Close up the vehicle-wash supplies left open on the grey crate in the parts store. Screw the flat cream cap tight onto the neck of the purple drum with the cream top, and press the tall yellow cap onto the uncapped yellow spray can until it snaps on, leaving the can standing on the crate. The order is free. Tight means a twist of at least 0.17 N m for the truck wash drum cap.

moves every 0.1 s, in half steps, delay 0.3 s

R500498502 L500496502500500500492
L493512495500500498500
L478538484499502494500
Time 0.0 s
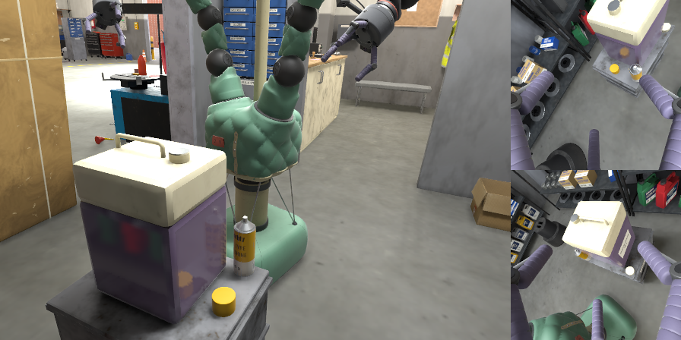C523 R392503511531556423406503465102e424447626 L547513447435565462452503588102e555443546

L462572469496508480500
R500496502 L450598458492516463500
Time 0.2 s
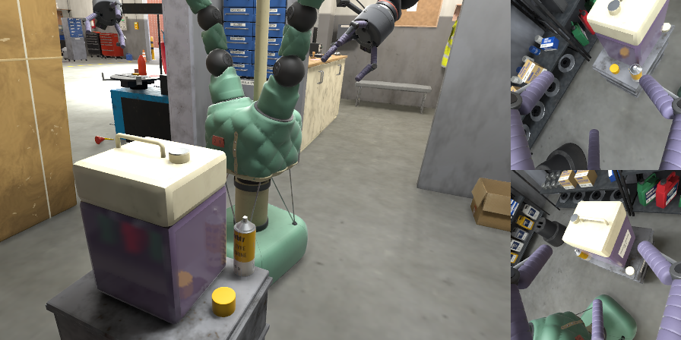C523 R392503511531556423406503465102e424447626 L547513446435565461452504588099e555443546

L444612453487528443500
L442616451484540430500
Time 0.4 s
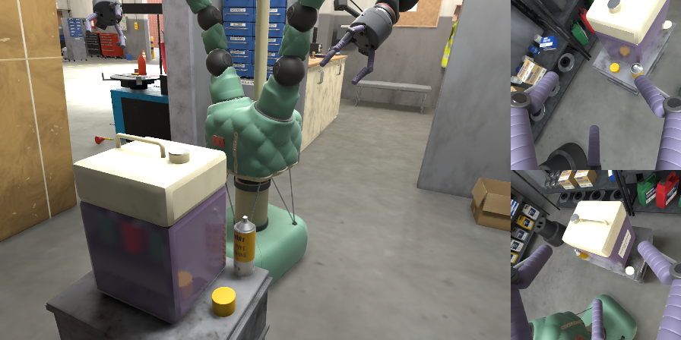C523 R392503511531556423406503465102e424447626 L544518444436567462453506588094e556444544

L440616452483552422500
L440616450482562420500
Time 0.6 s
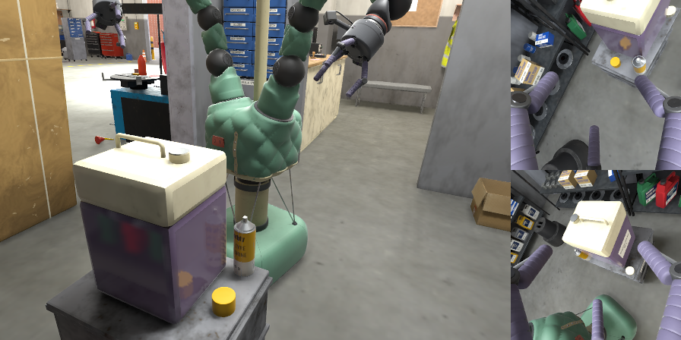C523 R392503511531556423406503465102e424447626 L540528440443574464460514591094e557446540

L438620450481572424500
L433626449480582431500
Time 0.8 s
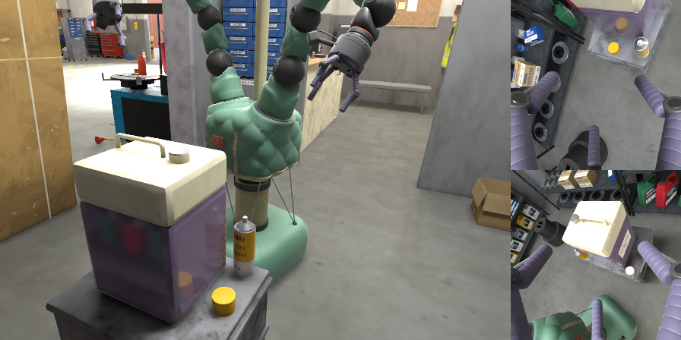C523 R392502511531556423406503465102e424447626 L535537437455583467476524594094e557448535

L431634450481590443500
L428640453480594455500
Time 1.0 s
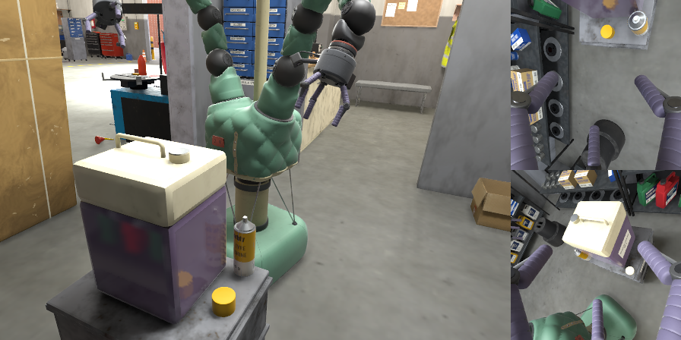C523 R392502511531556423406503465102e424447626 L530547433468590470500531595094e555451528

L430642454478596466500
L431644458477598472500
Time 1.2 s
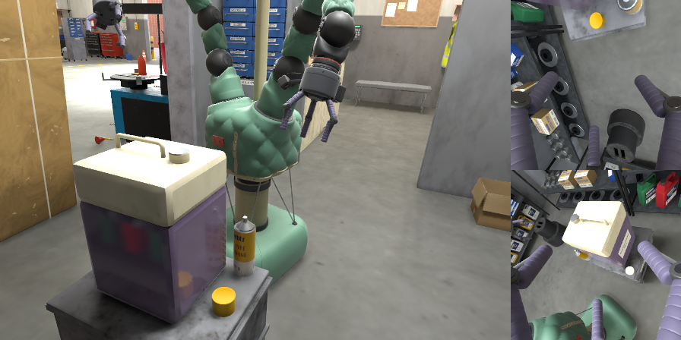C523 R392502511531556423406503465102e424447626 L525558429477593472528534590094e552455519

L434646459478598476500
L432648462478598476500
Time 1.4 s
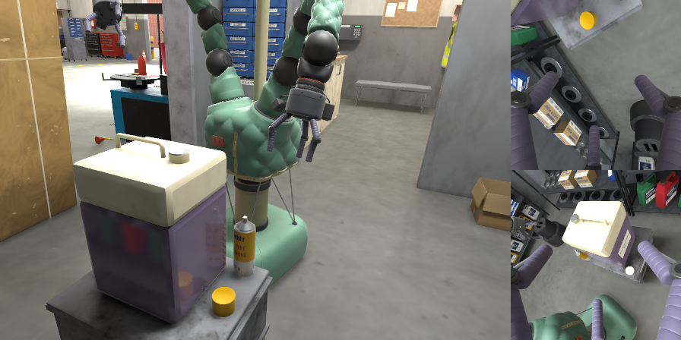C523 R392503511531556423406503465102e424447626 L521567426479594473548534581094e551458514

L432648462478598476500
L433648464476598477500
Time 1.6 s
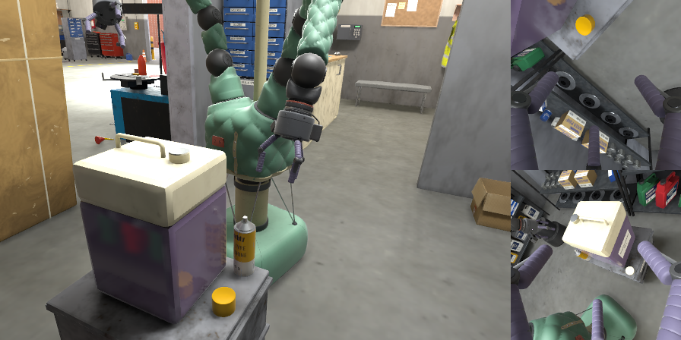C523 R392502511531556423406503465102e424447626 L514581421479594473575533557094e546468502

L433650468479596478500
L434650472479592480500
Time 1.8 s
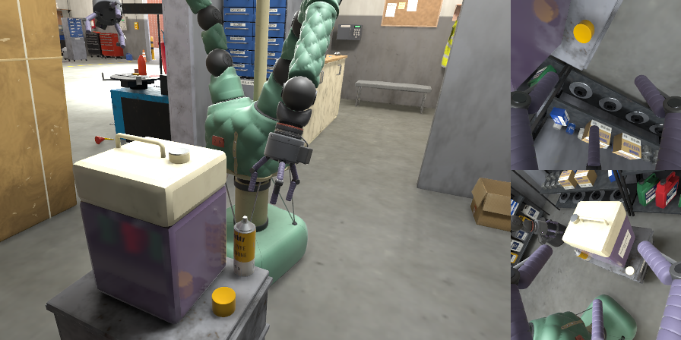C523 R392502511531556423406503465102e424447626 L509590419478594474586532539094e545472498

L436650479484580481500
L436648490486564485500
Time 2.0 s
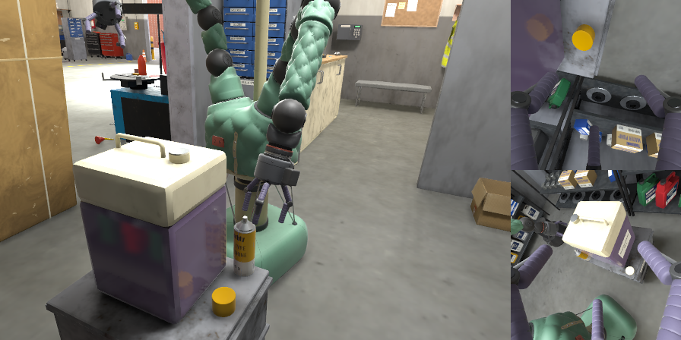C523 R392503511531556423406503465102e424447626 L504602416476594474595527513094e541480491

L443632502489546488500
L454608516492528493500
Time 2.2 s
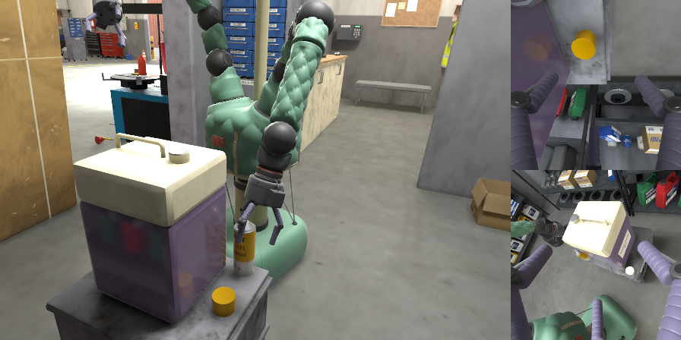C523 R392502511531556423406503465102e424447626 L498614414475594476597522487094e537490485

L471572519
hold
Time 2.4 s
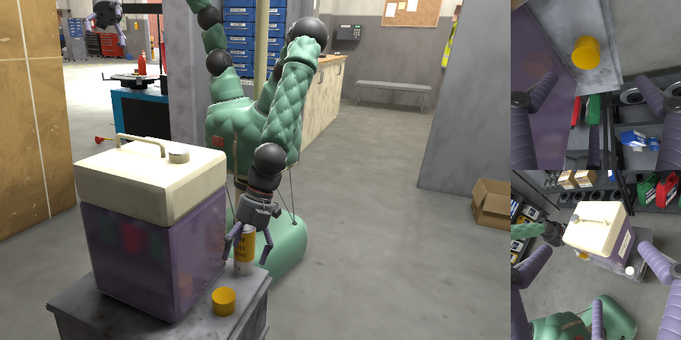C523 R392503511531556423406503465102e424447626 L492629413475594477593517467094e531505478

hold
hold
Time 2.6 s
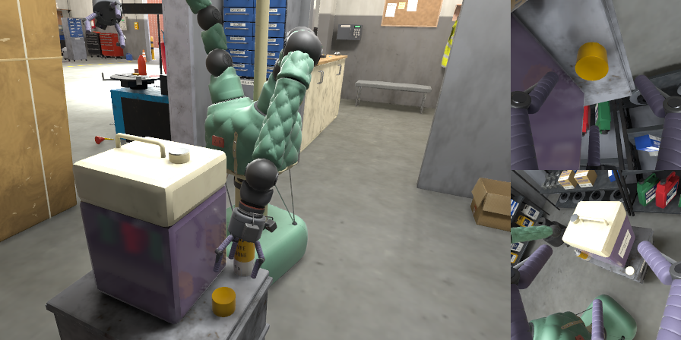C523 R392503511531556423406503465102e424447626 L489635414475594477591515462094e530509478

hold
L500498502
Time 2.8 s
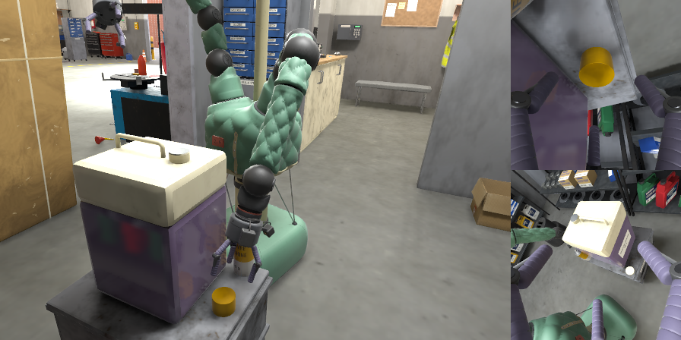C523 R393502511531556423406503465102e424447626 L488638415475594477591515461094e529512477

hold
hold
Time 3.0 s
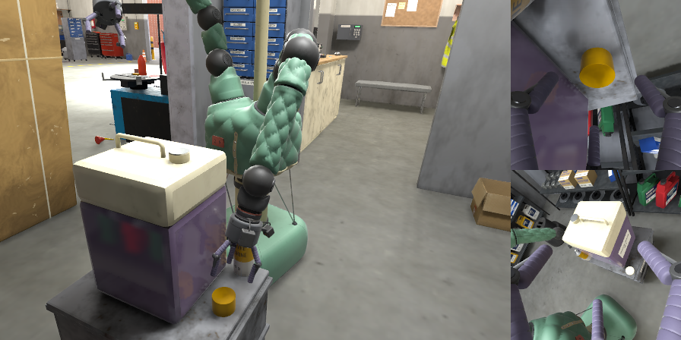C523 R392502511531556423406503465102e424447626 L488639415475594477591515461094e529512477

L500494502
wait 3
L500500500
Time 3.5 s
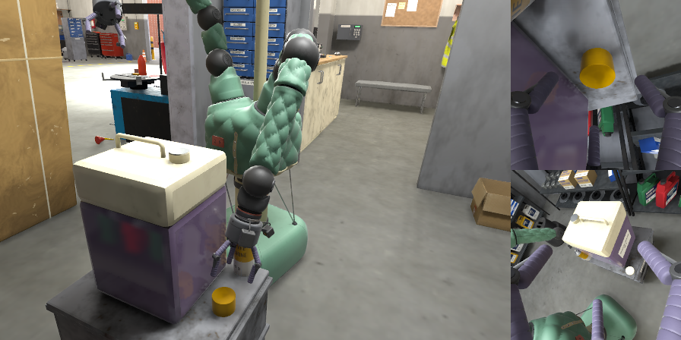C523 R392503511531556423406503465102e424447626 L488639415475594477591515461094e529512477

L494524493
L489552486
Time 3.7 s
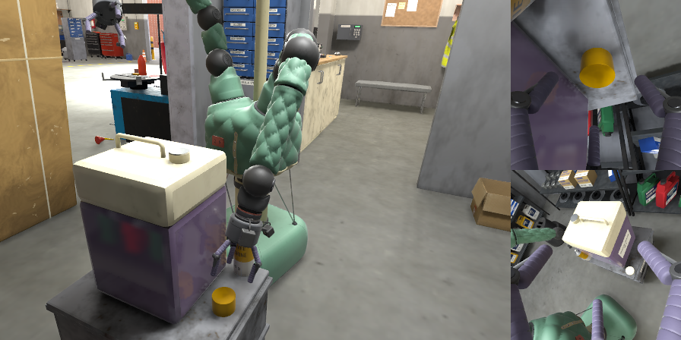C523 R392503511531556423406503465102e424447626 L488639415475594477591515461094e529512477

L482574482
L481580480
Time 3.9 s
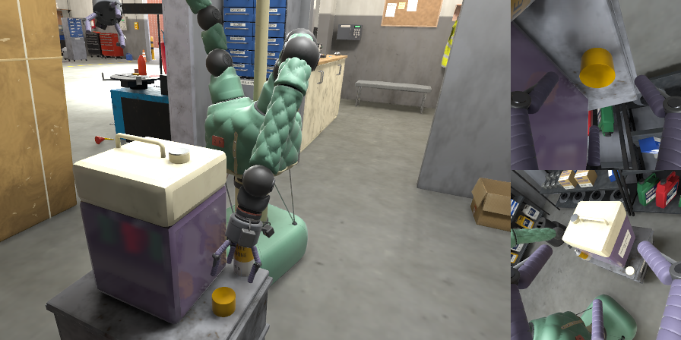C523 R392502511531556423406503465102e424447626 L488639415475594477591515461094e529512477

L482570482
L487556487
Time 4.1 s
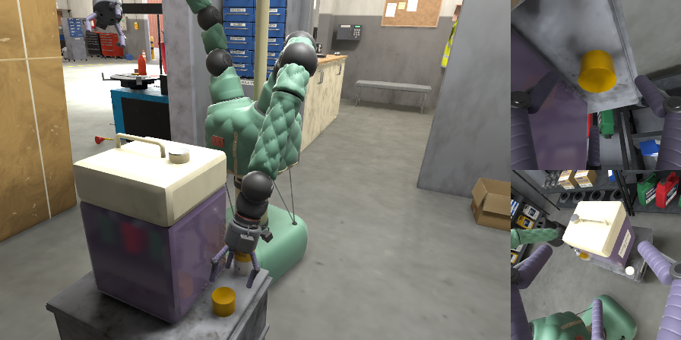C523 R392502511531556423406503465102e424447626 L487644414475594477591515461094e528516476

L492532492
L495514497
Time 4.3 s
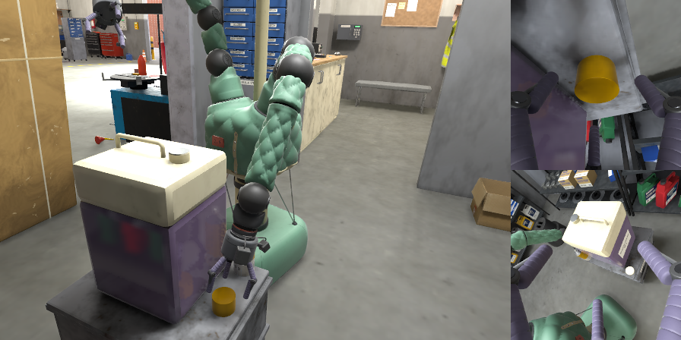C523 R392503511531556423406503465102e424447626 L485650412475594477591515461094e526523475

hold
L500498500500502500460
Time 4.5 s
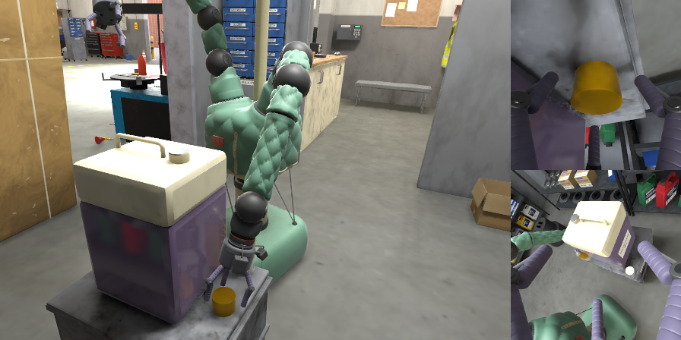C523 R392503511531556423406503465102e424447626 L484656411475594477591515461094e524530475

L500498502500502500460
L500496502500500500460
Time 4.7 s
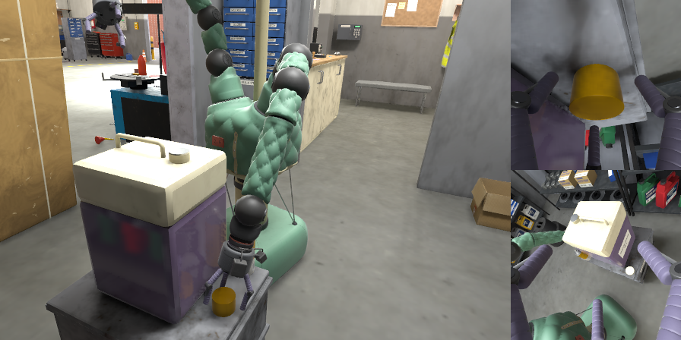C523 R392502511531556423406503465102e424447626 L484656411475594477591515461094e524531475

hold
hold
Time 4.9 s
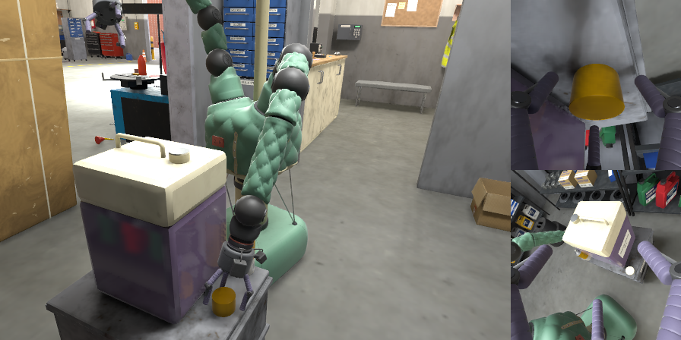C523 R392502511531556423406503465102e424447626 L484657411475594477591515460094e524531474

L500496500500500500460
L500496500500500500460
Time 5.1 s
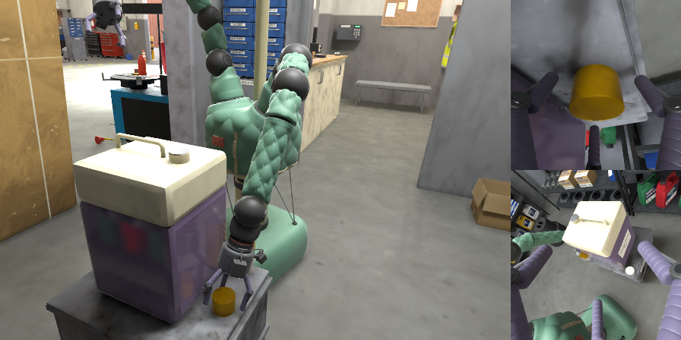C523 R392503511531556423406503465102e424447626 L484657411475594477591515461084e524531474

L500496500500500500490
L500496502500500500490
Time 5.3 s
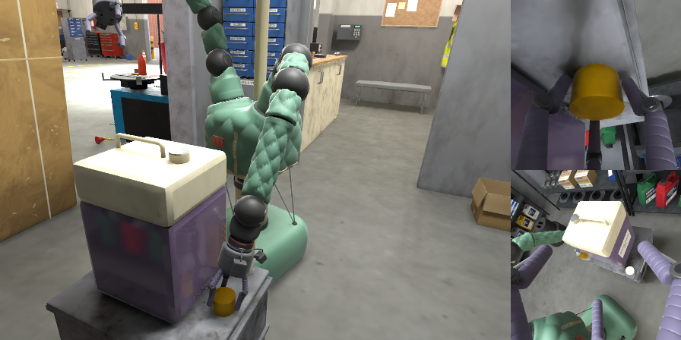C523 R392502511531556423406503465102e424447626 L484656411475594477591515461063e524531475

L500496502500500500490
hold
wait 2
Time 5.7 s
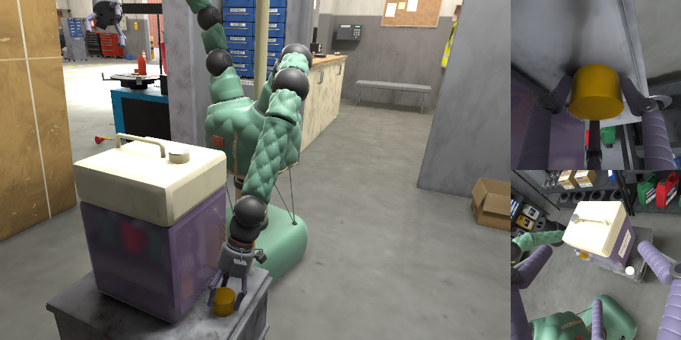C523 R392503511531556423406503465102e424447626 L484656411475594477591515461063e524531474

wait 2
L503466505
L508432510498500498500
L518388515495494497500
L524362523494488493500
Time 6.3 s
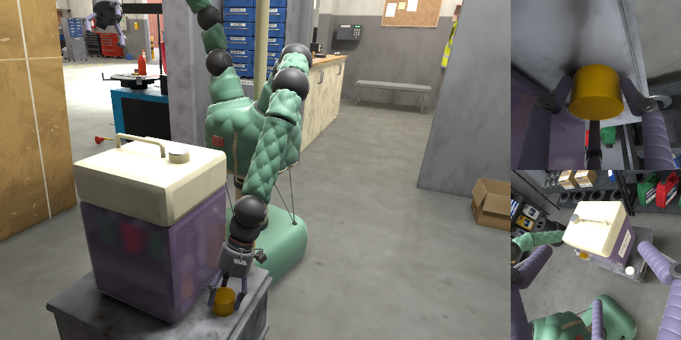C523 R392503511531556423406503465102e424447626 L484656411475594477591515461063e524530475

L530348532494480491500
L531346540494476491500
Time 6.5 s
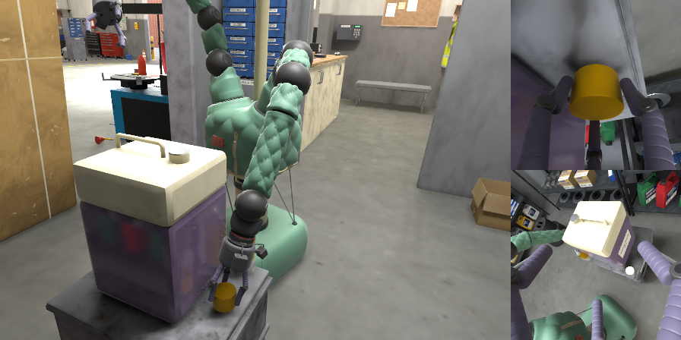C523 R392502511531556423406503465102e424447626 L485648411475594476591514461063e525523475

L534348552497474495500
L537352564500474498500
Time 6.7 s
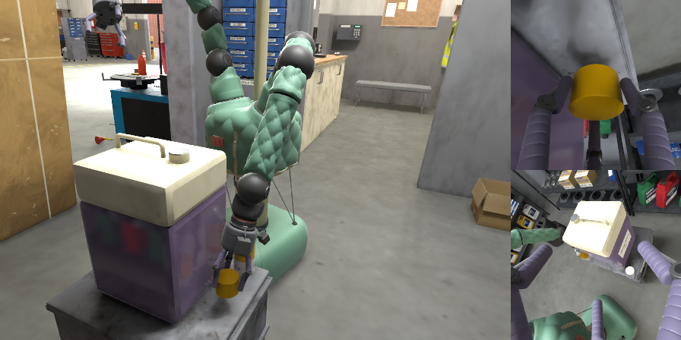C523 R393502511531556423406503465102e424447626 L487637413479594473593511465063e527511479

L540366587503474503500
L539384610503474505500e540386596
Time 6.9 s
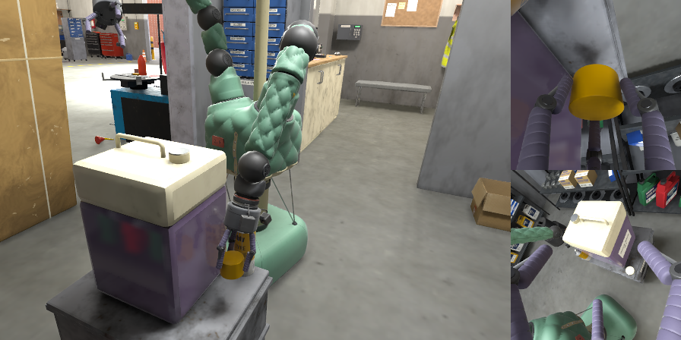C523 R392503511531556423407503465102e424447626 L490625417482594470595509472063e529501485

L538412633504474509500
L536438646504478509500
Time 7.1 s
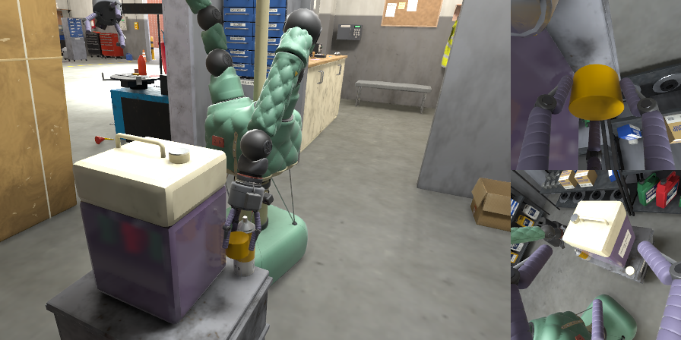C523 R392503511531556423407503465102e424447626 L493613422484594468597509478063e532490492

L528470637504482509500
L519494615
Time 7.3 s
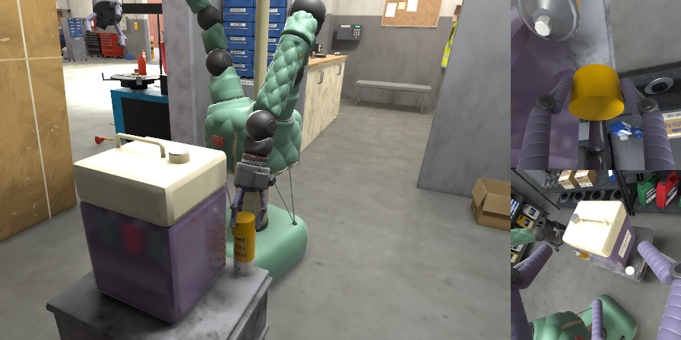C523 R392502511531556423407503465102e424447626 L496605432485593468598511485063e536482500

L509504578
L505506542
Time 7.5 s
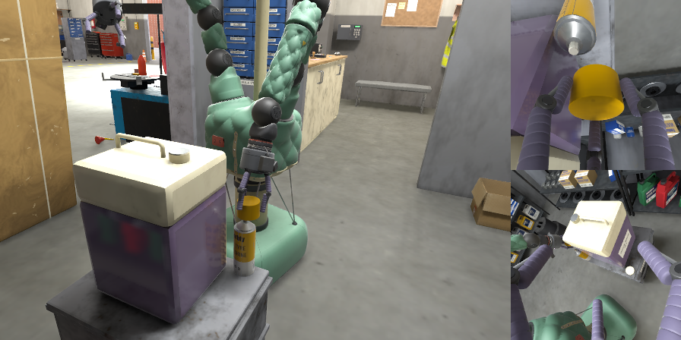C523 R392502511531556423407503465102e424447626 L499602443484593468599514491063e539477509

hold
hold
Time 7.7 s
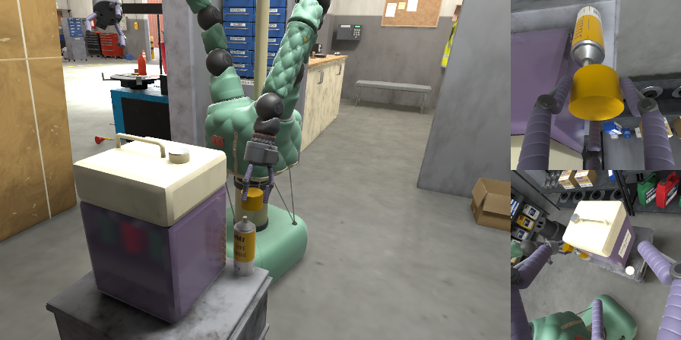C523 R392503511531556423407503465102e424447626 L500602451483593468599515493063e540476515

hold
L500496502
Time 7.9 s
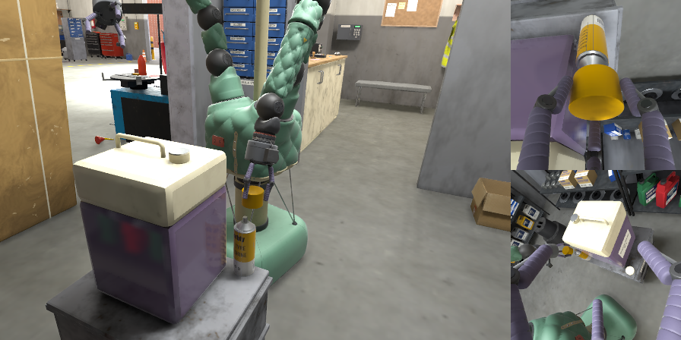C523 R392503511531556423406503465102e424447626 L501603453483593468599515493063e540476516

L495500497
L484512481
L475526471
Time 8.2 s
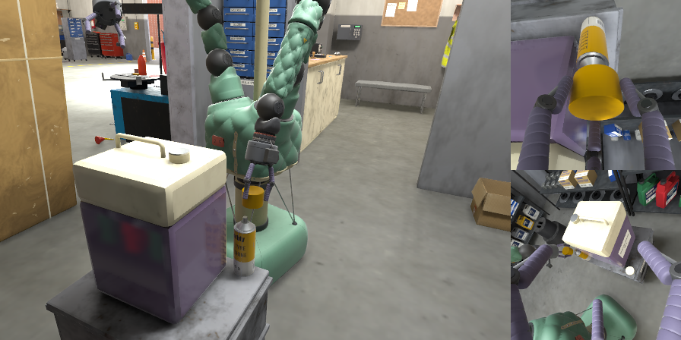C523 R392503511531556423406503465102e424447626 L501603453483593468599515493063e540476516

L475544469500498500500
L480552474
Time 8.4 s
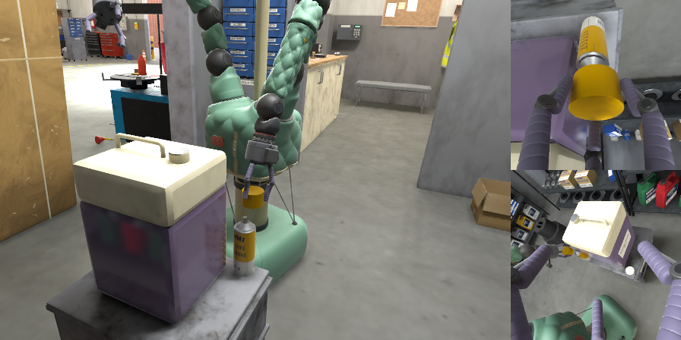C523 R392502511531556423406503465102e424447626 L500603452483593468599515493063e540477515

L489552486
L494544493
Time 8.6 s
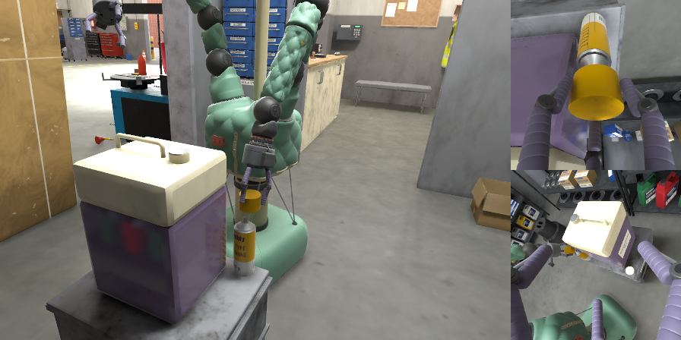C523 R392503511531556423406503465102e424447626 L497606449483594469599515494063e538480512

L500536498
L500532502
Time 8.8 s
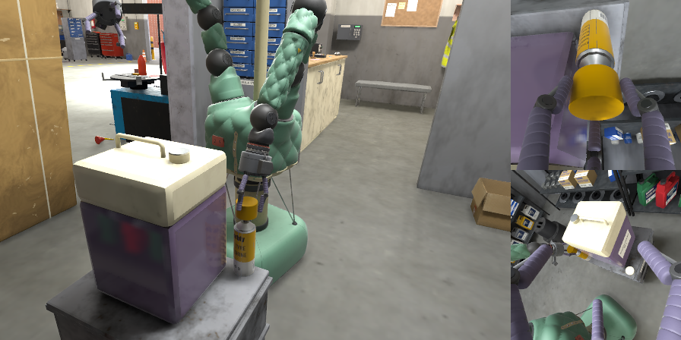C523 R392503511531556423406503465102e424447626 L496610448484594469599515494063e537482511

L500528502
L501528504
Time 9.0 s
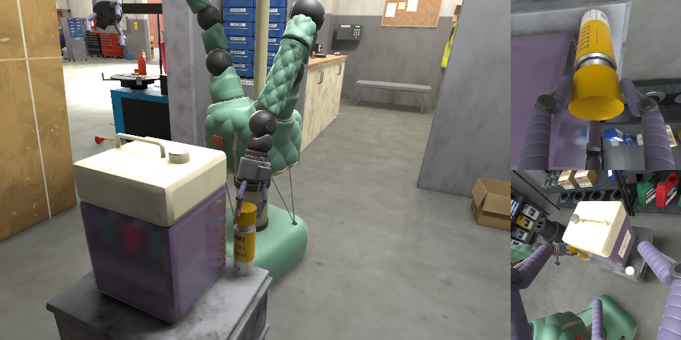C523 R392503511531556423406503465102e424447626 L496614447484593469599515494063e536486510

L501526504
L501532506
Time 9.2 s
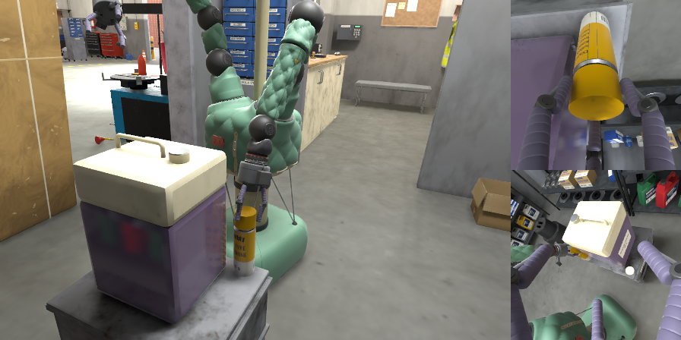C523 R392502511531556423406503465102e424447626 L496617447484593469599515494063e535489509

L501536506
L502538508
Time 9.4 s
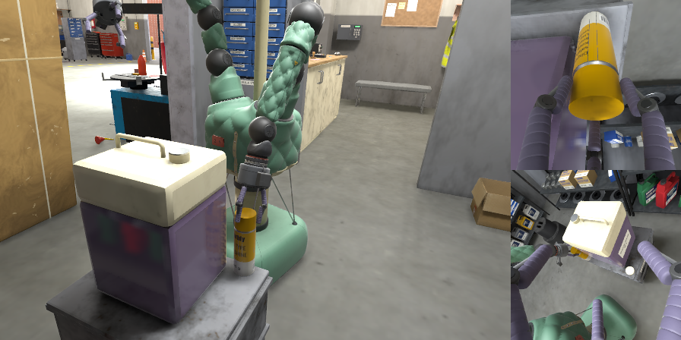C523 R392502511531556423406503465102e424447626 L496618447484593468599515495063e535490509

R502498498
hold
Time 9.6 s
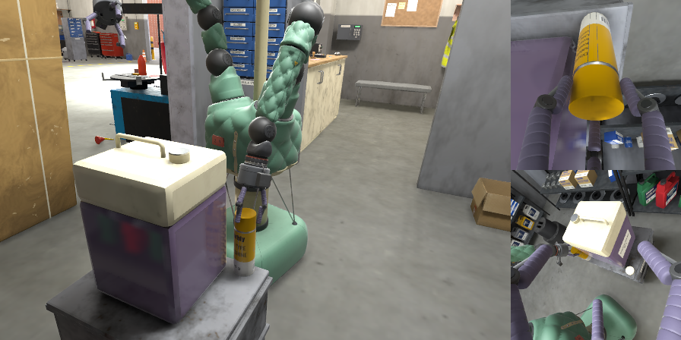C523 R392502511531556423406503465102e424447626 L496618447484594469599515495063e535490508

L502538508
hold
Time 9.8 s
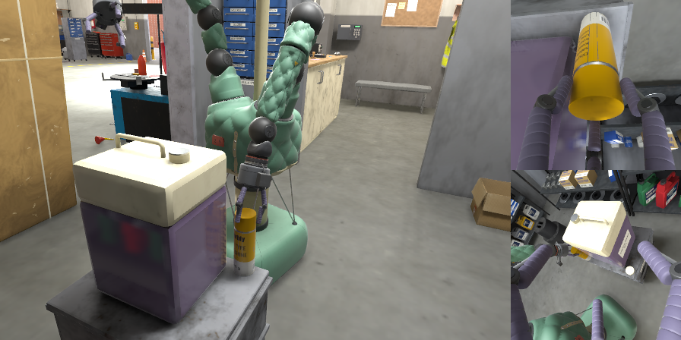C523 R392502511531556423406503465102e424447626 L496618447483593468599516494063e535490508

hold
L501520506
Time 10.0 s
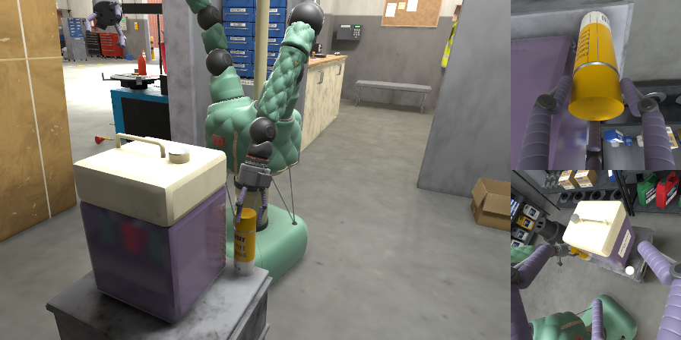C523 R392503511531556423406503465102e424447626 L496618447483593468598516494063e535491509

L501506504
L500498502
L500494502
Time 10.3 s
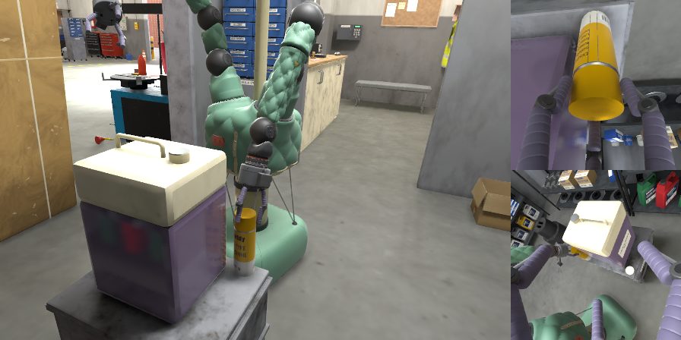C523 R392503511531556423406503465102e424447626 L496618447482593467598517494063e535491509

hold
hold
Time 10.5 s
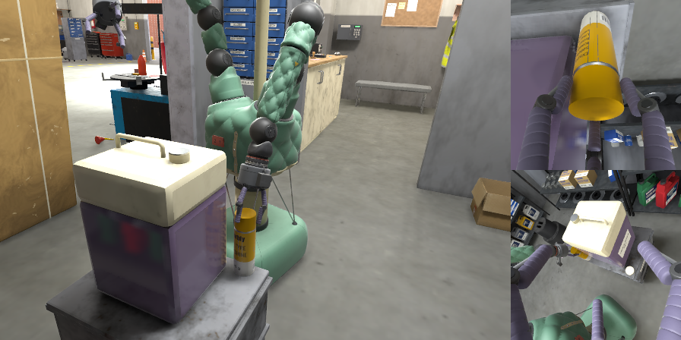C523 R392503511531556423406503465102e424447626 L496618447483593468599516494063e535490509

hold
hold
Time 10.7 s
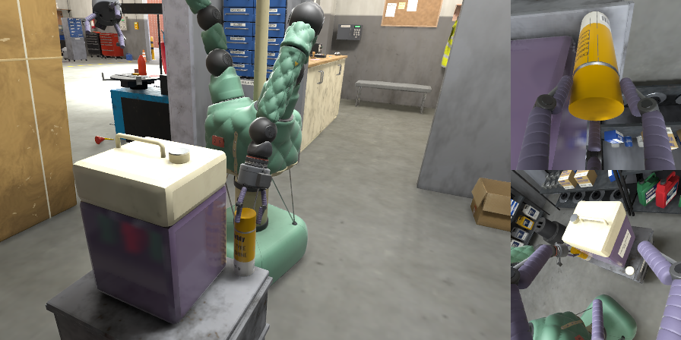C523 R392503511531556423406503465102e424447626 L496618447483593468599516494063e535490509

L502498502
L502500502500500498517
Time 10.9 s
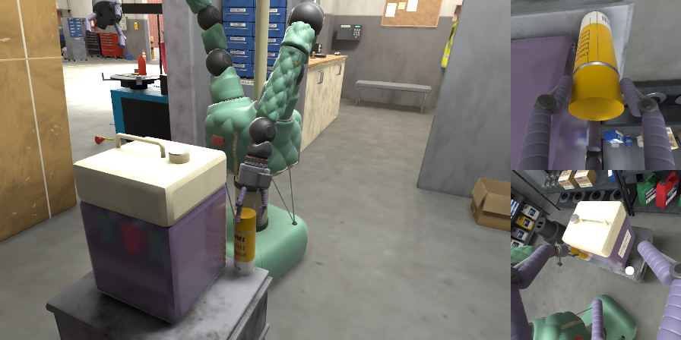C523 R392502511531556423406503465102e424447626 L496618447483593468599516494063e535490509

L502502502
hold
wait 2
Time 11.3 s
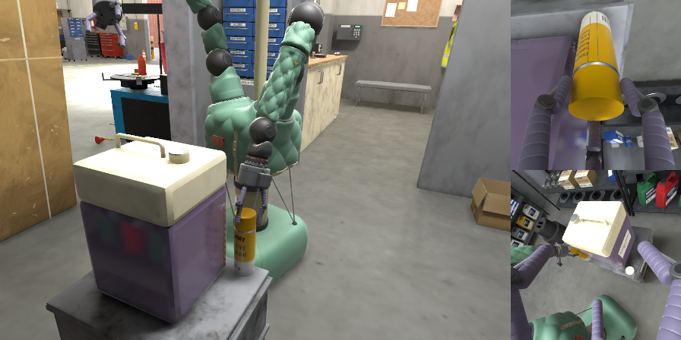C523 R392502511531556423406503465102e424447626 L496618447483593468599516494063e535490509

hold
hold
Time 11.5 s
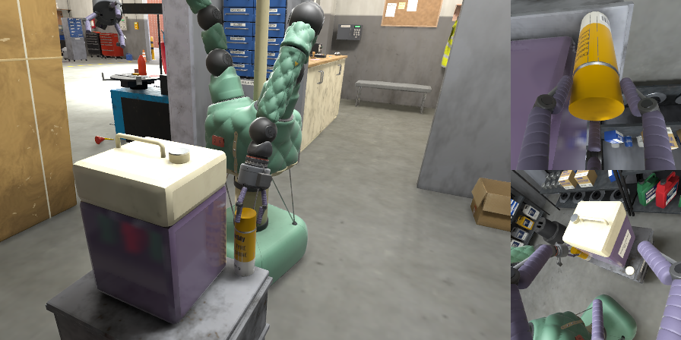C523 R392503511531556423406503465102e424447626 L496618447483593468599516494073e535491509

hold
L501468506
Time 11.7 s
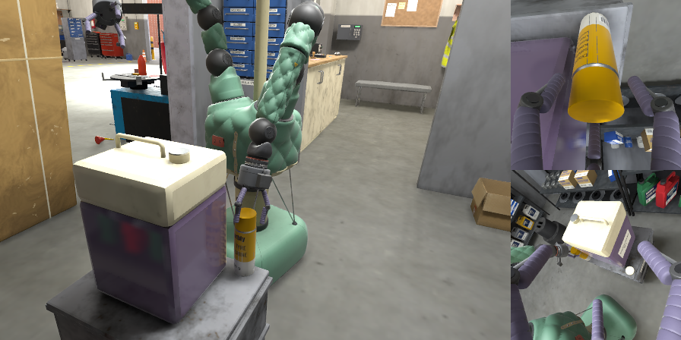C523 R392503511531556423406503465102e424447626 L496618447484593468599515494080e535491509

L505442511
L506428519
L507434533
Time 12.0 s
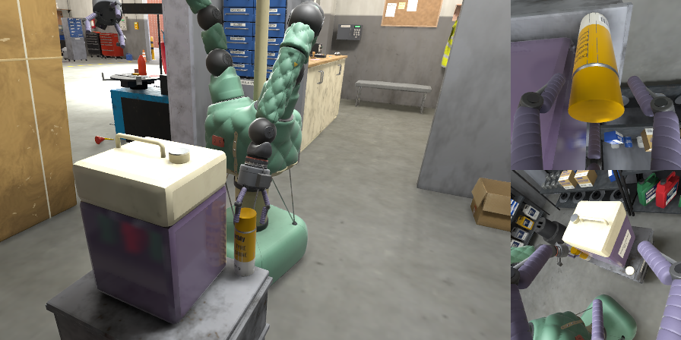C523 R392503511531556423406503465102e424447626 L496618447484593468599515494080e535490510

L508458562503500495500
L504480593504498489500e502480565
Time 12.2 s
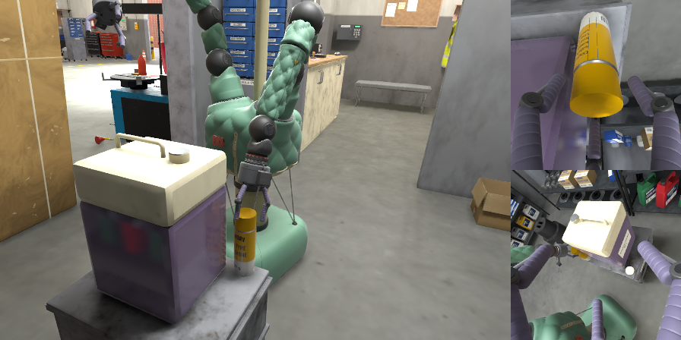C523 R392503511531556423406503465102e424447626 L496615447484593468599515494080e536488511

L489504623507496484500e492496574
L471520638508492482493e478504556
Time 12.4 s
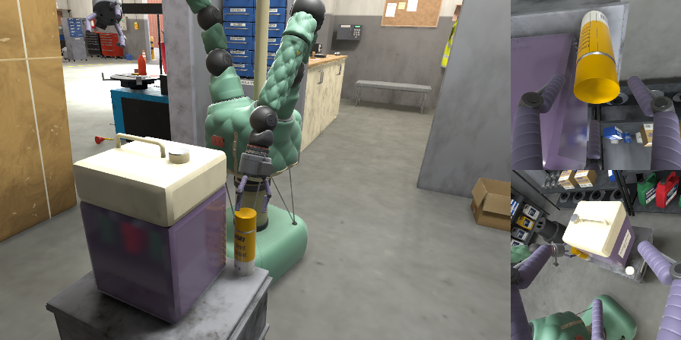C523 R392502511531556423406503465102e424447626 L497609450484593468599515494080e537483513

L442528636508492488500e463508527
L415532625507492494500e449506501
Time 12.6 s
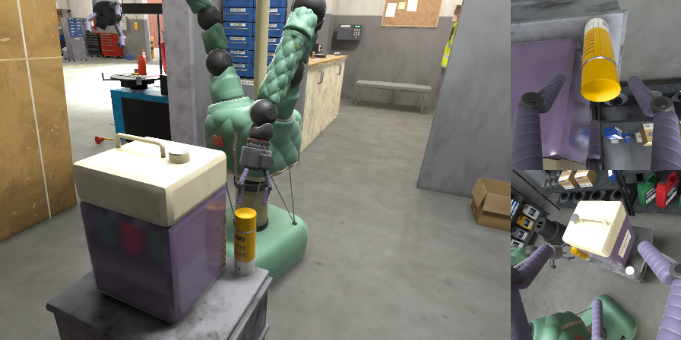C523 R392503511531556423406503465102e424447626 L497607458487594469599512495080e538481522

L389530607507494505500e435514486
L371528590507494511500e423518478
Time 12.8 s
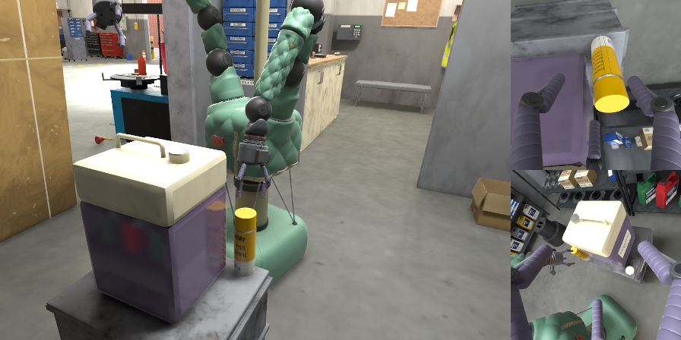C523 R392503511531556423406503465102e424447626 L495609469493595471600507497080e535481525

L359526574505494513500e416522482
L350526564503494516500e405526480
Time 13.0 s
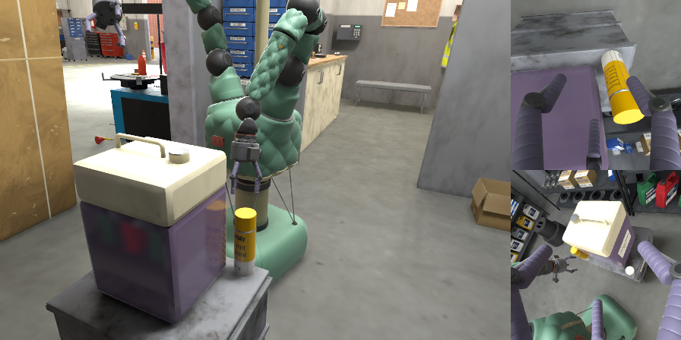C523 R392503511531556423406503465102e424447626 L488612479495596472600505500073e531482525

L344528555503494516500e401534487
L343530547503494516500e395542490
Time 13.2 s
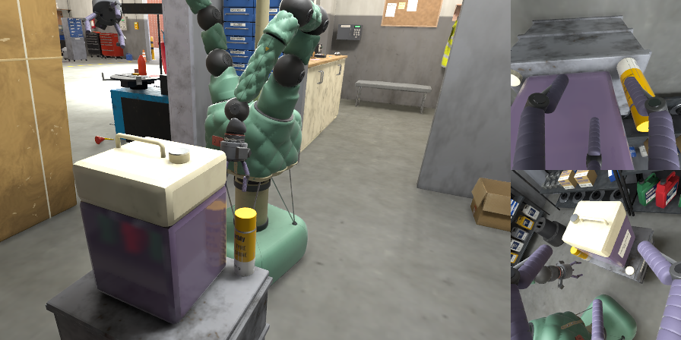C523 R392503511531556423406503465102e424447626 L478614486493596474600508501073e524483524

L341532540503494516500
L343532533505494511500
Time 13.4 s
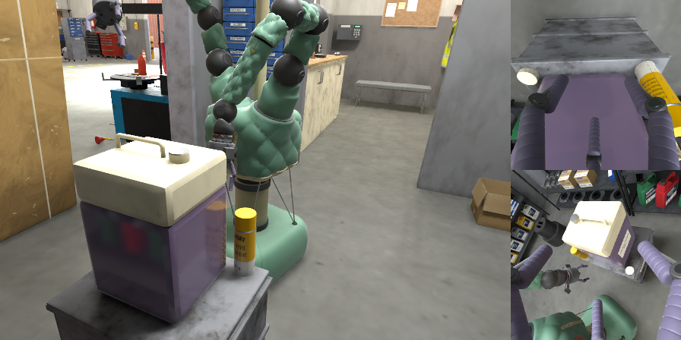C523 R392503511531556423406503465102e424447626 L469616490491596474599510503073e520484523

L356534524507494503500e389558498
L370534515510494492500e389564498
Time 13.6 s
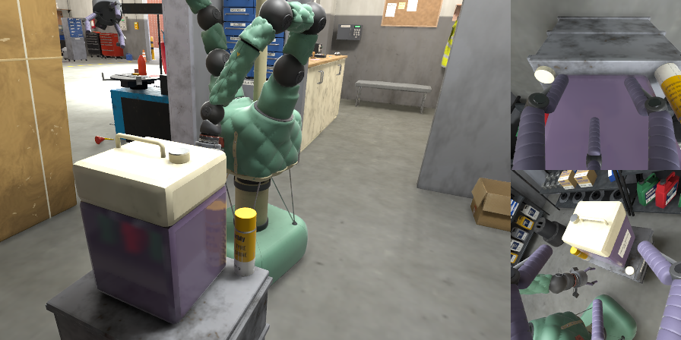C523 R392503511531556423406503465102e424447626 L453619495487596475599515505073e508489522

L384534505513494485500
L398536494514494479500
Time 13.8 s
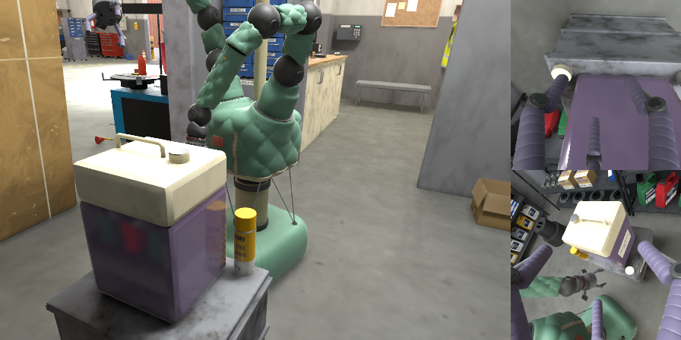C523 R392503511531556423406503465102e424447626 L441622498485596476598517507073e499494522

L411538487513494475500
L419540477512494473500
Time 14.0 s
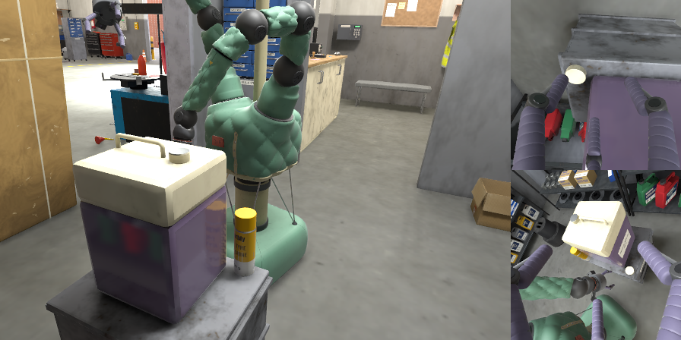C523 R392503511531556423406503465102e424447626 L433624499487597477599515508073e494496522

L432544462512494473500
L445548447512496473500
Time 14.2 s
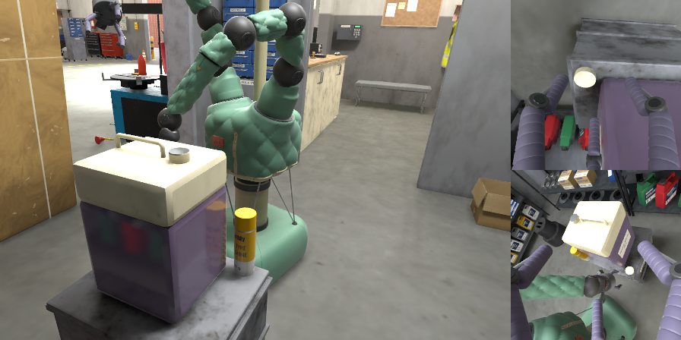C523 R392503511531556423406503465102e424447626 L423628499495598481599507511073e481504521

L459550437511496475500
L476552438508498482500
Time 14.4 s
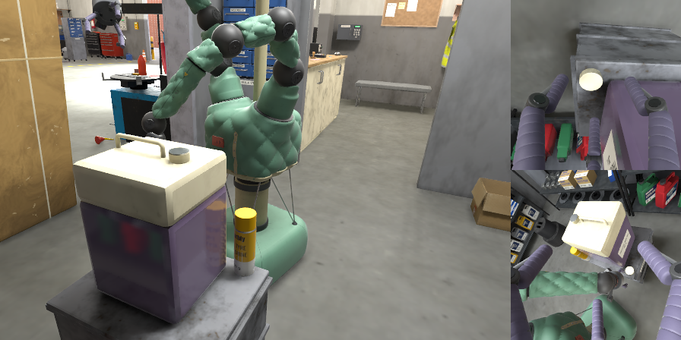C523 R392503511531556423406503465102e424447626 L416631497504599484599498513073e473511519

L488548447506498489500
L497534466
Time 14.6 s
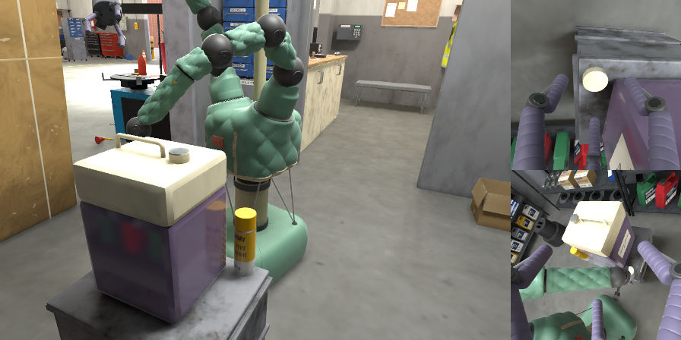C523 R392503511531556423406503465102e424447626 L412635492512599488598490514073e467520517

hold
L501504494
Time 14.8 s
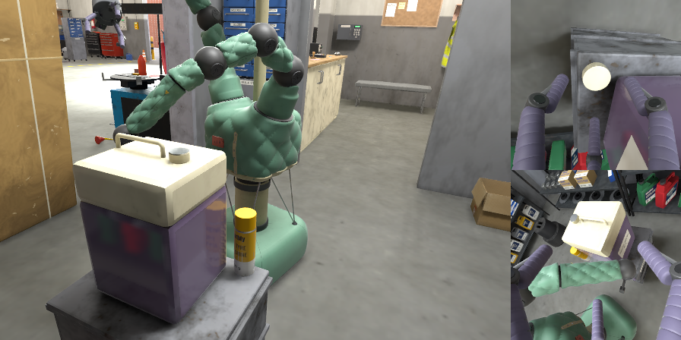C523 R392503511531556423406503465102e424447626 L409639487518598491598484515073e463527516

hold
hold
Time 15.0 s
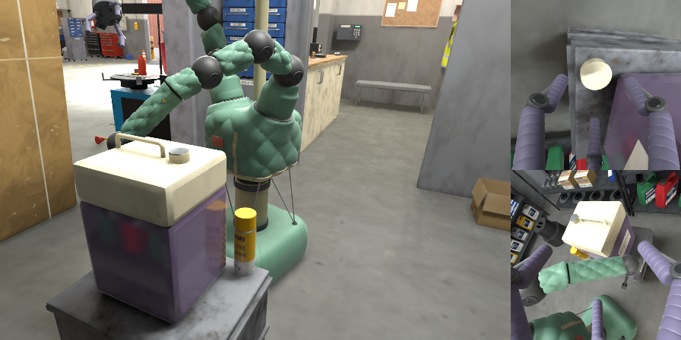C523 R392503511531556423406503465102e424447626 L409643485519598492597482515073e463531515

hold
hold
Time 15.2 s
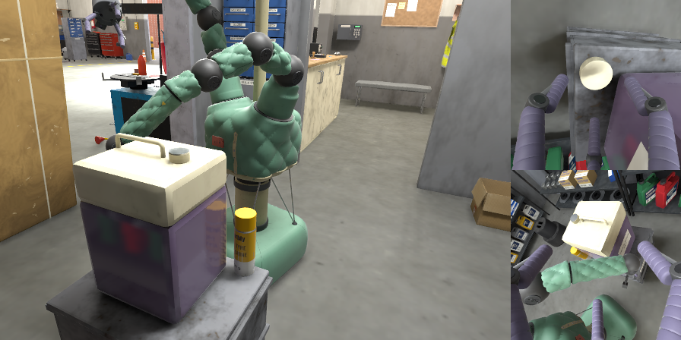C523 R392503511531556423406503465102e424447626 L409643484519598491597482515073e463531515

L502496500
L502496498
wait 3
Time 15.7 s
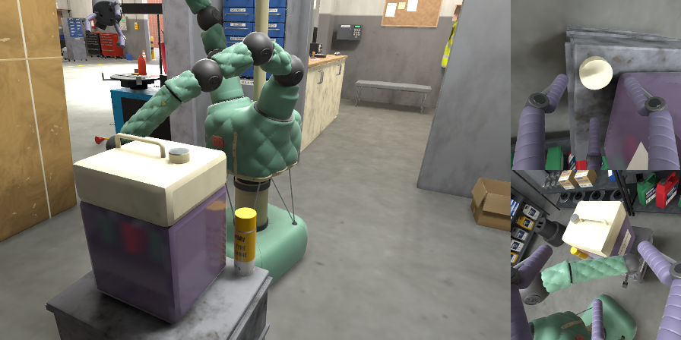C523 R392503511531556423406503465102e424447626 L409643484519598491597482515073e463531515

L504500499
L508522498
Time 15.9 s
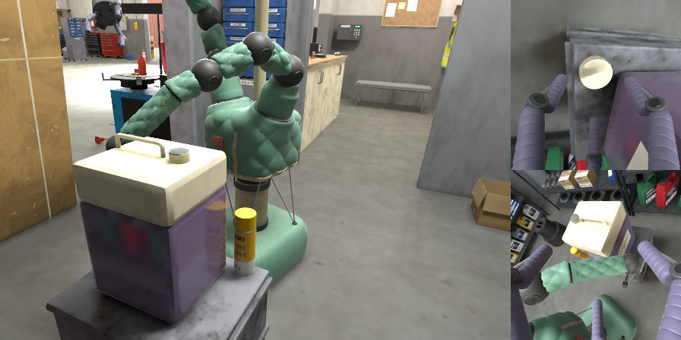C523 R392503511531556423406503465102e424447626 L409643484519598491597482515073e463531515

L512546497
L516564497
L515566495
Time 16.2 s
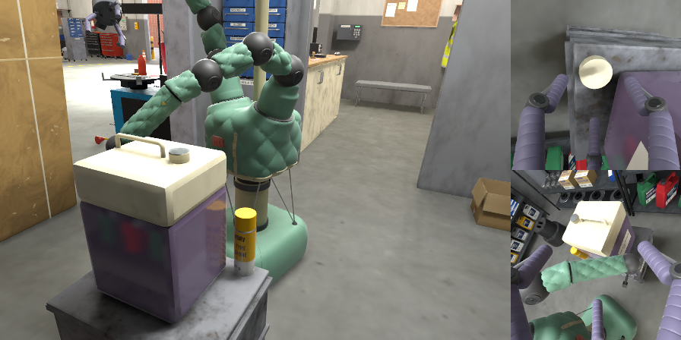C523 R392503511531556423406503465102e424447626 L409643484519598491597482515073e463531515

L513556495
L511544495
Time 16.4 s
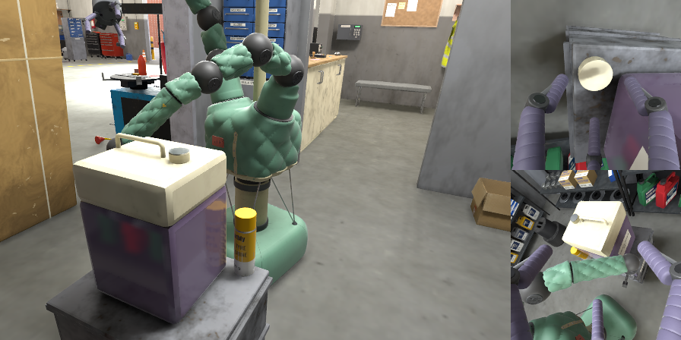C523 R392503511531556423406503465102e424447626 L410647483519598491597482515073e463536514

L508528498
hold
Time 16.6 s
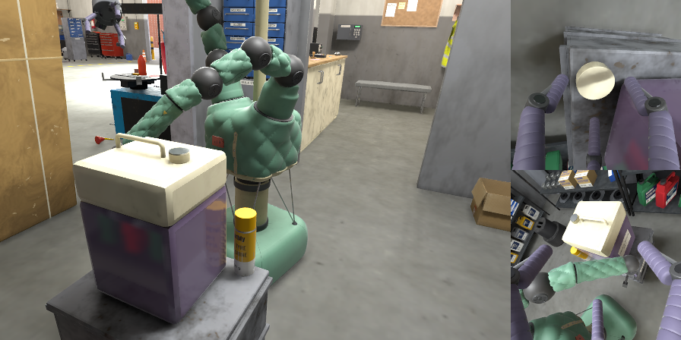C523 R392503511531556423406503465102e424447626 L411653483519598491597482515073e463540514

L502502500
L502498500498500502460
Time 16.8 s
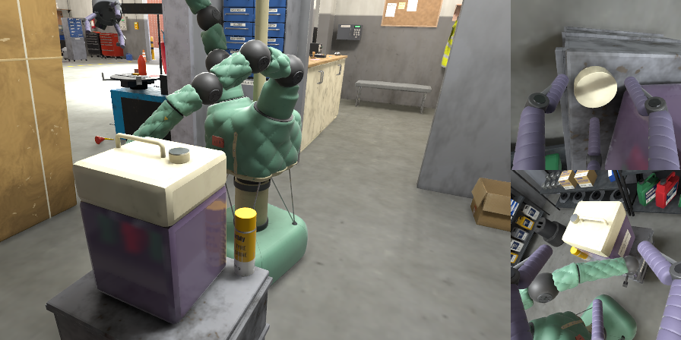C523 R392503511531556423406503465102e424447626 L412657483519598491597482515073e463542514

L502498500498500500460
L502496500500500500460
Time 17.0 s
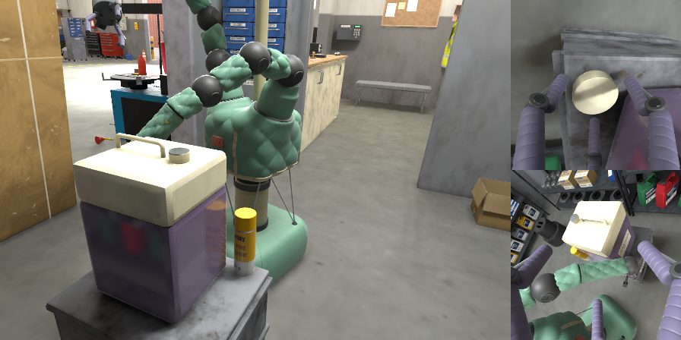C523 R392503511531556423406503465102e424447626 L412658483519598491597482515073e463543514

hold
L502496502500500500460
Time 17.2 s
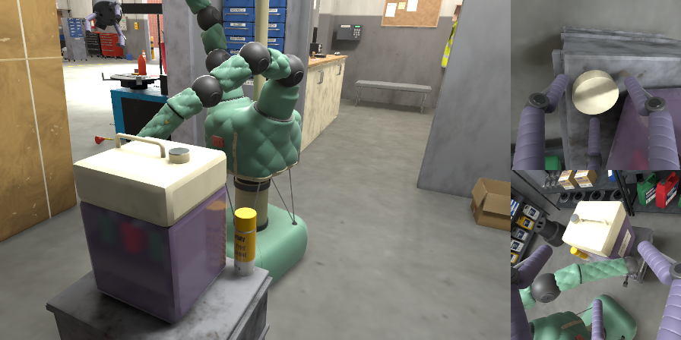C523 R392503511531556423406503465102e424447626 L412658482519598491597483515073e463543514

L502498502500500500490
L502498502500500500490
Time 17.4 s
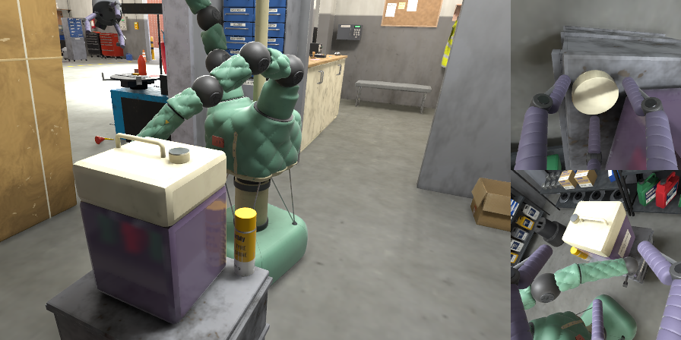C523 R392503511531556423406503465102e424447626 L412658482519598491597483515056e463543514

L500496500500500502490
hold
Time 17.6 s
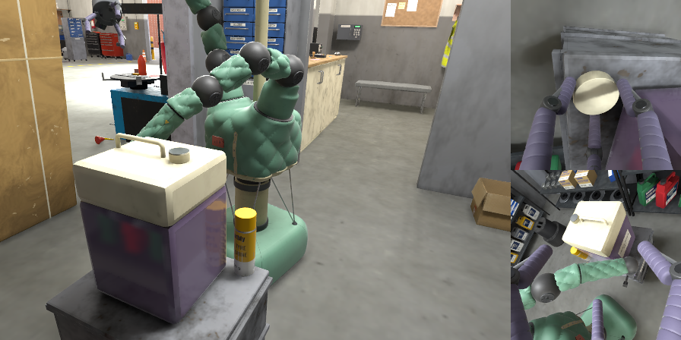C523 R392503511531556423406503465102e424447626 L412658482519598491597482515056e463543514

hold
hold
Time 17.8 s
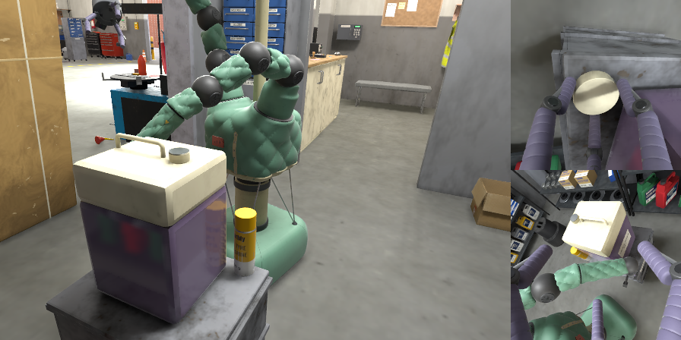C523 R392503511531556423406503465102e424447626 L412658482519598491597482515056e463543514

hold
L502498502
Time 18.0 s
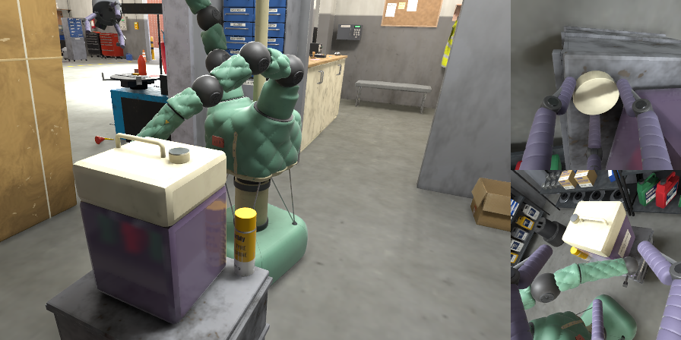C523 R392503511531556423406503465102e424447626 L412658482518598491597483515056e463543514

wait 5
L502498502500500500500
hold
hold
L498470502
L491438504499500504500
L474402502493502516500e507402492
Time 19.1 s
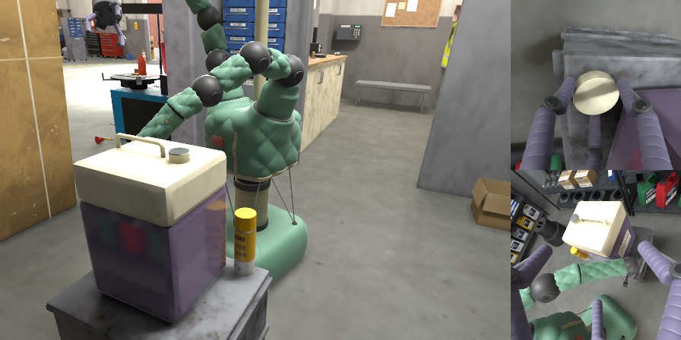C523 R392503511531556423406503465102e424447626 L412658483519598491597483515056e463543514

L462382502488502527500e518378498
L455376500482504537500e530370504
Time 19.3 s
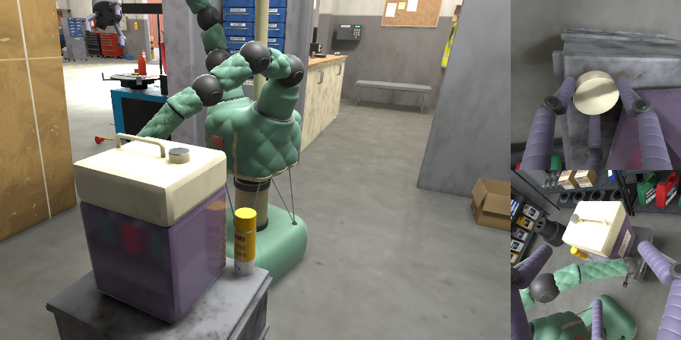C523 R392503511531556423406503465102e424447626 L411655483518598491598483515056e463540514

L452376498479504544500
L456378494477504546500
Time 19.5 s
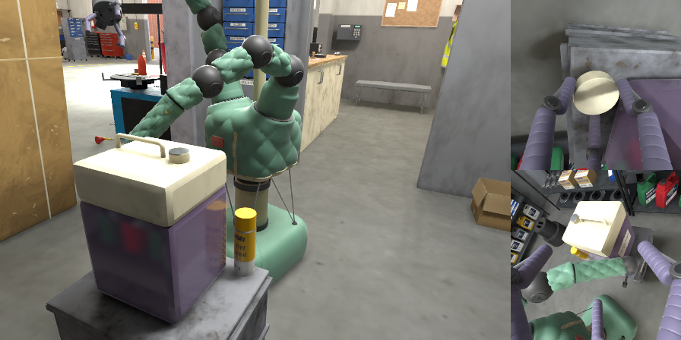C523 R392503511531556423406503465102e424447626 L409649483514598489598487515056e464535514

L456374485477504546500
L460364476483504534500
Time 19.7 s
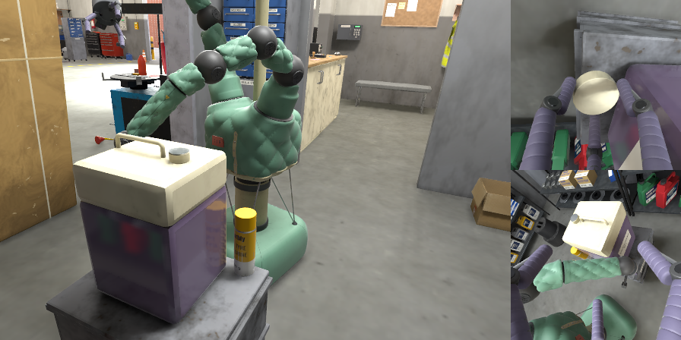C523 R392503511531556423407503465102e424447626 L405637483501598482599502514056e467519514

L464354465489502523500
L472348455492502512500
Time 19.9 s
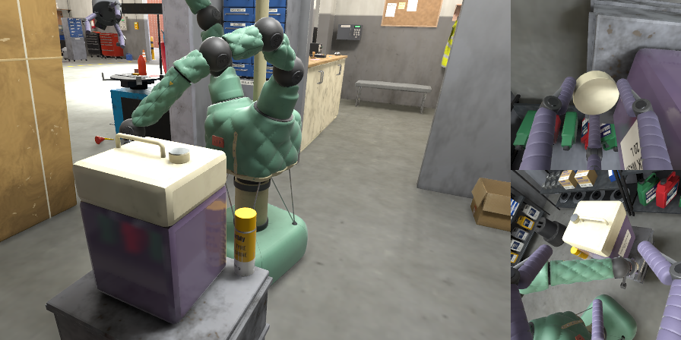C523 R392503511531556423407503465102e424447626 L402629482491597477598512513056e470515515

L480344447495500505500
L487346443496500501500
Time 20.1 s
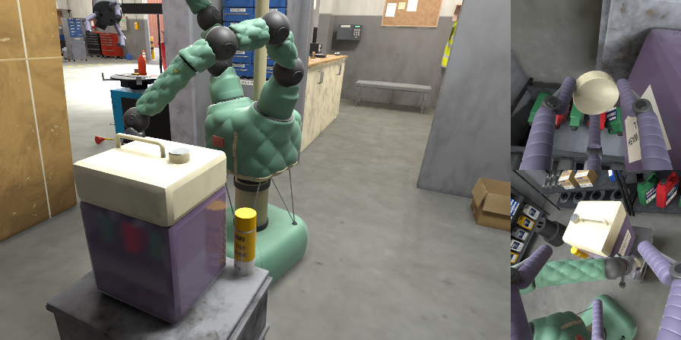C523 R392503511531556423407503465102e424447626 L398619480481594473597523511056e474507517

L493344442
L499344441497500497500
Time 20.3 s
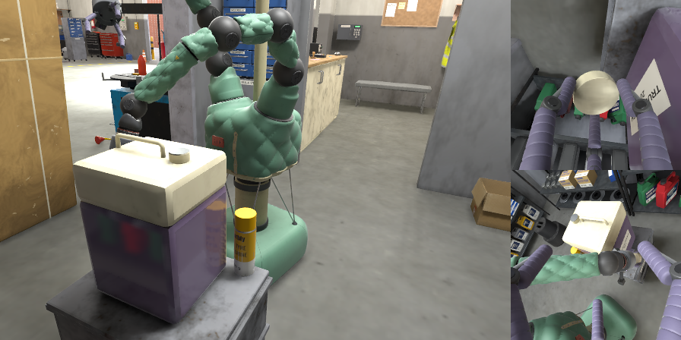C523 R392503511531556423406503465102e424447626 L395604476477593471596526510056e478497517

L505346441
L513346440497498497500
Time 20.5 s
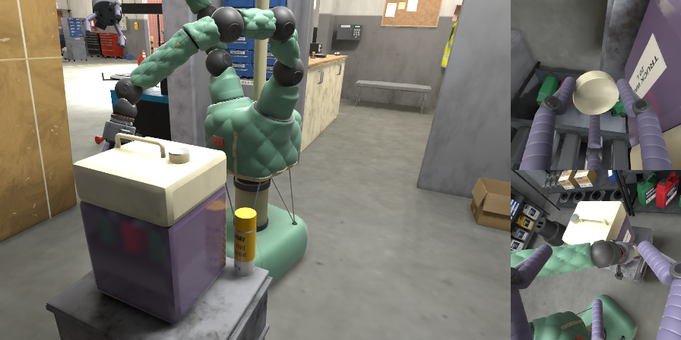C523 R392503511531556423406503465102e424447626 L394592471477593470596527510056e479491516

L523350438497498497500
L538354432499498494500
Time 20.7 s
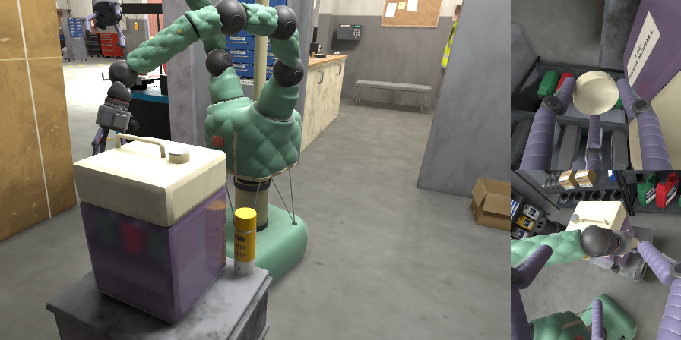C523 R392503511531556423406503465102e424447626 L394579466478593469596526509056e481486516

L554364429502498489500
L576384428508498480500
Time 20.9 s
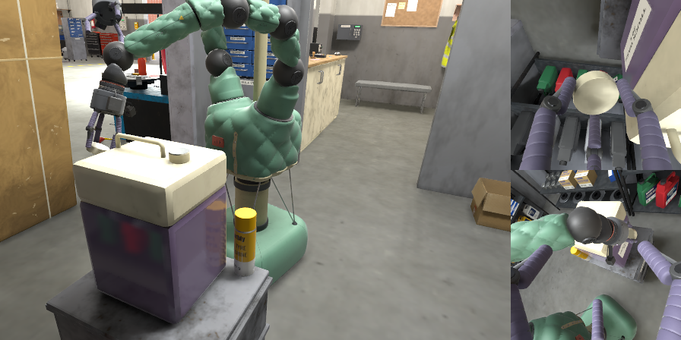C523 R392503511531556423406503465102e424447626 L395568461479592468596525510056e483482515

L595406428515496468500
L614438432524496460500
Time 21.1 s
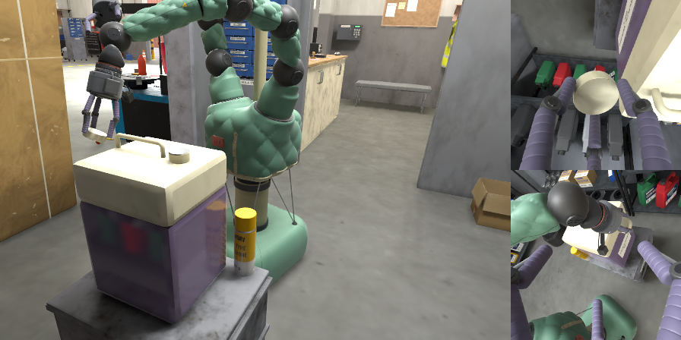C523 R392503511531556423406503465102e424447626 L398559457481593468597524510056e484480515

L625462433527494457500
L635486435530494459500
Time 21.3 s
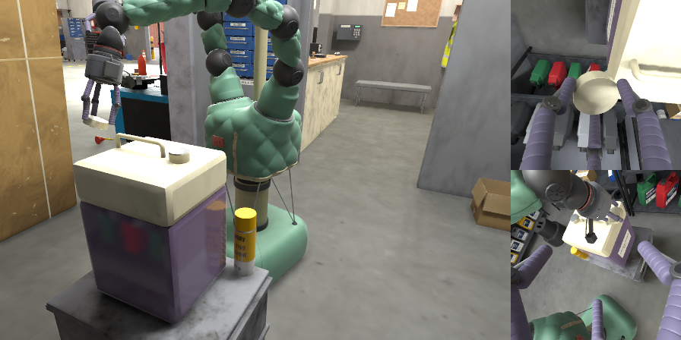C523 R392503511531556423406503465102e424447626 L403550451486594470598518511056e486477513

L636500437527496463500
L619508447521496473500
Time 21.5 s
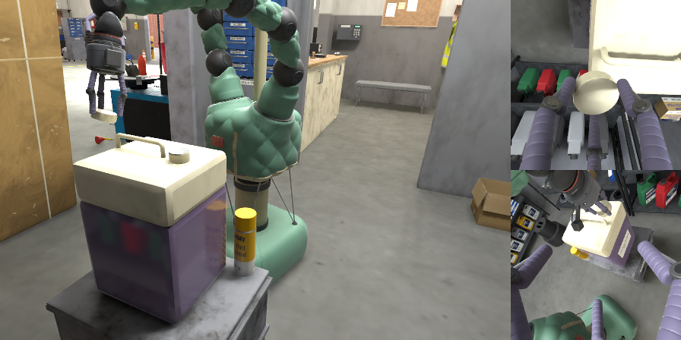C523 R392503511531556423406503465102e424447626 L415544444500597478599503513056e486478508

L595512458513498483500
L560508474
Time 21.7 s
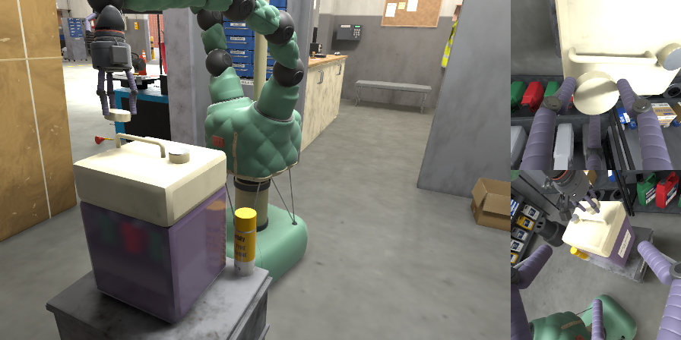C523 R392503511531556423406503465102e424447626 L425544438510598485599492514056e486481503

hold
L514500497
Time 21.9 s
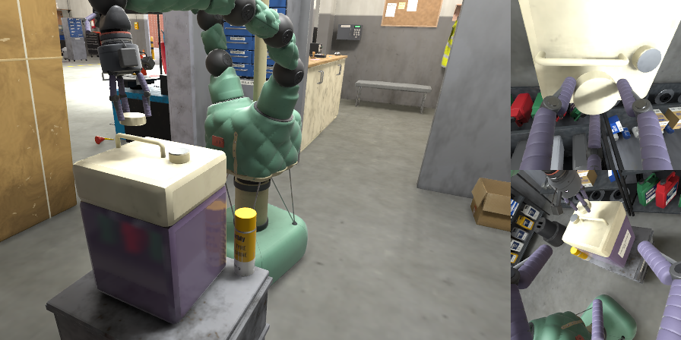C523 R392503511531556423406503465102e424447626 L433545434516598490598485515056e488483500

hold
hold
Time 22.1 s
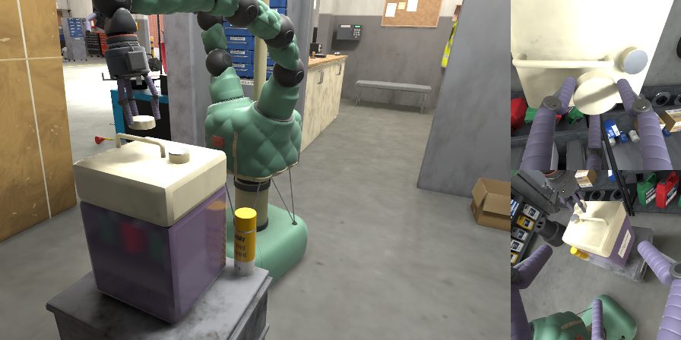C523 R392503511531556423406503465102e424447626 L436546432518598491598484514056e489483499

hold
L530502495
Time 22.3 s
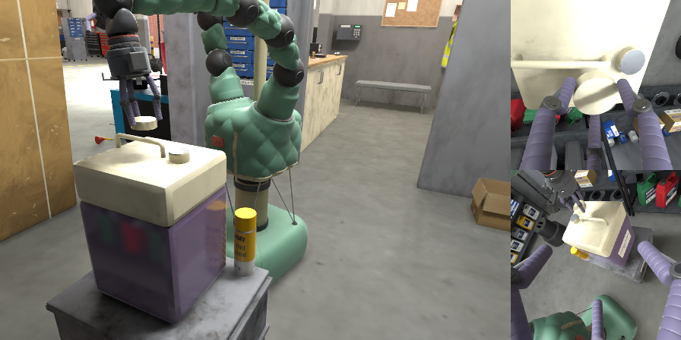C523 R392503511531556423406503465102e424447626 L437546432518598491598483514056e489483499

L557508491
L587516487502500500500
L599524486
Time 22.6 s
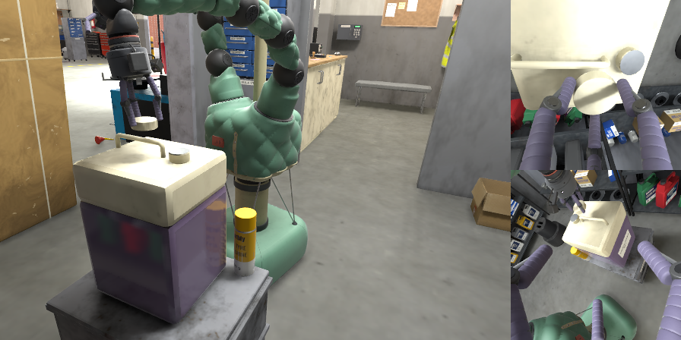C523 R392503511531556423406503465102e424447626 L437546432518598491598483515056e490483499

L590538488
L570550491
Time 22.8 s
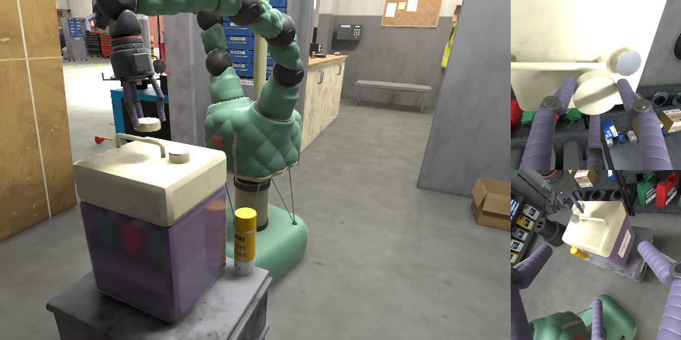C523 R392503511531556423407503465102e424447626 L442547431518598490598483515056e494480499

L542552497
L522548499
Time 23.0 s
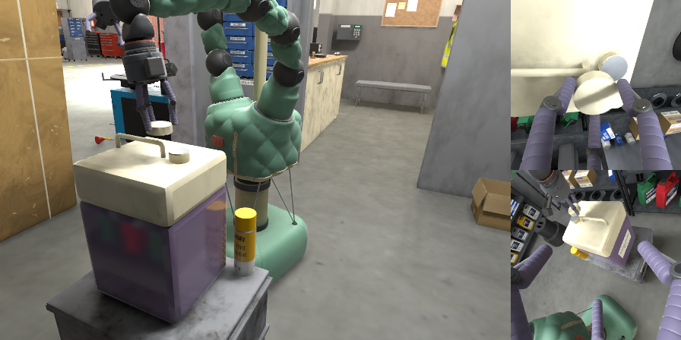C523 R392503511531556423406503465102e424447626 L450549430518598491598483514056e500478498

L508540500
L504534501498504500500
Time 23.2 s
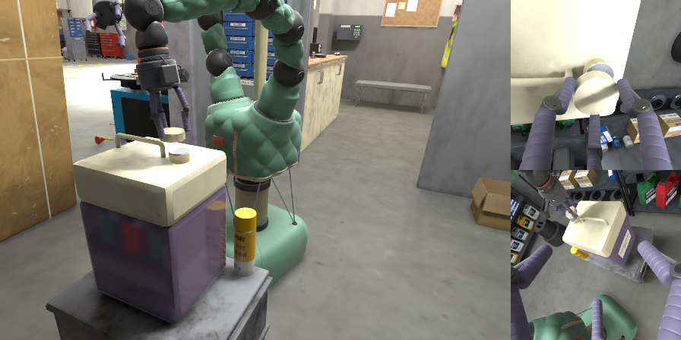C523 R392503511531556423406503465102e424447626 L454552429518598491598483514056e502478498

L502524502500532500500
L503512503500568500500
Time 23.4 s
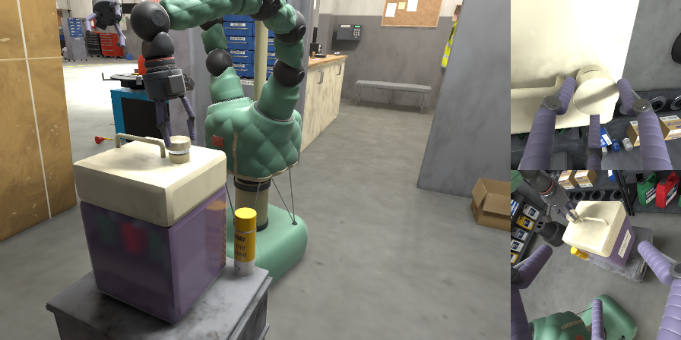C523 R392503511531556423406503465102e424447626 L457558428519598492597483514056e503479497

L505504503500604500500
L505504503500626500500
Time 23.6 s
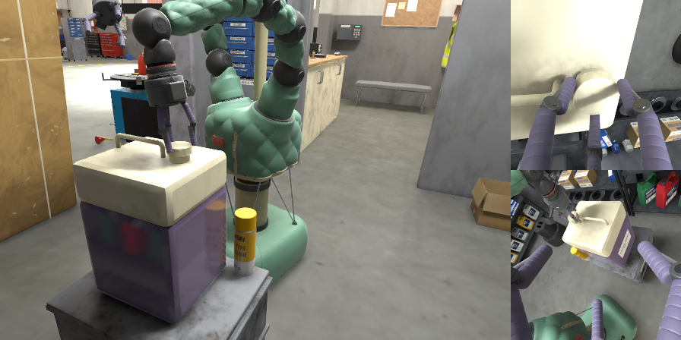C523 R392503511531556423406503465102e424447626 L457561428518598491598483513056e503480497

L507504503500640500500
L507504503500644500500
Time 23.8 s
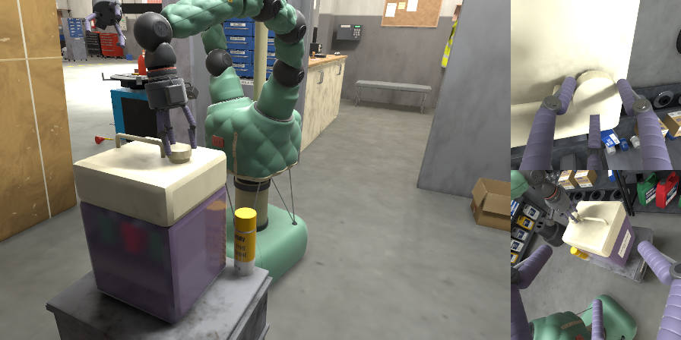C523 R392503511531556423406503465102e424447626 L457561428517598489598483501055e504479498

L506504501500642500500
L506504501500636500500
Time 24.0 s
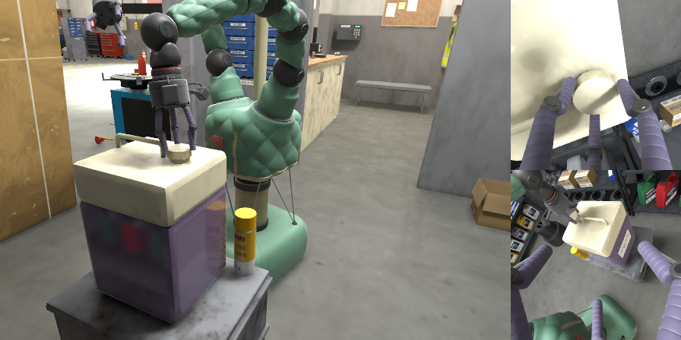C523 R392503511531556423406503465102e424447626 L457561429513598484594483469055e507476500

L506504501500632500500
L506504499500628500500
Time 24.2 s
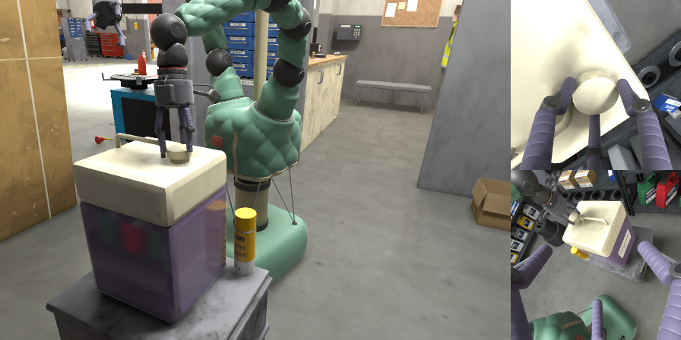C523 R392503511531556423406503465102e424447626 L457561429505598480575483436055e511473501

L506504499500626500500
L506504499500624500500
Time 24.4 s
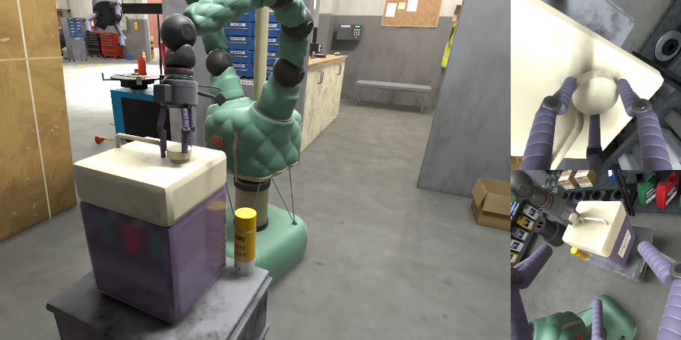C523 R392503511531556423406503465102e424447626 L457561429498598479545483413055e514471502

L506504499500624500500
L505504497500626500500
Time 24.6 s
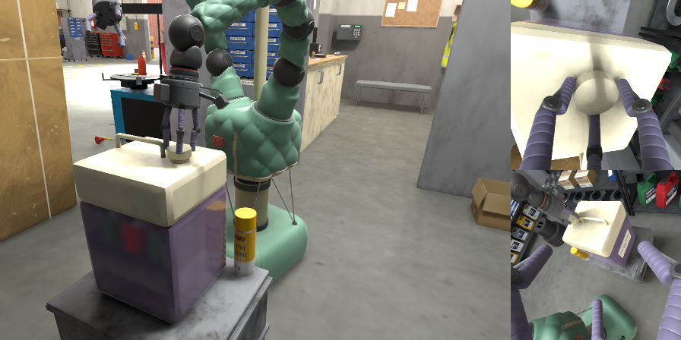C523 R392503511531556423406503465102e424447626 L458561428491598481512483402055e517470502

L503502497500630500500
L503502497500636500500
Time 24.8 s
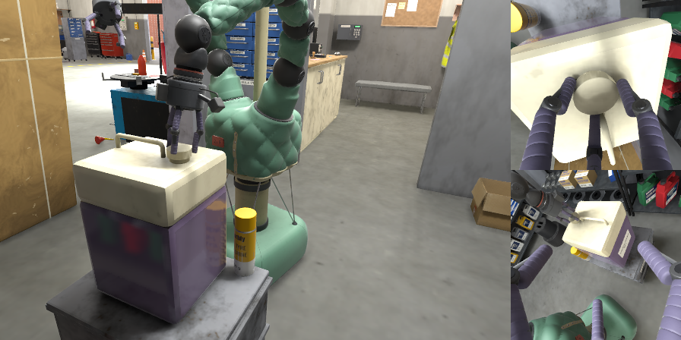C523 R392503511531556423406503465102e424447626 L458561428484598487471483406055e519470500

L503500497500640500500
L502500498500634500500
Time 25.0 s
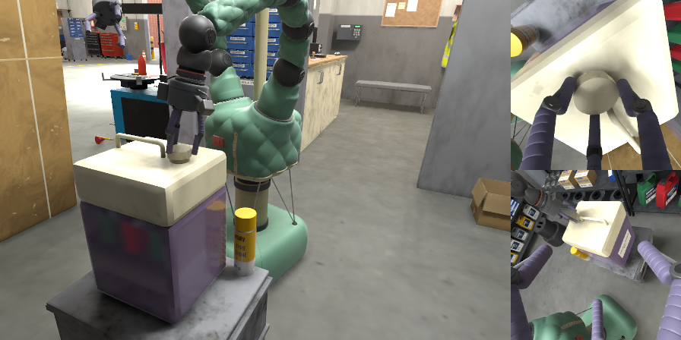C523 R392503511531556423406503465102e424447626 L458561428481598492448483417055e519470499

L502500498500618500500
L502500500500586500500
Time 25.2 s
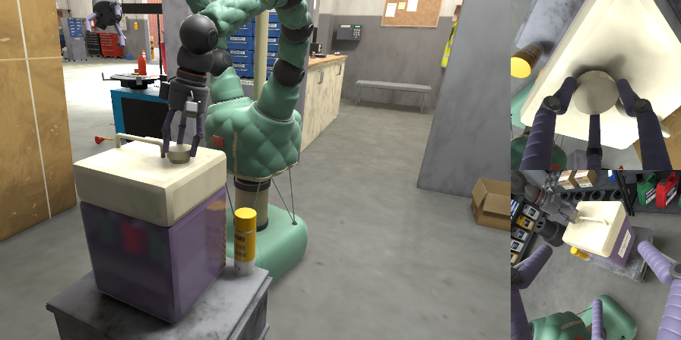C523 R392503511531556423406503465102e424447626 L458561428479598501416483448055e517474495

hold
hold
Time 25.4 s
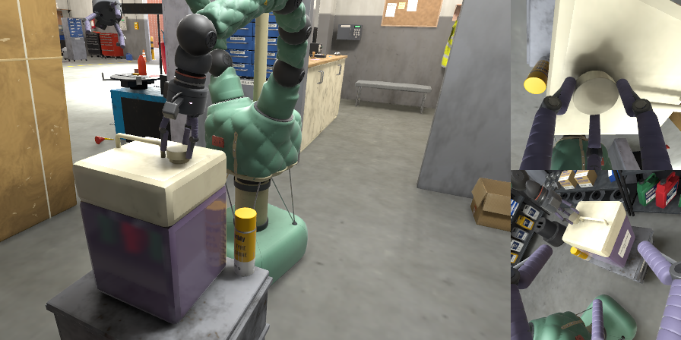C523 R392503511531556423406503465102e424447626 L458561428481598508403483482055e515477492

hold
hold
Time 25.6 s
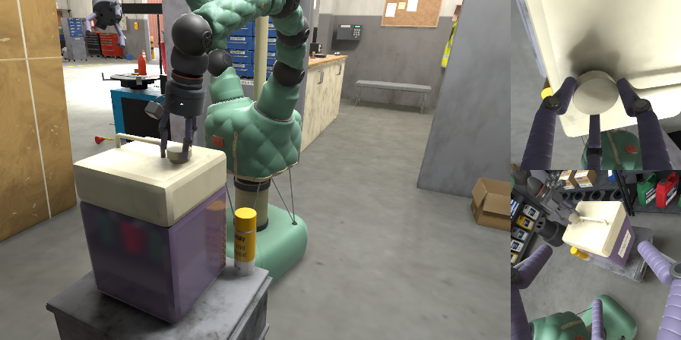C523 R392503511531556423406503465102e424447626 L458561428483598513402482505055e514478491

hold
L504500499500502498514
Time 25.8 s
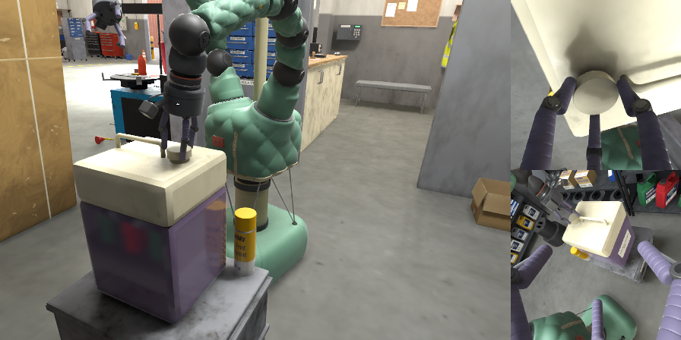C523 R392503511531556423406503465102e424447626 L458561428484598513402482510055e514479491

hold
hold
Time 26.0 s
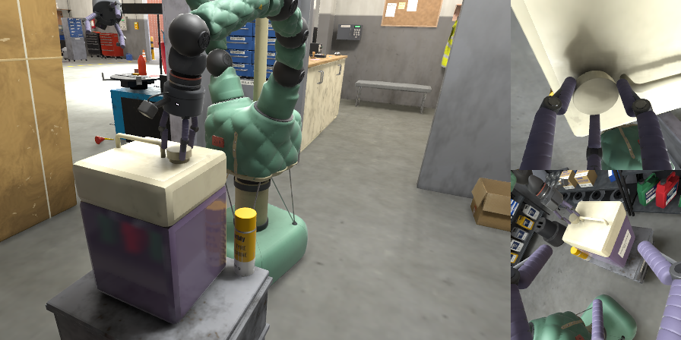C523 R392503511531556423406503465102e424447626 L458561428484598514402482510055e513479491

hold
L502496502500500500500
hold
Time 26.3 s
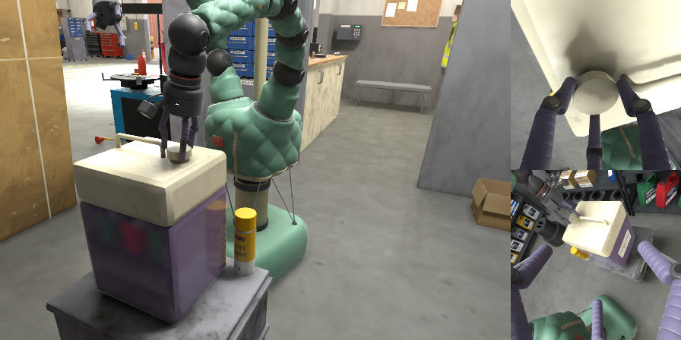C523 R392503511531556423406503465102e424447626 L458561428484598514402483511057e513479490

L498488502502490500500
L500470502507458494500
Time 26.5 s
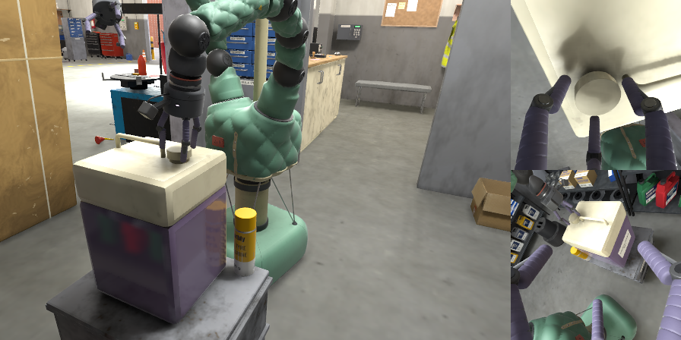C523 R392503511531556423406503465102e424447626 L458562427485598514402483511069e513479490

L500454502512422489500
L500452502517388484500
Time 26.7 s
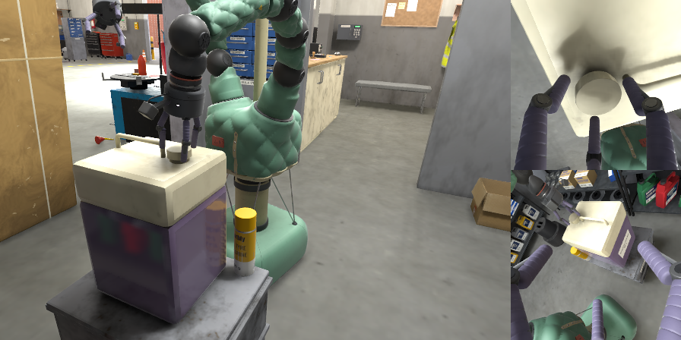C523 R392503511531556423406503465102e424447626 L458562427485598514402483511069e513479490

L500464502520368481500
L498480502520358479500
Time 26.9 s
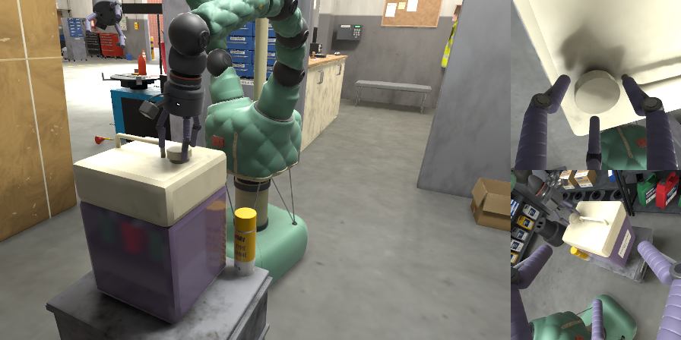C523 R392503511531556423406503465102e424447626 L458560427484598514401484499069e513478491

L499492504518354478500
L499496504515352476500
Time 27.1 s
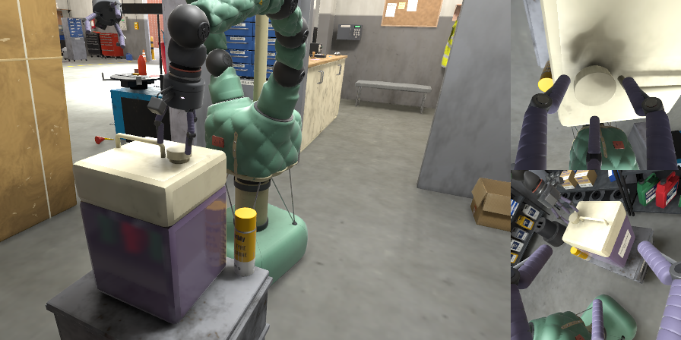C523 R392503511531556423406503465102e424447626 L458556427485598513406490468069e514477492

L501498504513350477500
L501500504511350477500
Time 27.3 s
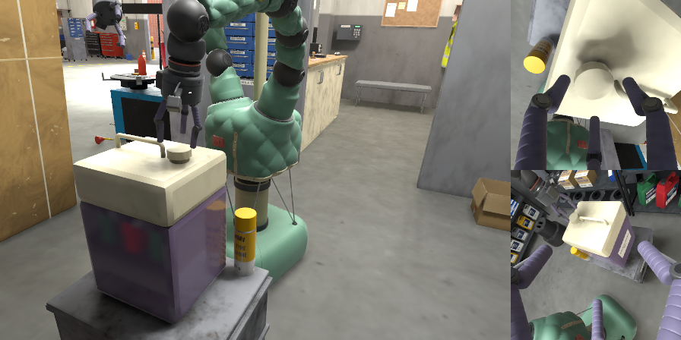C523 R392503511531556423406503465102e424447626 L458555427485598513425497434069e513477492

L499500504510350479500
L498500502508350480500
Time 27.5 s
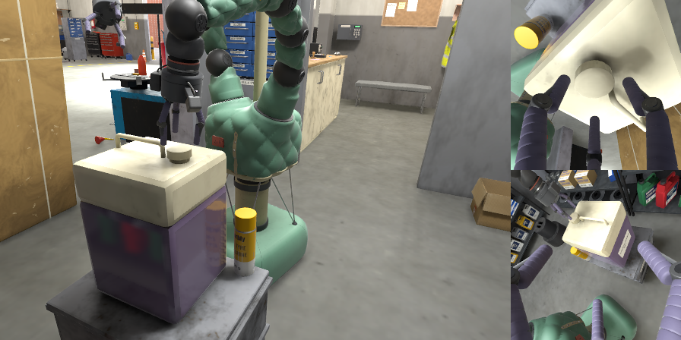C523 R392503511531556423406503465102e424447626 L458555428487599511458505410069e513476493

L498498502506348482500
L500500502506348482500
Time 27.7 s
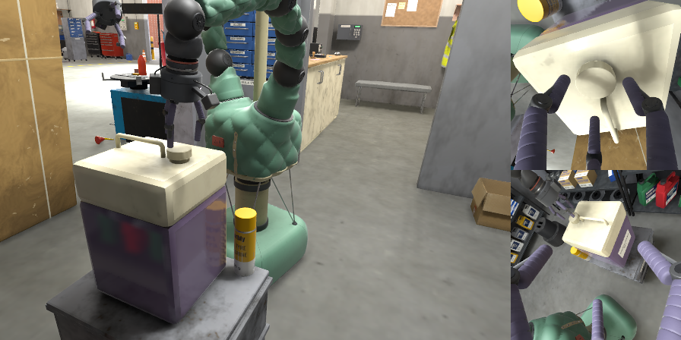C523 R392503511531556423406503465102e424447626 L458555428489599509498509400069e513476493

L501500504504348483500
L500498502503348485500
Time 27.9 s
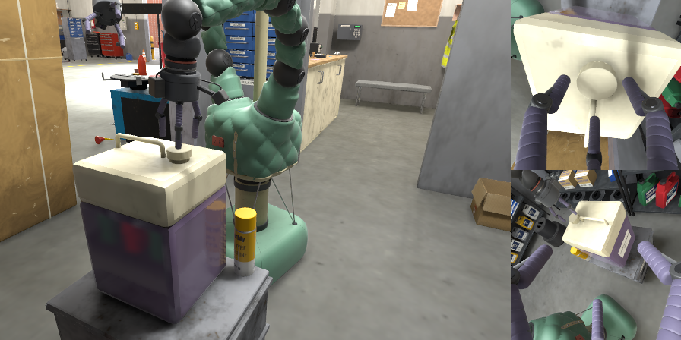C523 R392503511531556423406503465102e424447626 L457555428491599507539510408069e512475494

L500496502499348486500
L502496502497348488500
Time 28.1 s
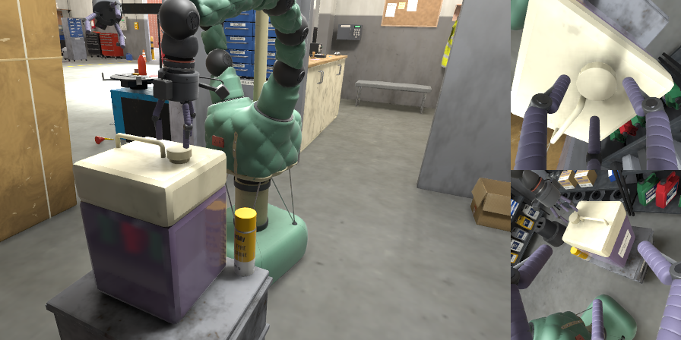C523 R392503511531556423406503465102e424447626 L457555428493600506573509432069e511476494

L502496502498348490500
L502496502498348492500
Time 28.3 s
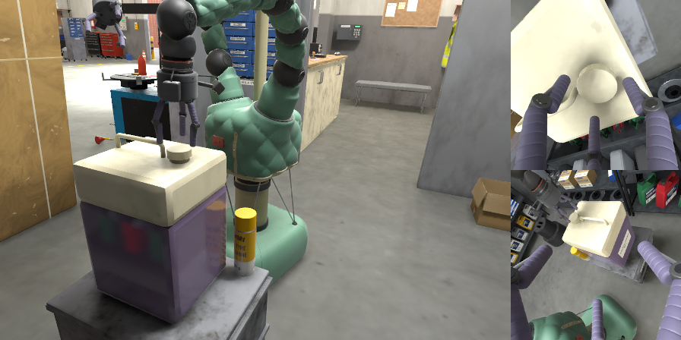C523 R392503511531556423406503465102e424447626 L457556428495600504591506458069e511476494

L502498500499348496500
L500506502500348498500
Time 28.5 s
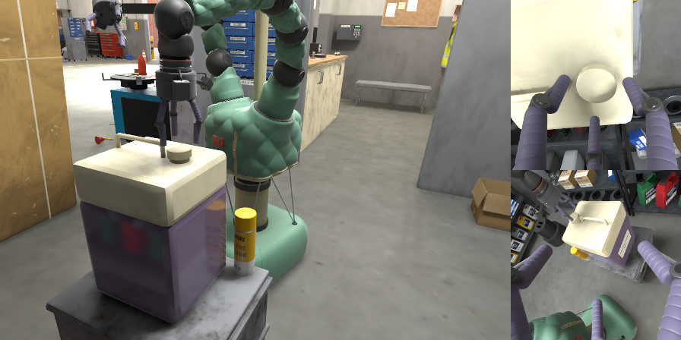C523 R392503511531556423406503465102e424447626 L457555428498600502600502509069e510475495

L500518502500352498500
L500536502500366498500
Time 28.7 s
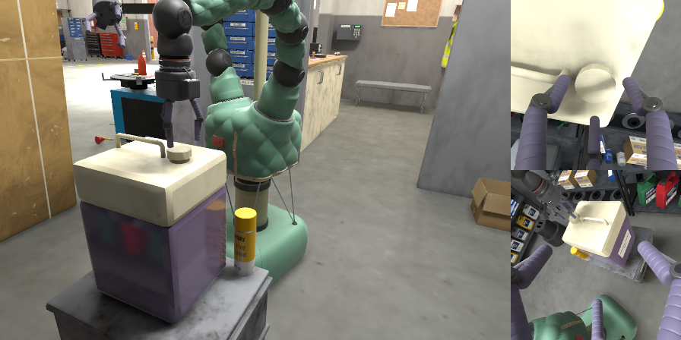C523 R392503511531556423406503465102e424447626 L457555428499600501592500540069e510475495

L502542502500390500460
L502534502498428500460
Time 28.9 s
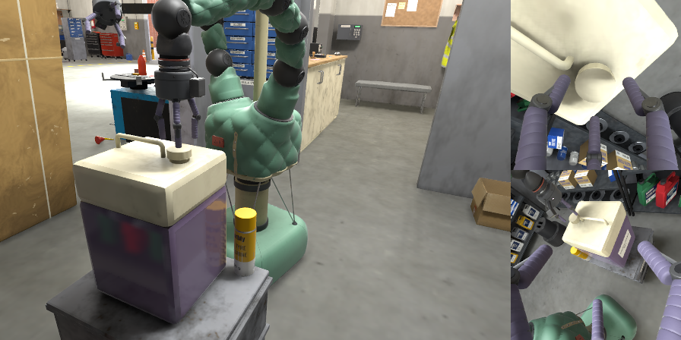C523 R392503511531556423406503465102e424447626 L457556428500600501568500574069e510476496

L502518502498462500460
hold
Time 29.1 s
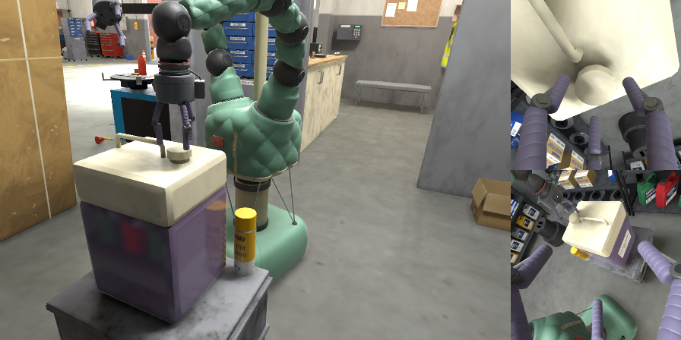C523 R392503511531556423406503465102e424447626 L457558428500600501534499594069e509477495

L500500502500496500500
L500498502500500500460
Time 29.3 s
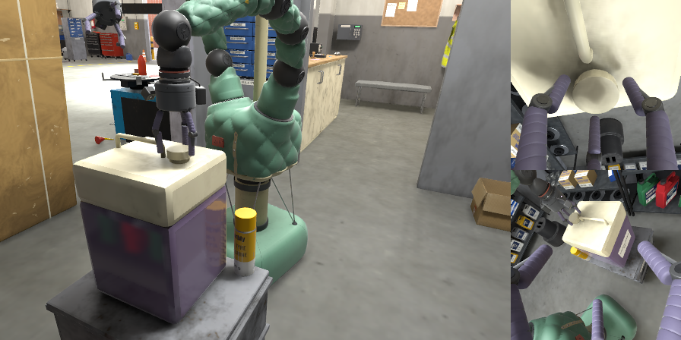C523 R392503511531556423406503465102e424447626 L458562428500600500507500600069e509478495

L500498502500500500490
L500498502500500500490
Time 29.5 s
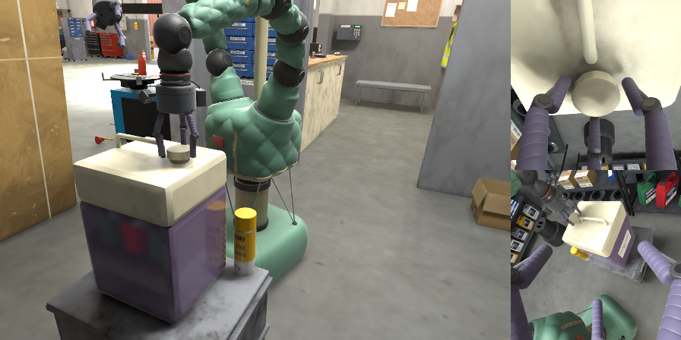C523 R392503511531556423406503465102e424447626 L458563428500600500503500600056e509478495

L500498502500510500490
L500498502500542500500
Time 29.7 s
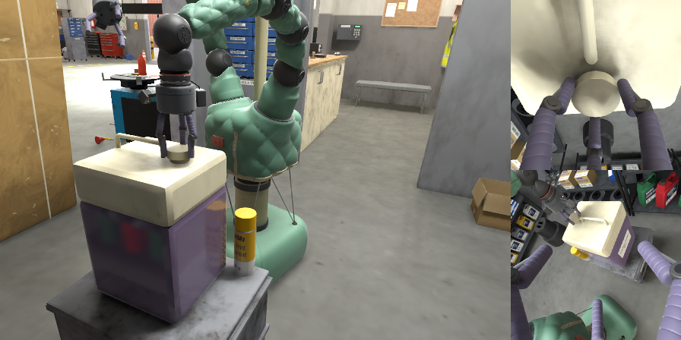C523 R392503511531556423406503465102e424447626 L458563428500600500503500600056e509478495

L500498502500576500500
L500498502500610500500
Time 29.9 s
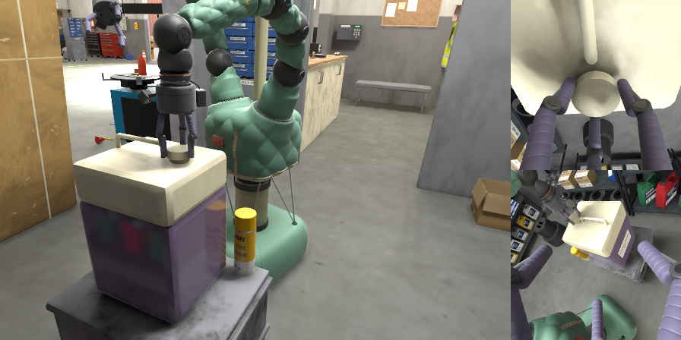C523 R392503511531556423406503465102e424447626 L458563428500600500504500600055e509478495

L500498502500632500500
L501498504500642500500
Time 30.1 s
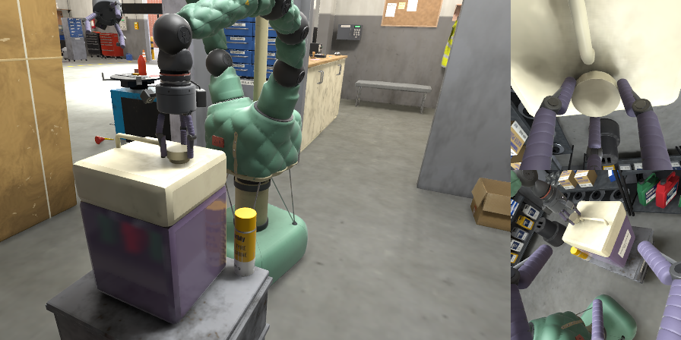C523 R392503511531556423406503465102e424447626 L458563428500600500515500599055e509478495

L501498504500648500500
L503498503500648500500
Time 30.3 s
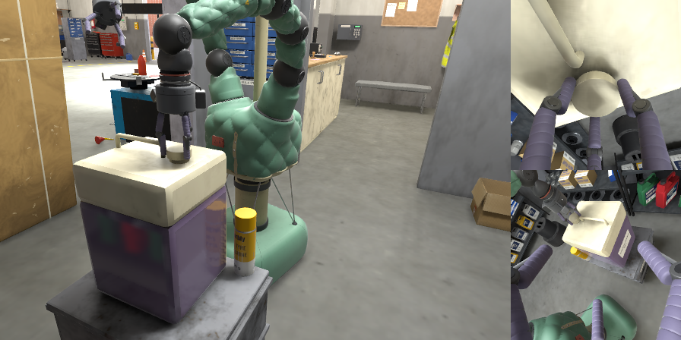C523 R392503511531556423406503465102e424447626 L457563428500600500544500590055e509478495

L503498503500650500500
L503498503500650500500
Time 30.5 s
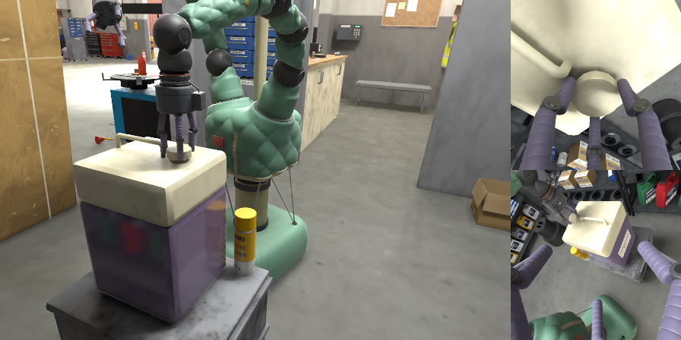C523 R392503511531556423406503465102e424447626 L457563428500600500582500558055e510477494

L503498503500650500500
L505498503500650500500
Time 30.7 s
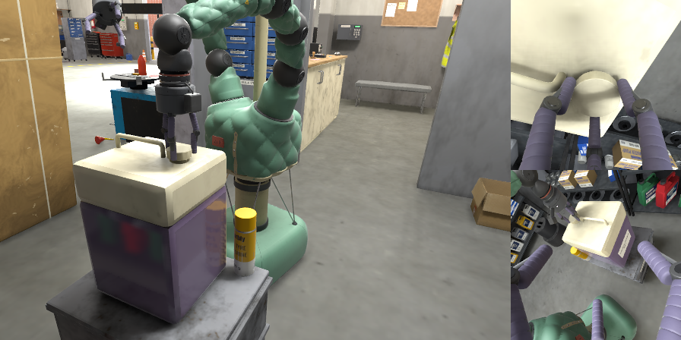C523 R392503511531556423406503465102e424447626 L457563428500600500598500520055e510477494

L505498503500650500500
L505498503500650500500
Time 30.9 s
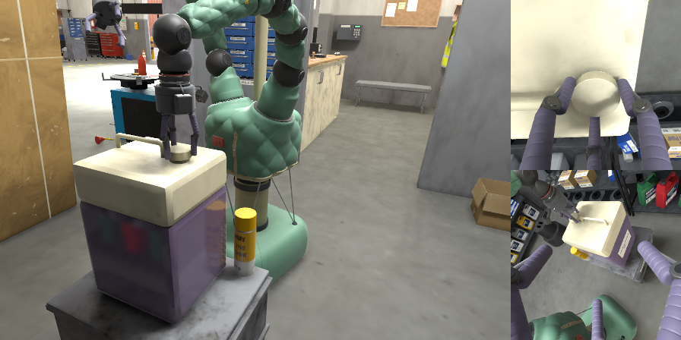C523 R392503511531556423406503465102e424447626 L457563428500600500599500489055e510477494

L505498503500650500500
L506498501500650500500
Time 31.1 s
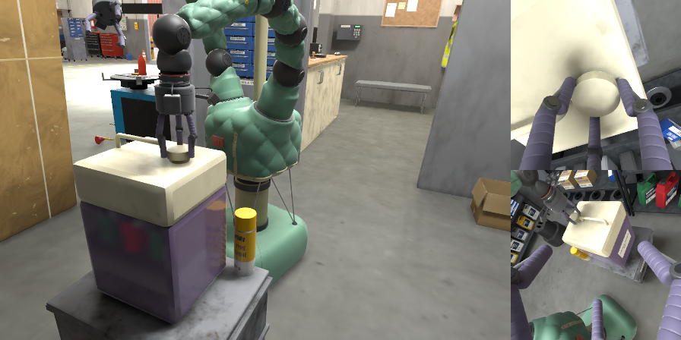C523 R392503511531556423406503465102e424447626 L457563428500600500581500442055e509477494

L506498501500650500500
L506498501500650500500
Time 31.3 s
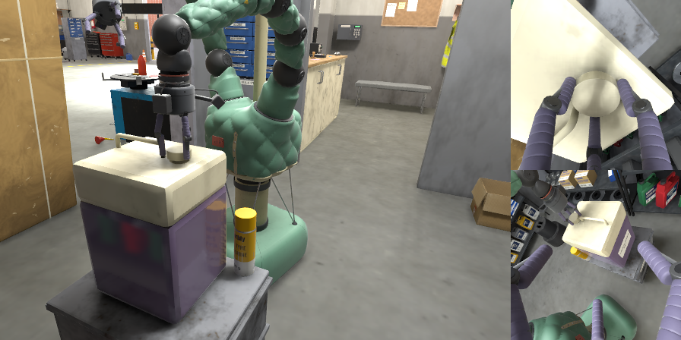C523 R392503511531556423406503465102e424447626 L457563428500600500551500414055e509477494

L506498501500648500500
L506498499500642500500
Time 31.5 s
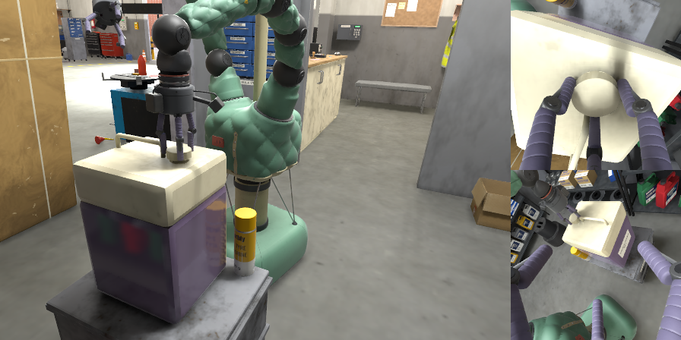C523 R392503511531556423406503465102e424447626 L457563428500600500512500401055e509477494

L506498499500634500500
L506498499500624500500
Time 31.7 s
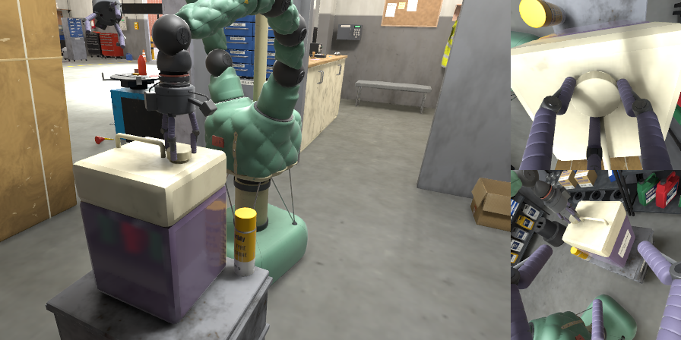C523 R392503511531556423406503465102e424447626 L457563428500600500471500404055e509476494

L504498499500614500500
L503496497500602500500
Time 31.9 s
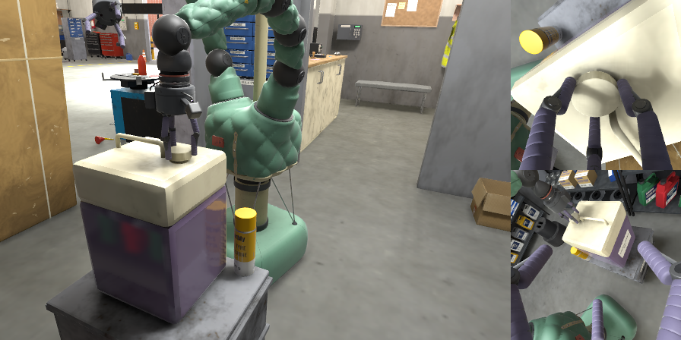C523 R392503511531556423406503465102e424447626 L457563428500600500445500416055e510476494

L503496497500592500500
L503496497500580500500
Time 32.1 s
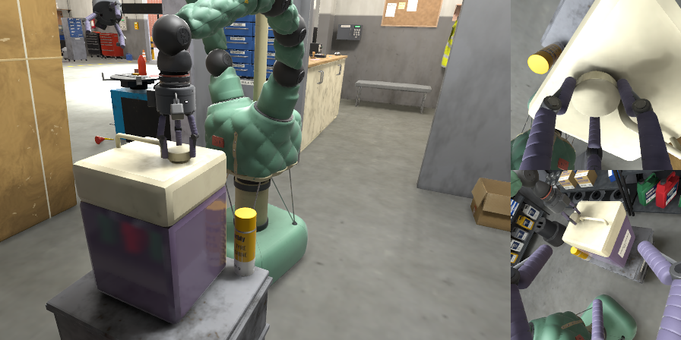C523 R392503511531556423406503465102e424447626 L457563428500600500420500440055e510476494

L504496499500564500500
L504496499500542500500
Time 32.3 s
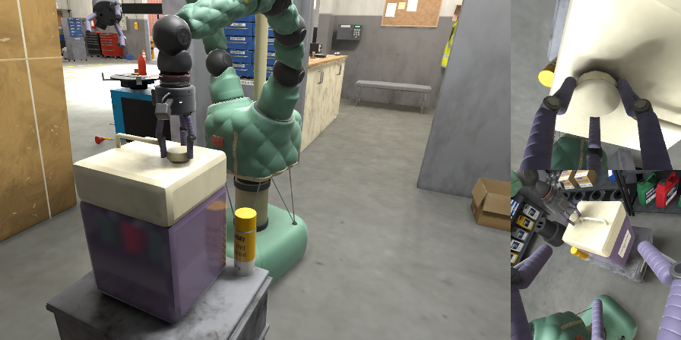C523 R392503511531556423406503465102e424447626 L457563428500600500407500464055e510476494

hold
hold
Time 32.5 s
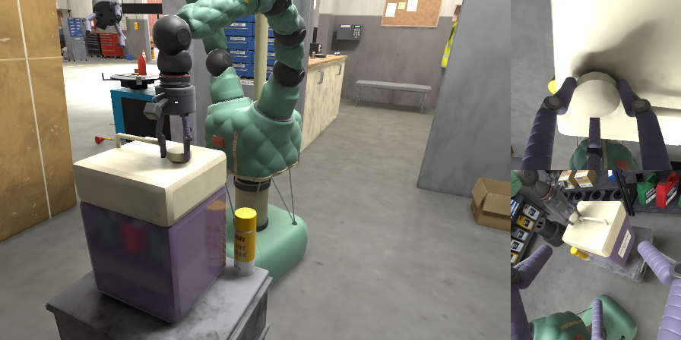C523 R392503511531556423406503465102e424447626 L457563428500600500401500486055e510476494

hold
hold
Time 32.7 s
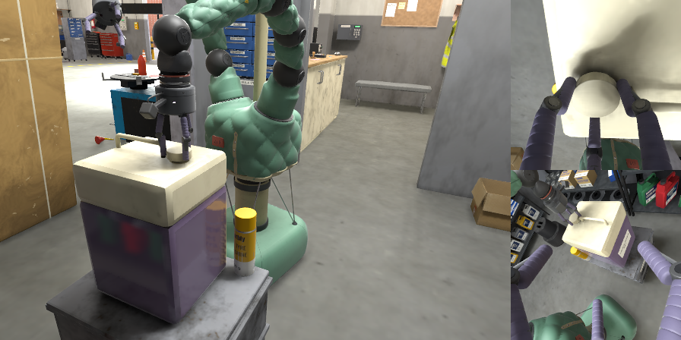C523 R392503511531556423406503465102e424447626 L457563428500600500400500491055e510476493

L502496500498512500514
hold
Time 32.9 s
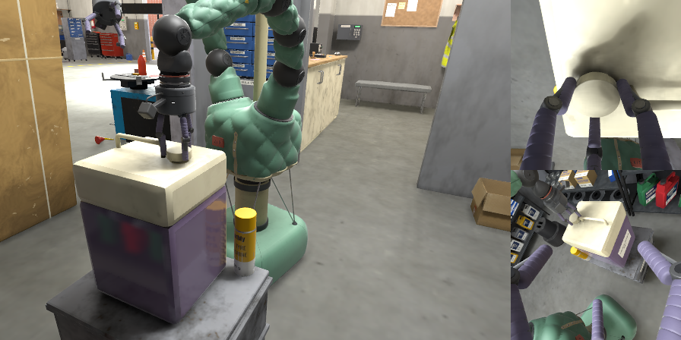C523 R392503511531556423406503465102e424447626 L457563428500600501400500493054e510476493

hold
hold
hold
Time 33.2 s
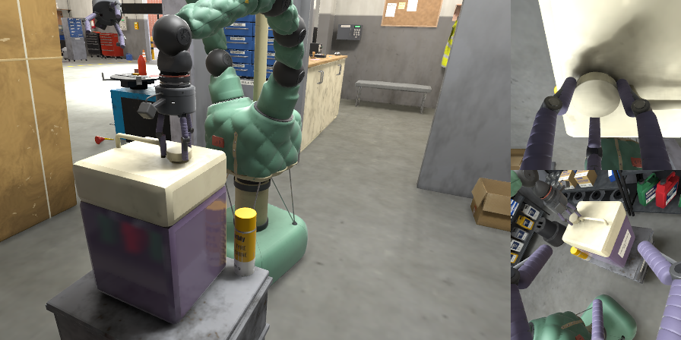C523 R392503511531556423406503465102e424447626 L457563428500600501400500494054e510476493

hold
hold
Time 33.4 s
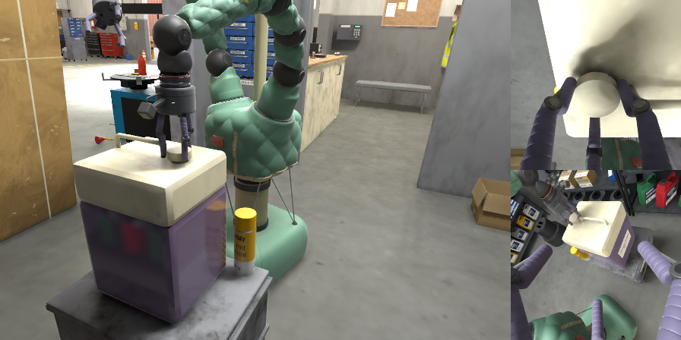C523 R392503511531556423406503465102e424447626 L457563428500600501400500494055e510476493

L502478502
L502450502
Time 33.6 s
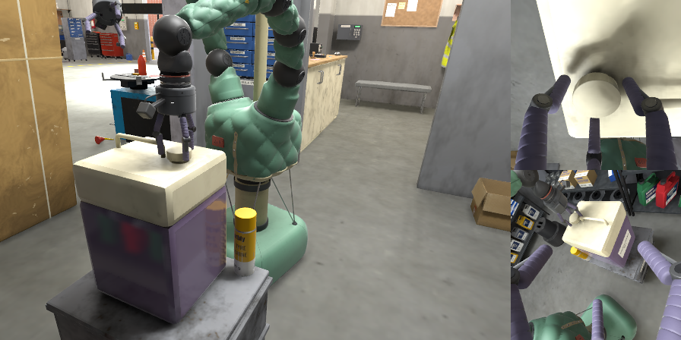C523 R392503511531556423406503465102e424447626 L457563428500600500400500497069e510476493

L503422503493500504500
L501404506483500508533
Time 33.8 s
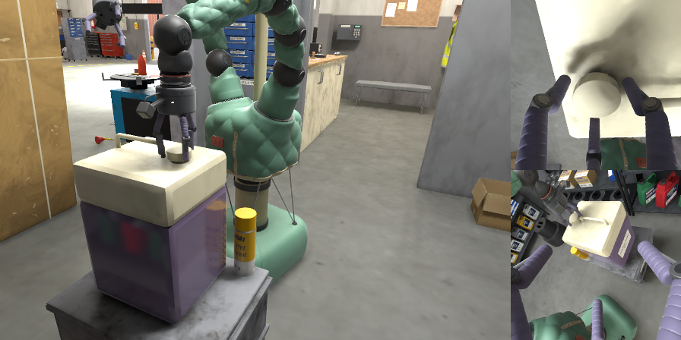C523 R392503511531556423406503465102e424447626 L457563428500600500400500498069e510476494

L505398513472500514500
L508398519463500518500
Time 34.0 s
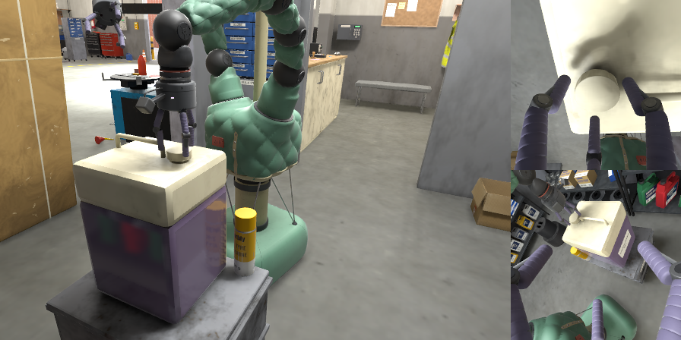C523 R392503511531556423406503465102e424447626 L458558428499600499400499498069e511473495

L513408524465500518500
L514422526472500514500
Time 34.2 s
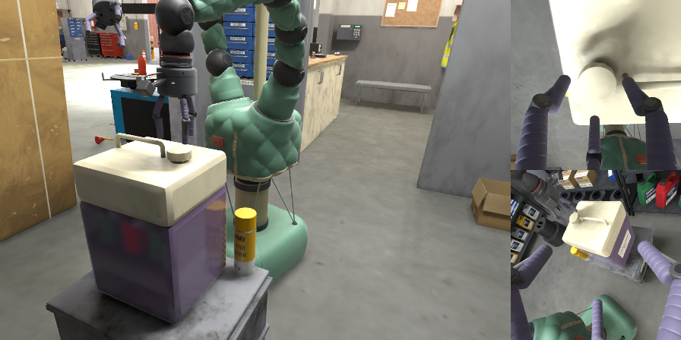C523 R392503511531556423406503465102e424447626 L458550428496600493400496499069e514468499

L511446522484500510500
L507468513
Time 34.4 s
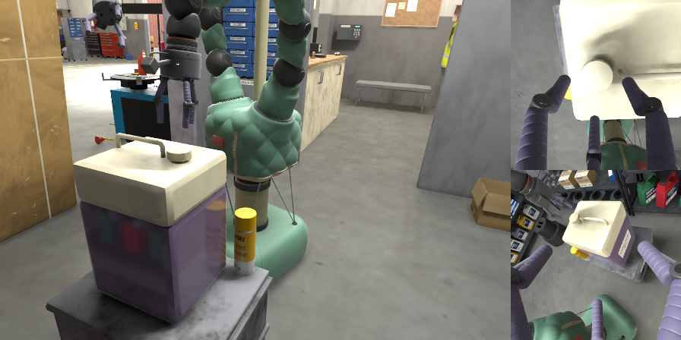C523 R392503511531556423407503465102e424447626 L458544429492599485400492499069e517464502

hold
L500492502498500500500
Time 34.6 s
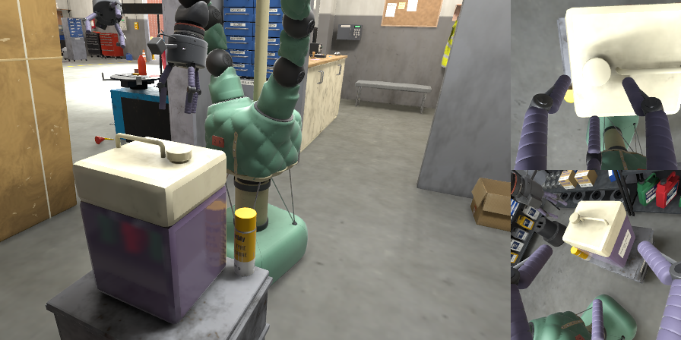C523 R392502511531556423406503465102e424447626 L459538432488597477401488500069e522459508

L500496502
hold
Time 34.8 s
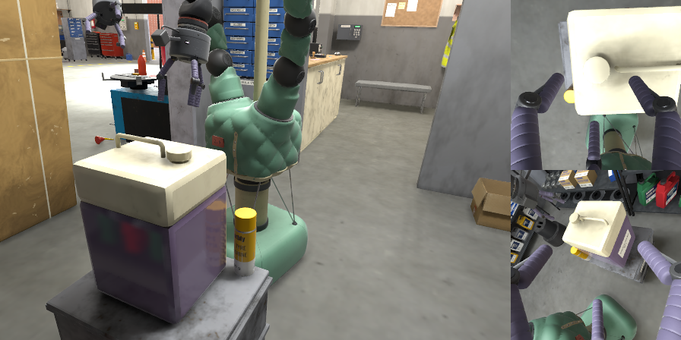C523 R392503511531556423406503465102e424447626 L460536432487596475401486500100e525456511

hold
hold
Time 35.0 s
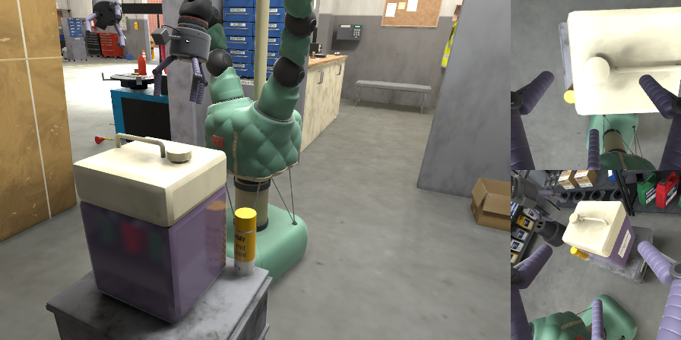C523 R392503511531556423406503465102e424447626 L460536432487596475401486500102e525456511

hold
hold
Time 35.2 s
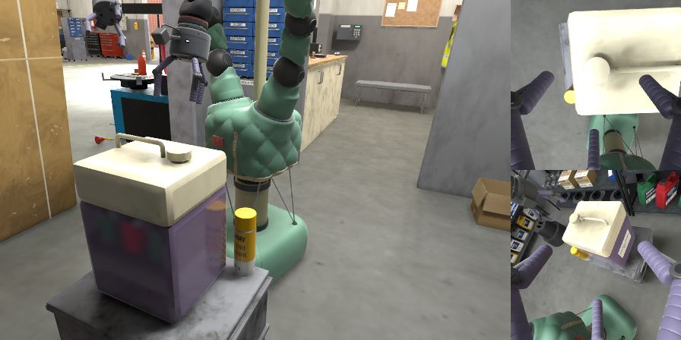C523 R392503511531556423406503465102e424447626 L460536432487596475401486500102e525456511

L500496502
hold
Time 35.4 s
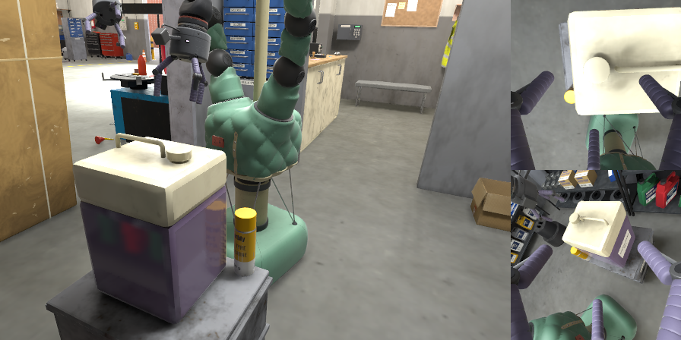C523 R392503511531556423406503465102e424447626 L460536432487596475401486500102e525456511

hold
L500496502
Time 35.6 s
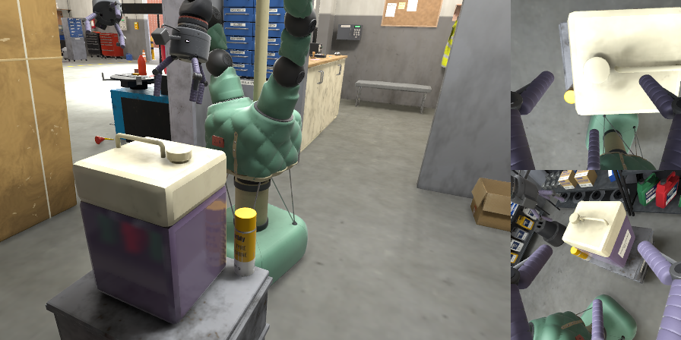C523 R392503511531556423406503465102e424447626 L460536432487596475401486500102e525456511

hold
hold
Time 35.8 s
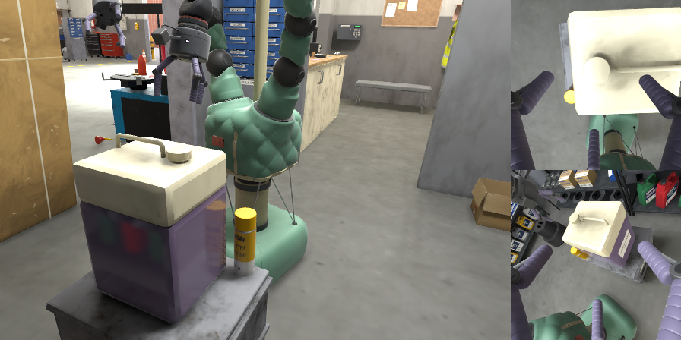C523 R392503511531556423406503465102e424447626 L460536432487596475401486500102e525456511

done
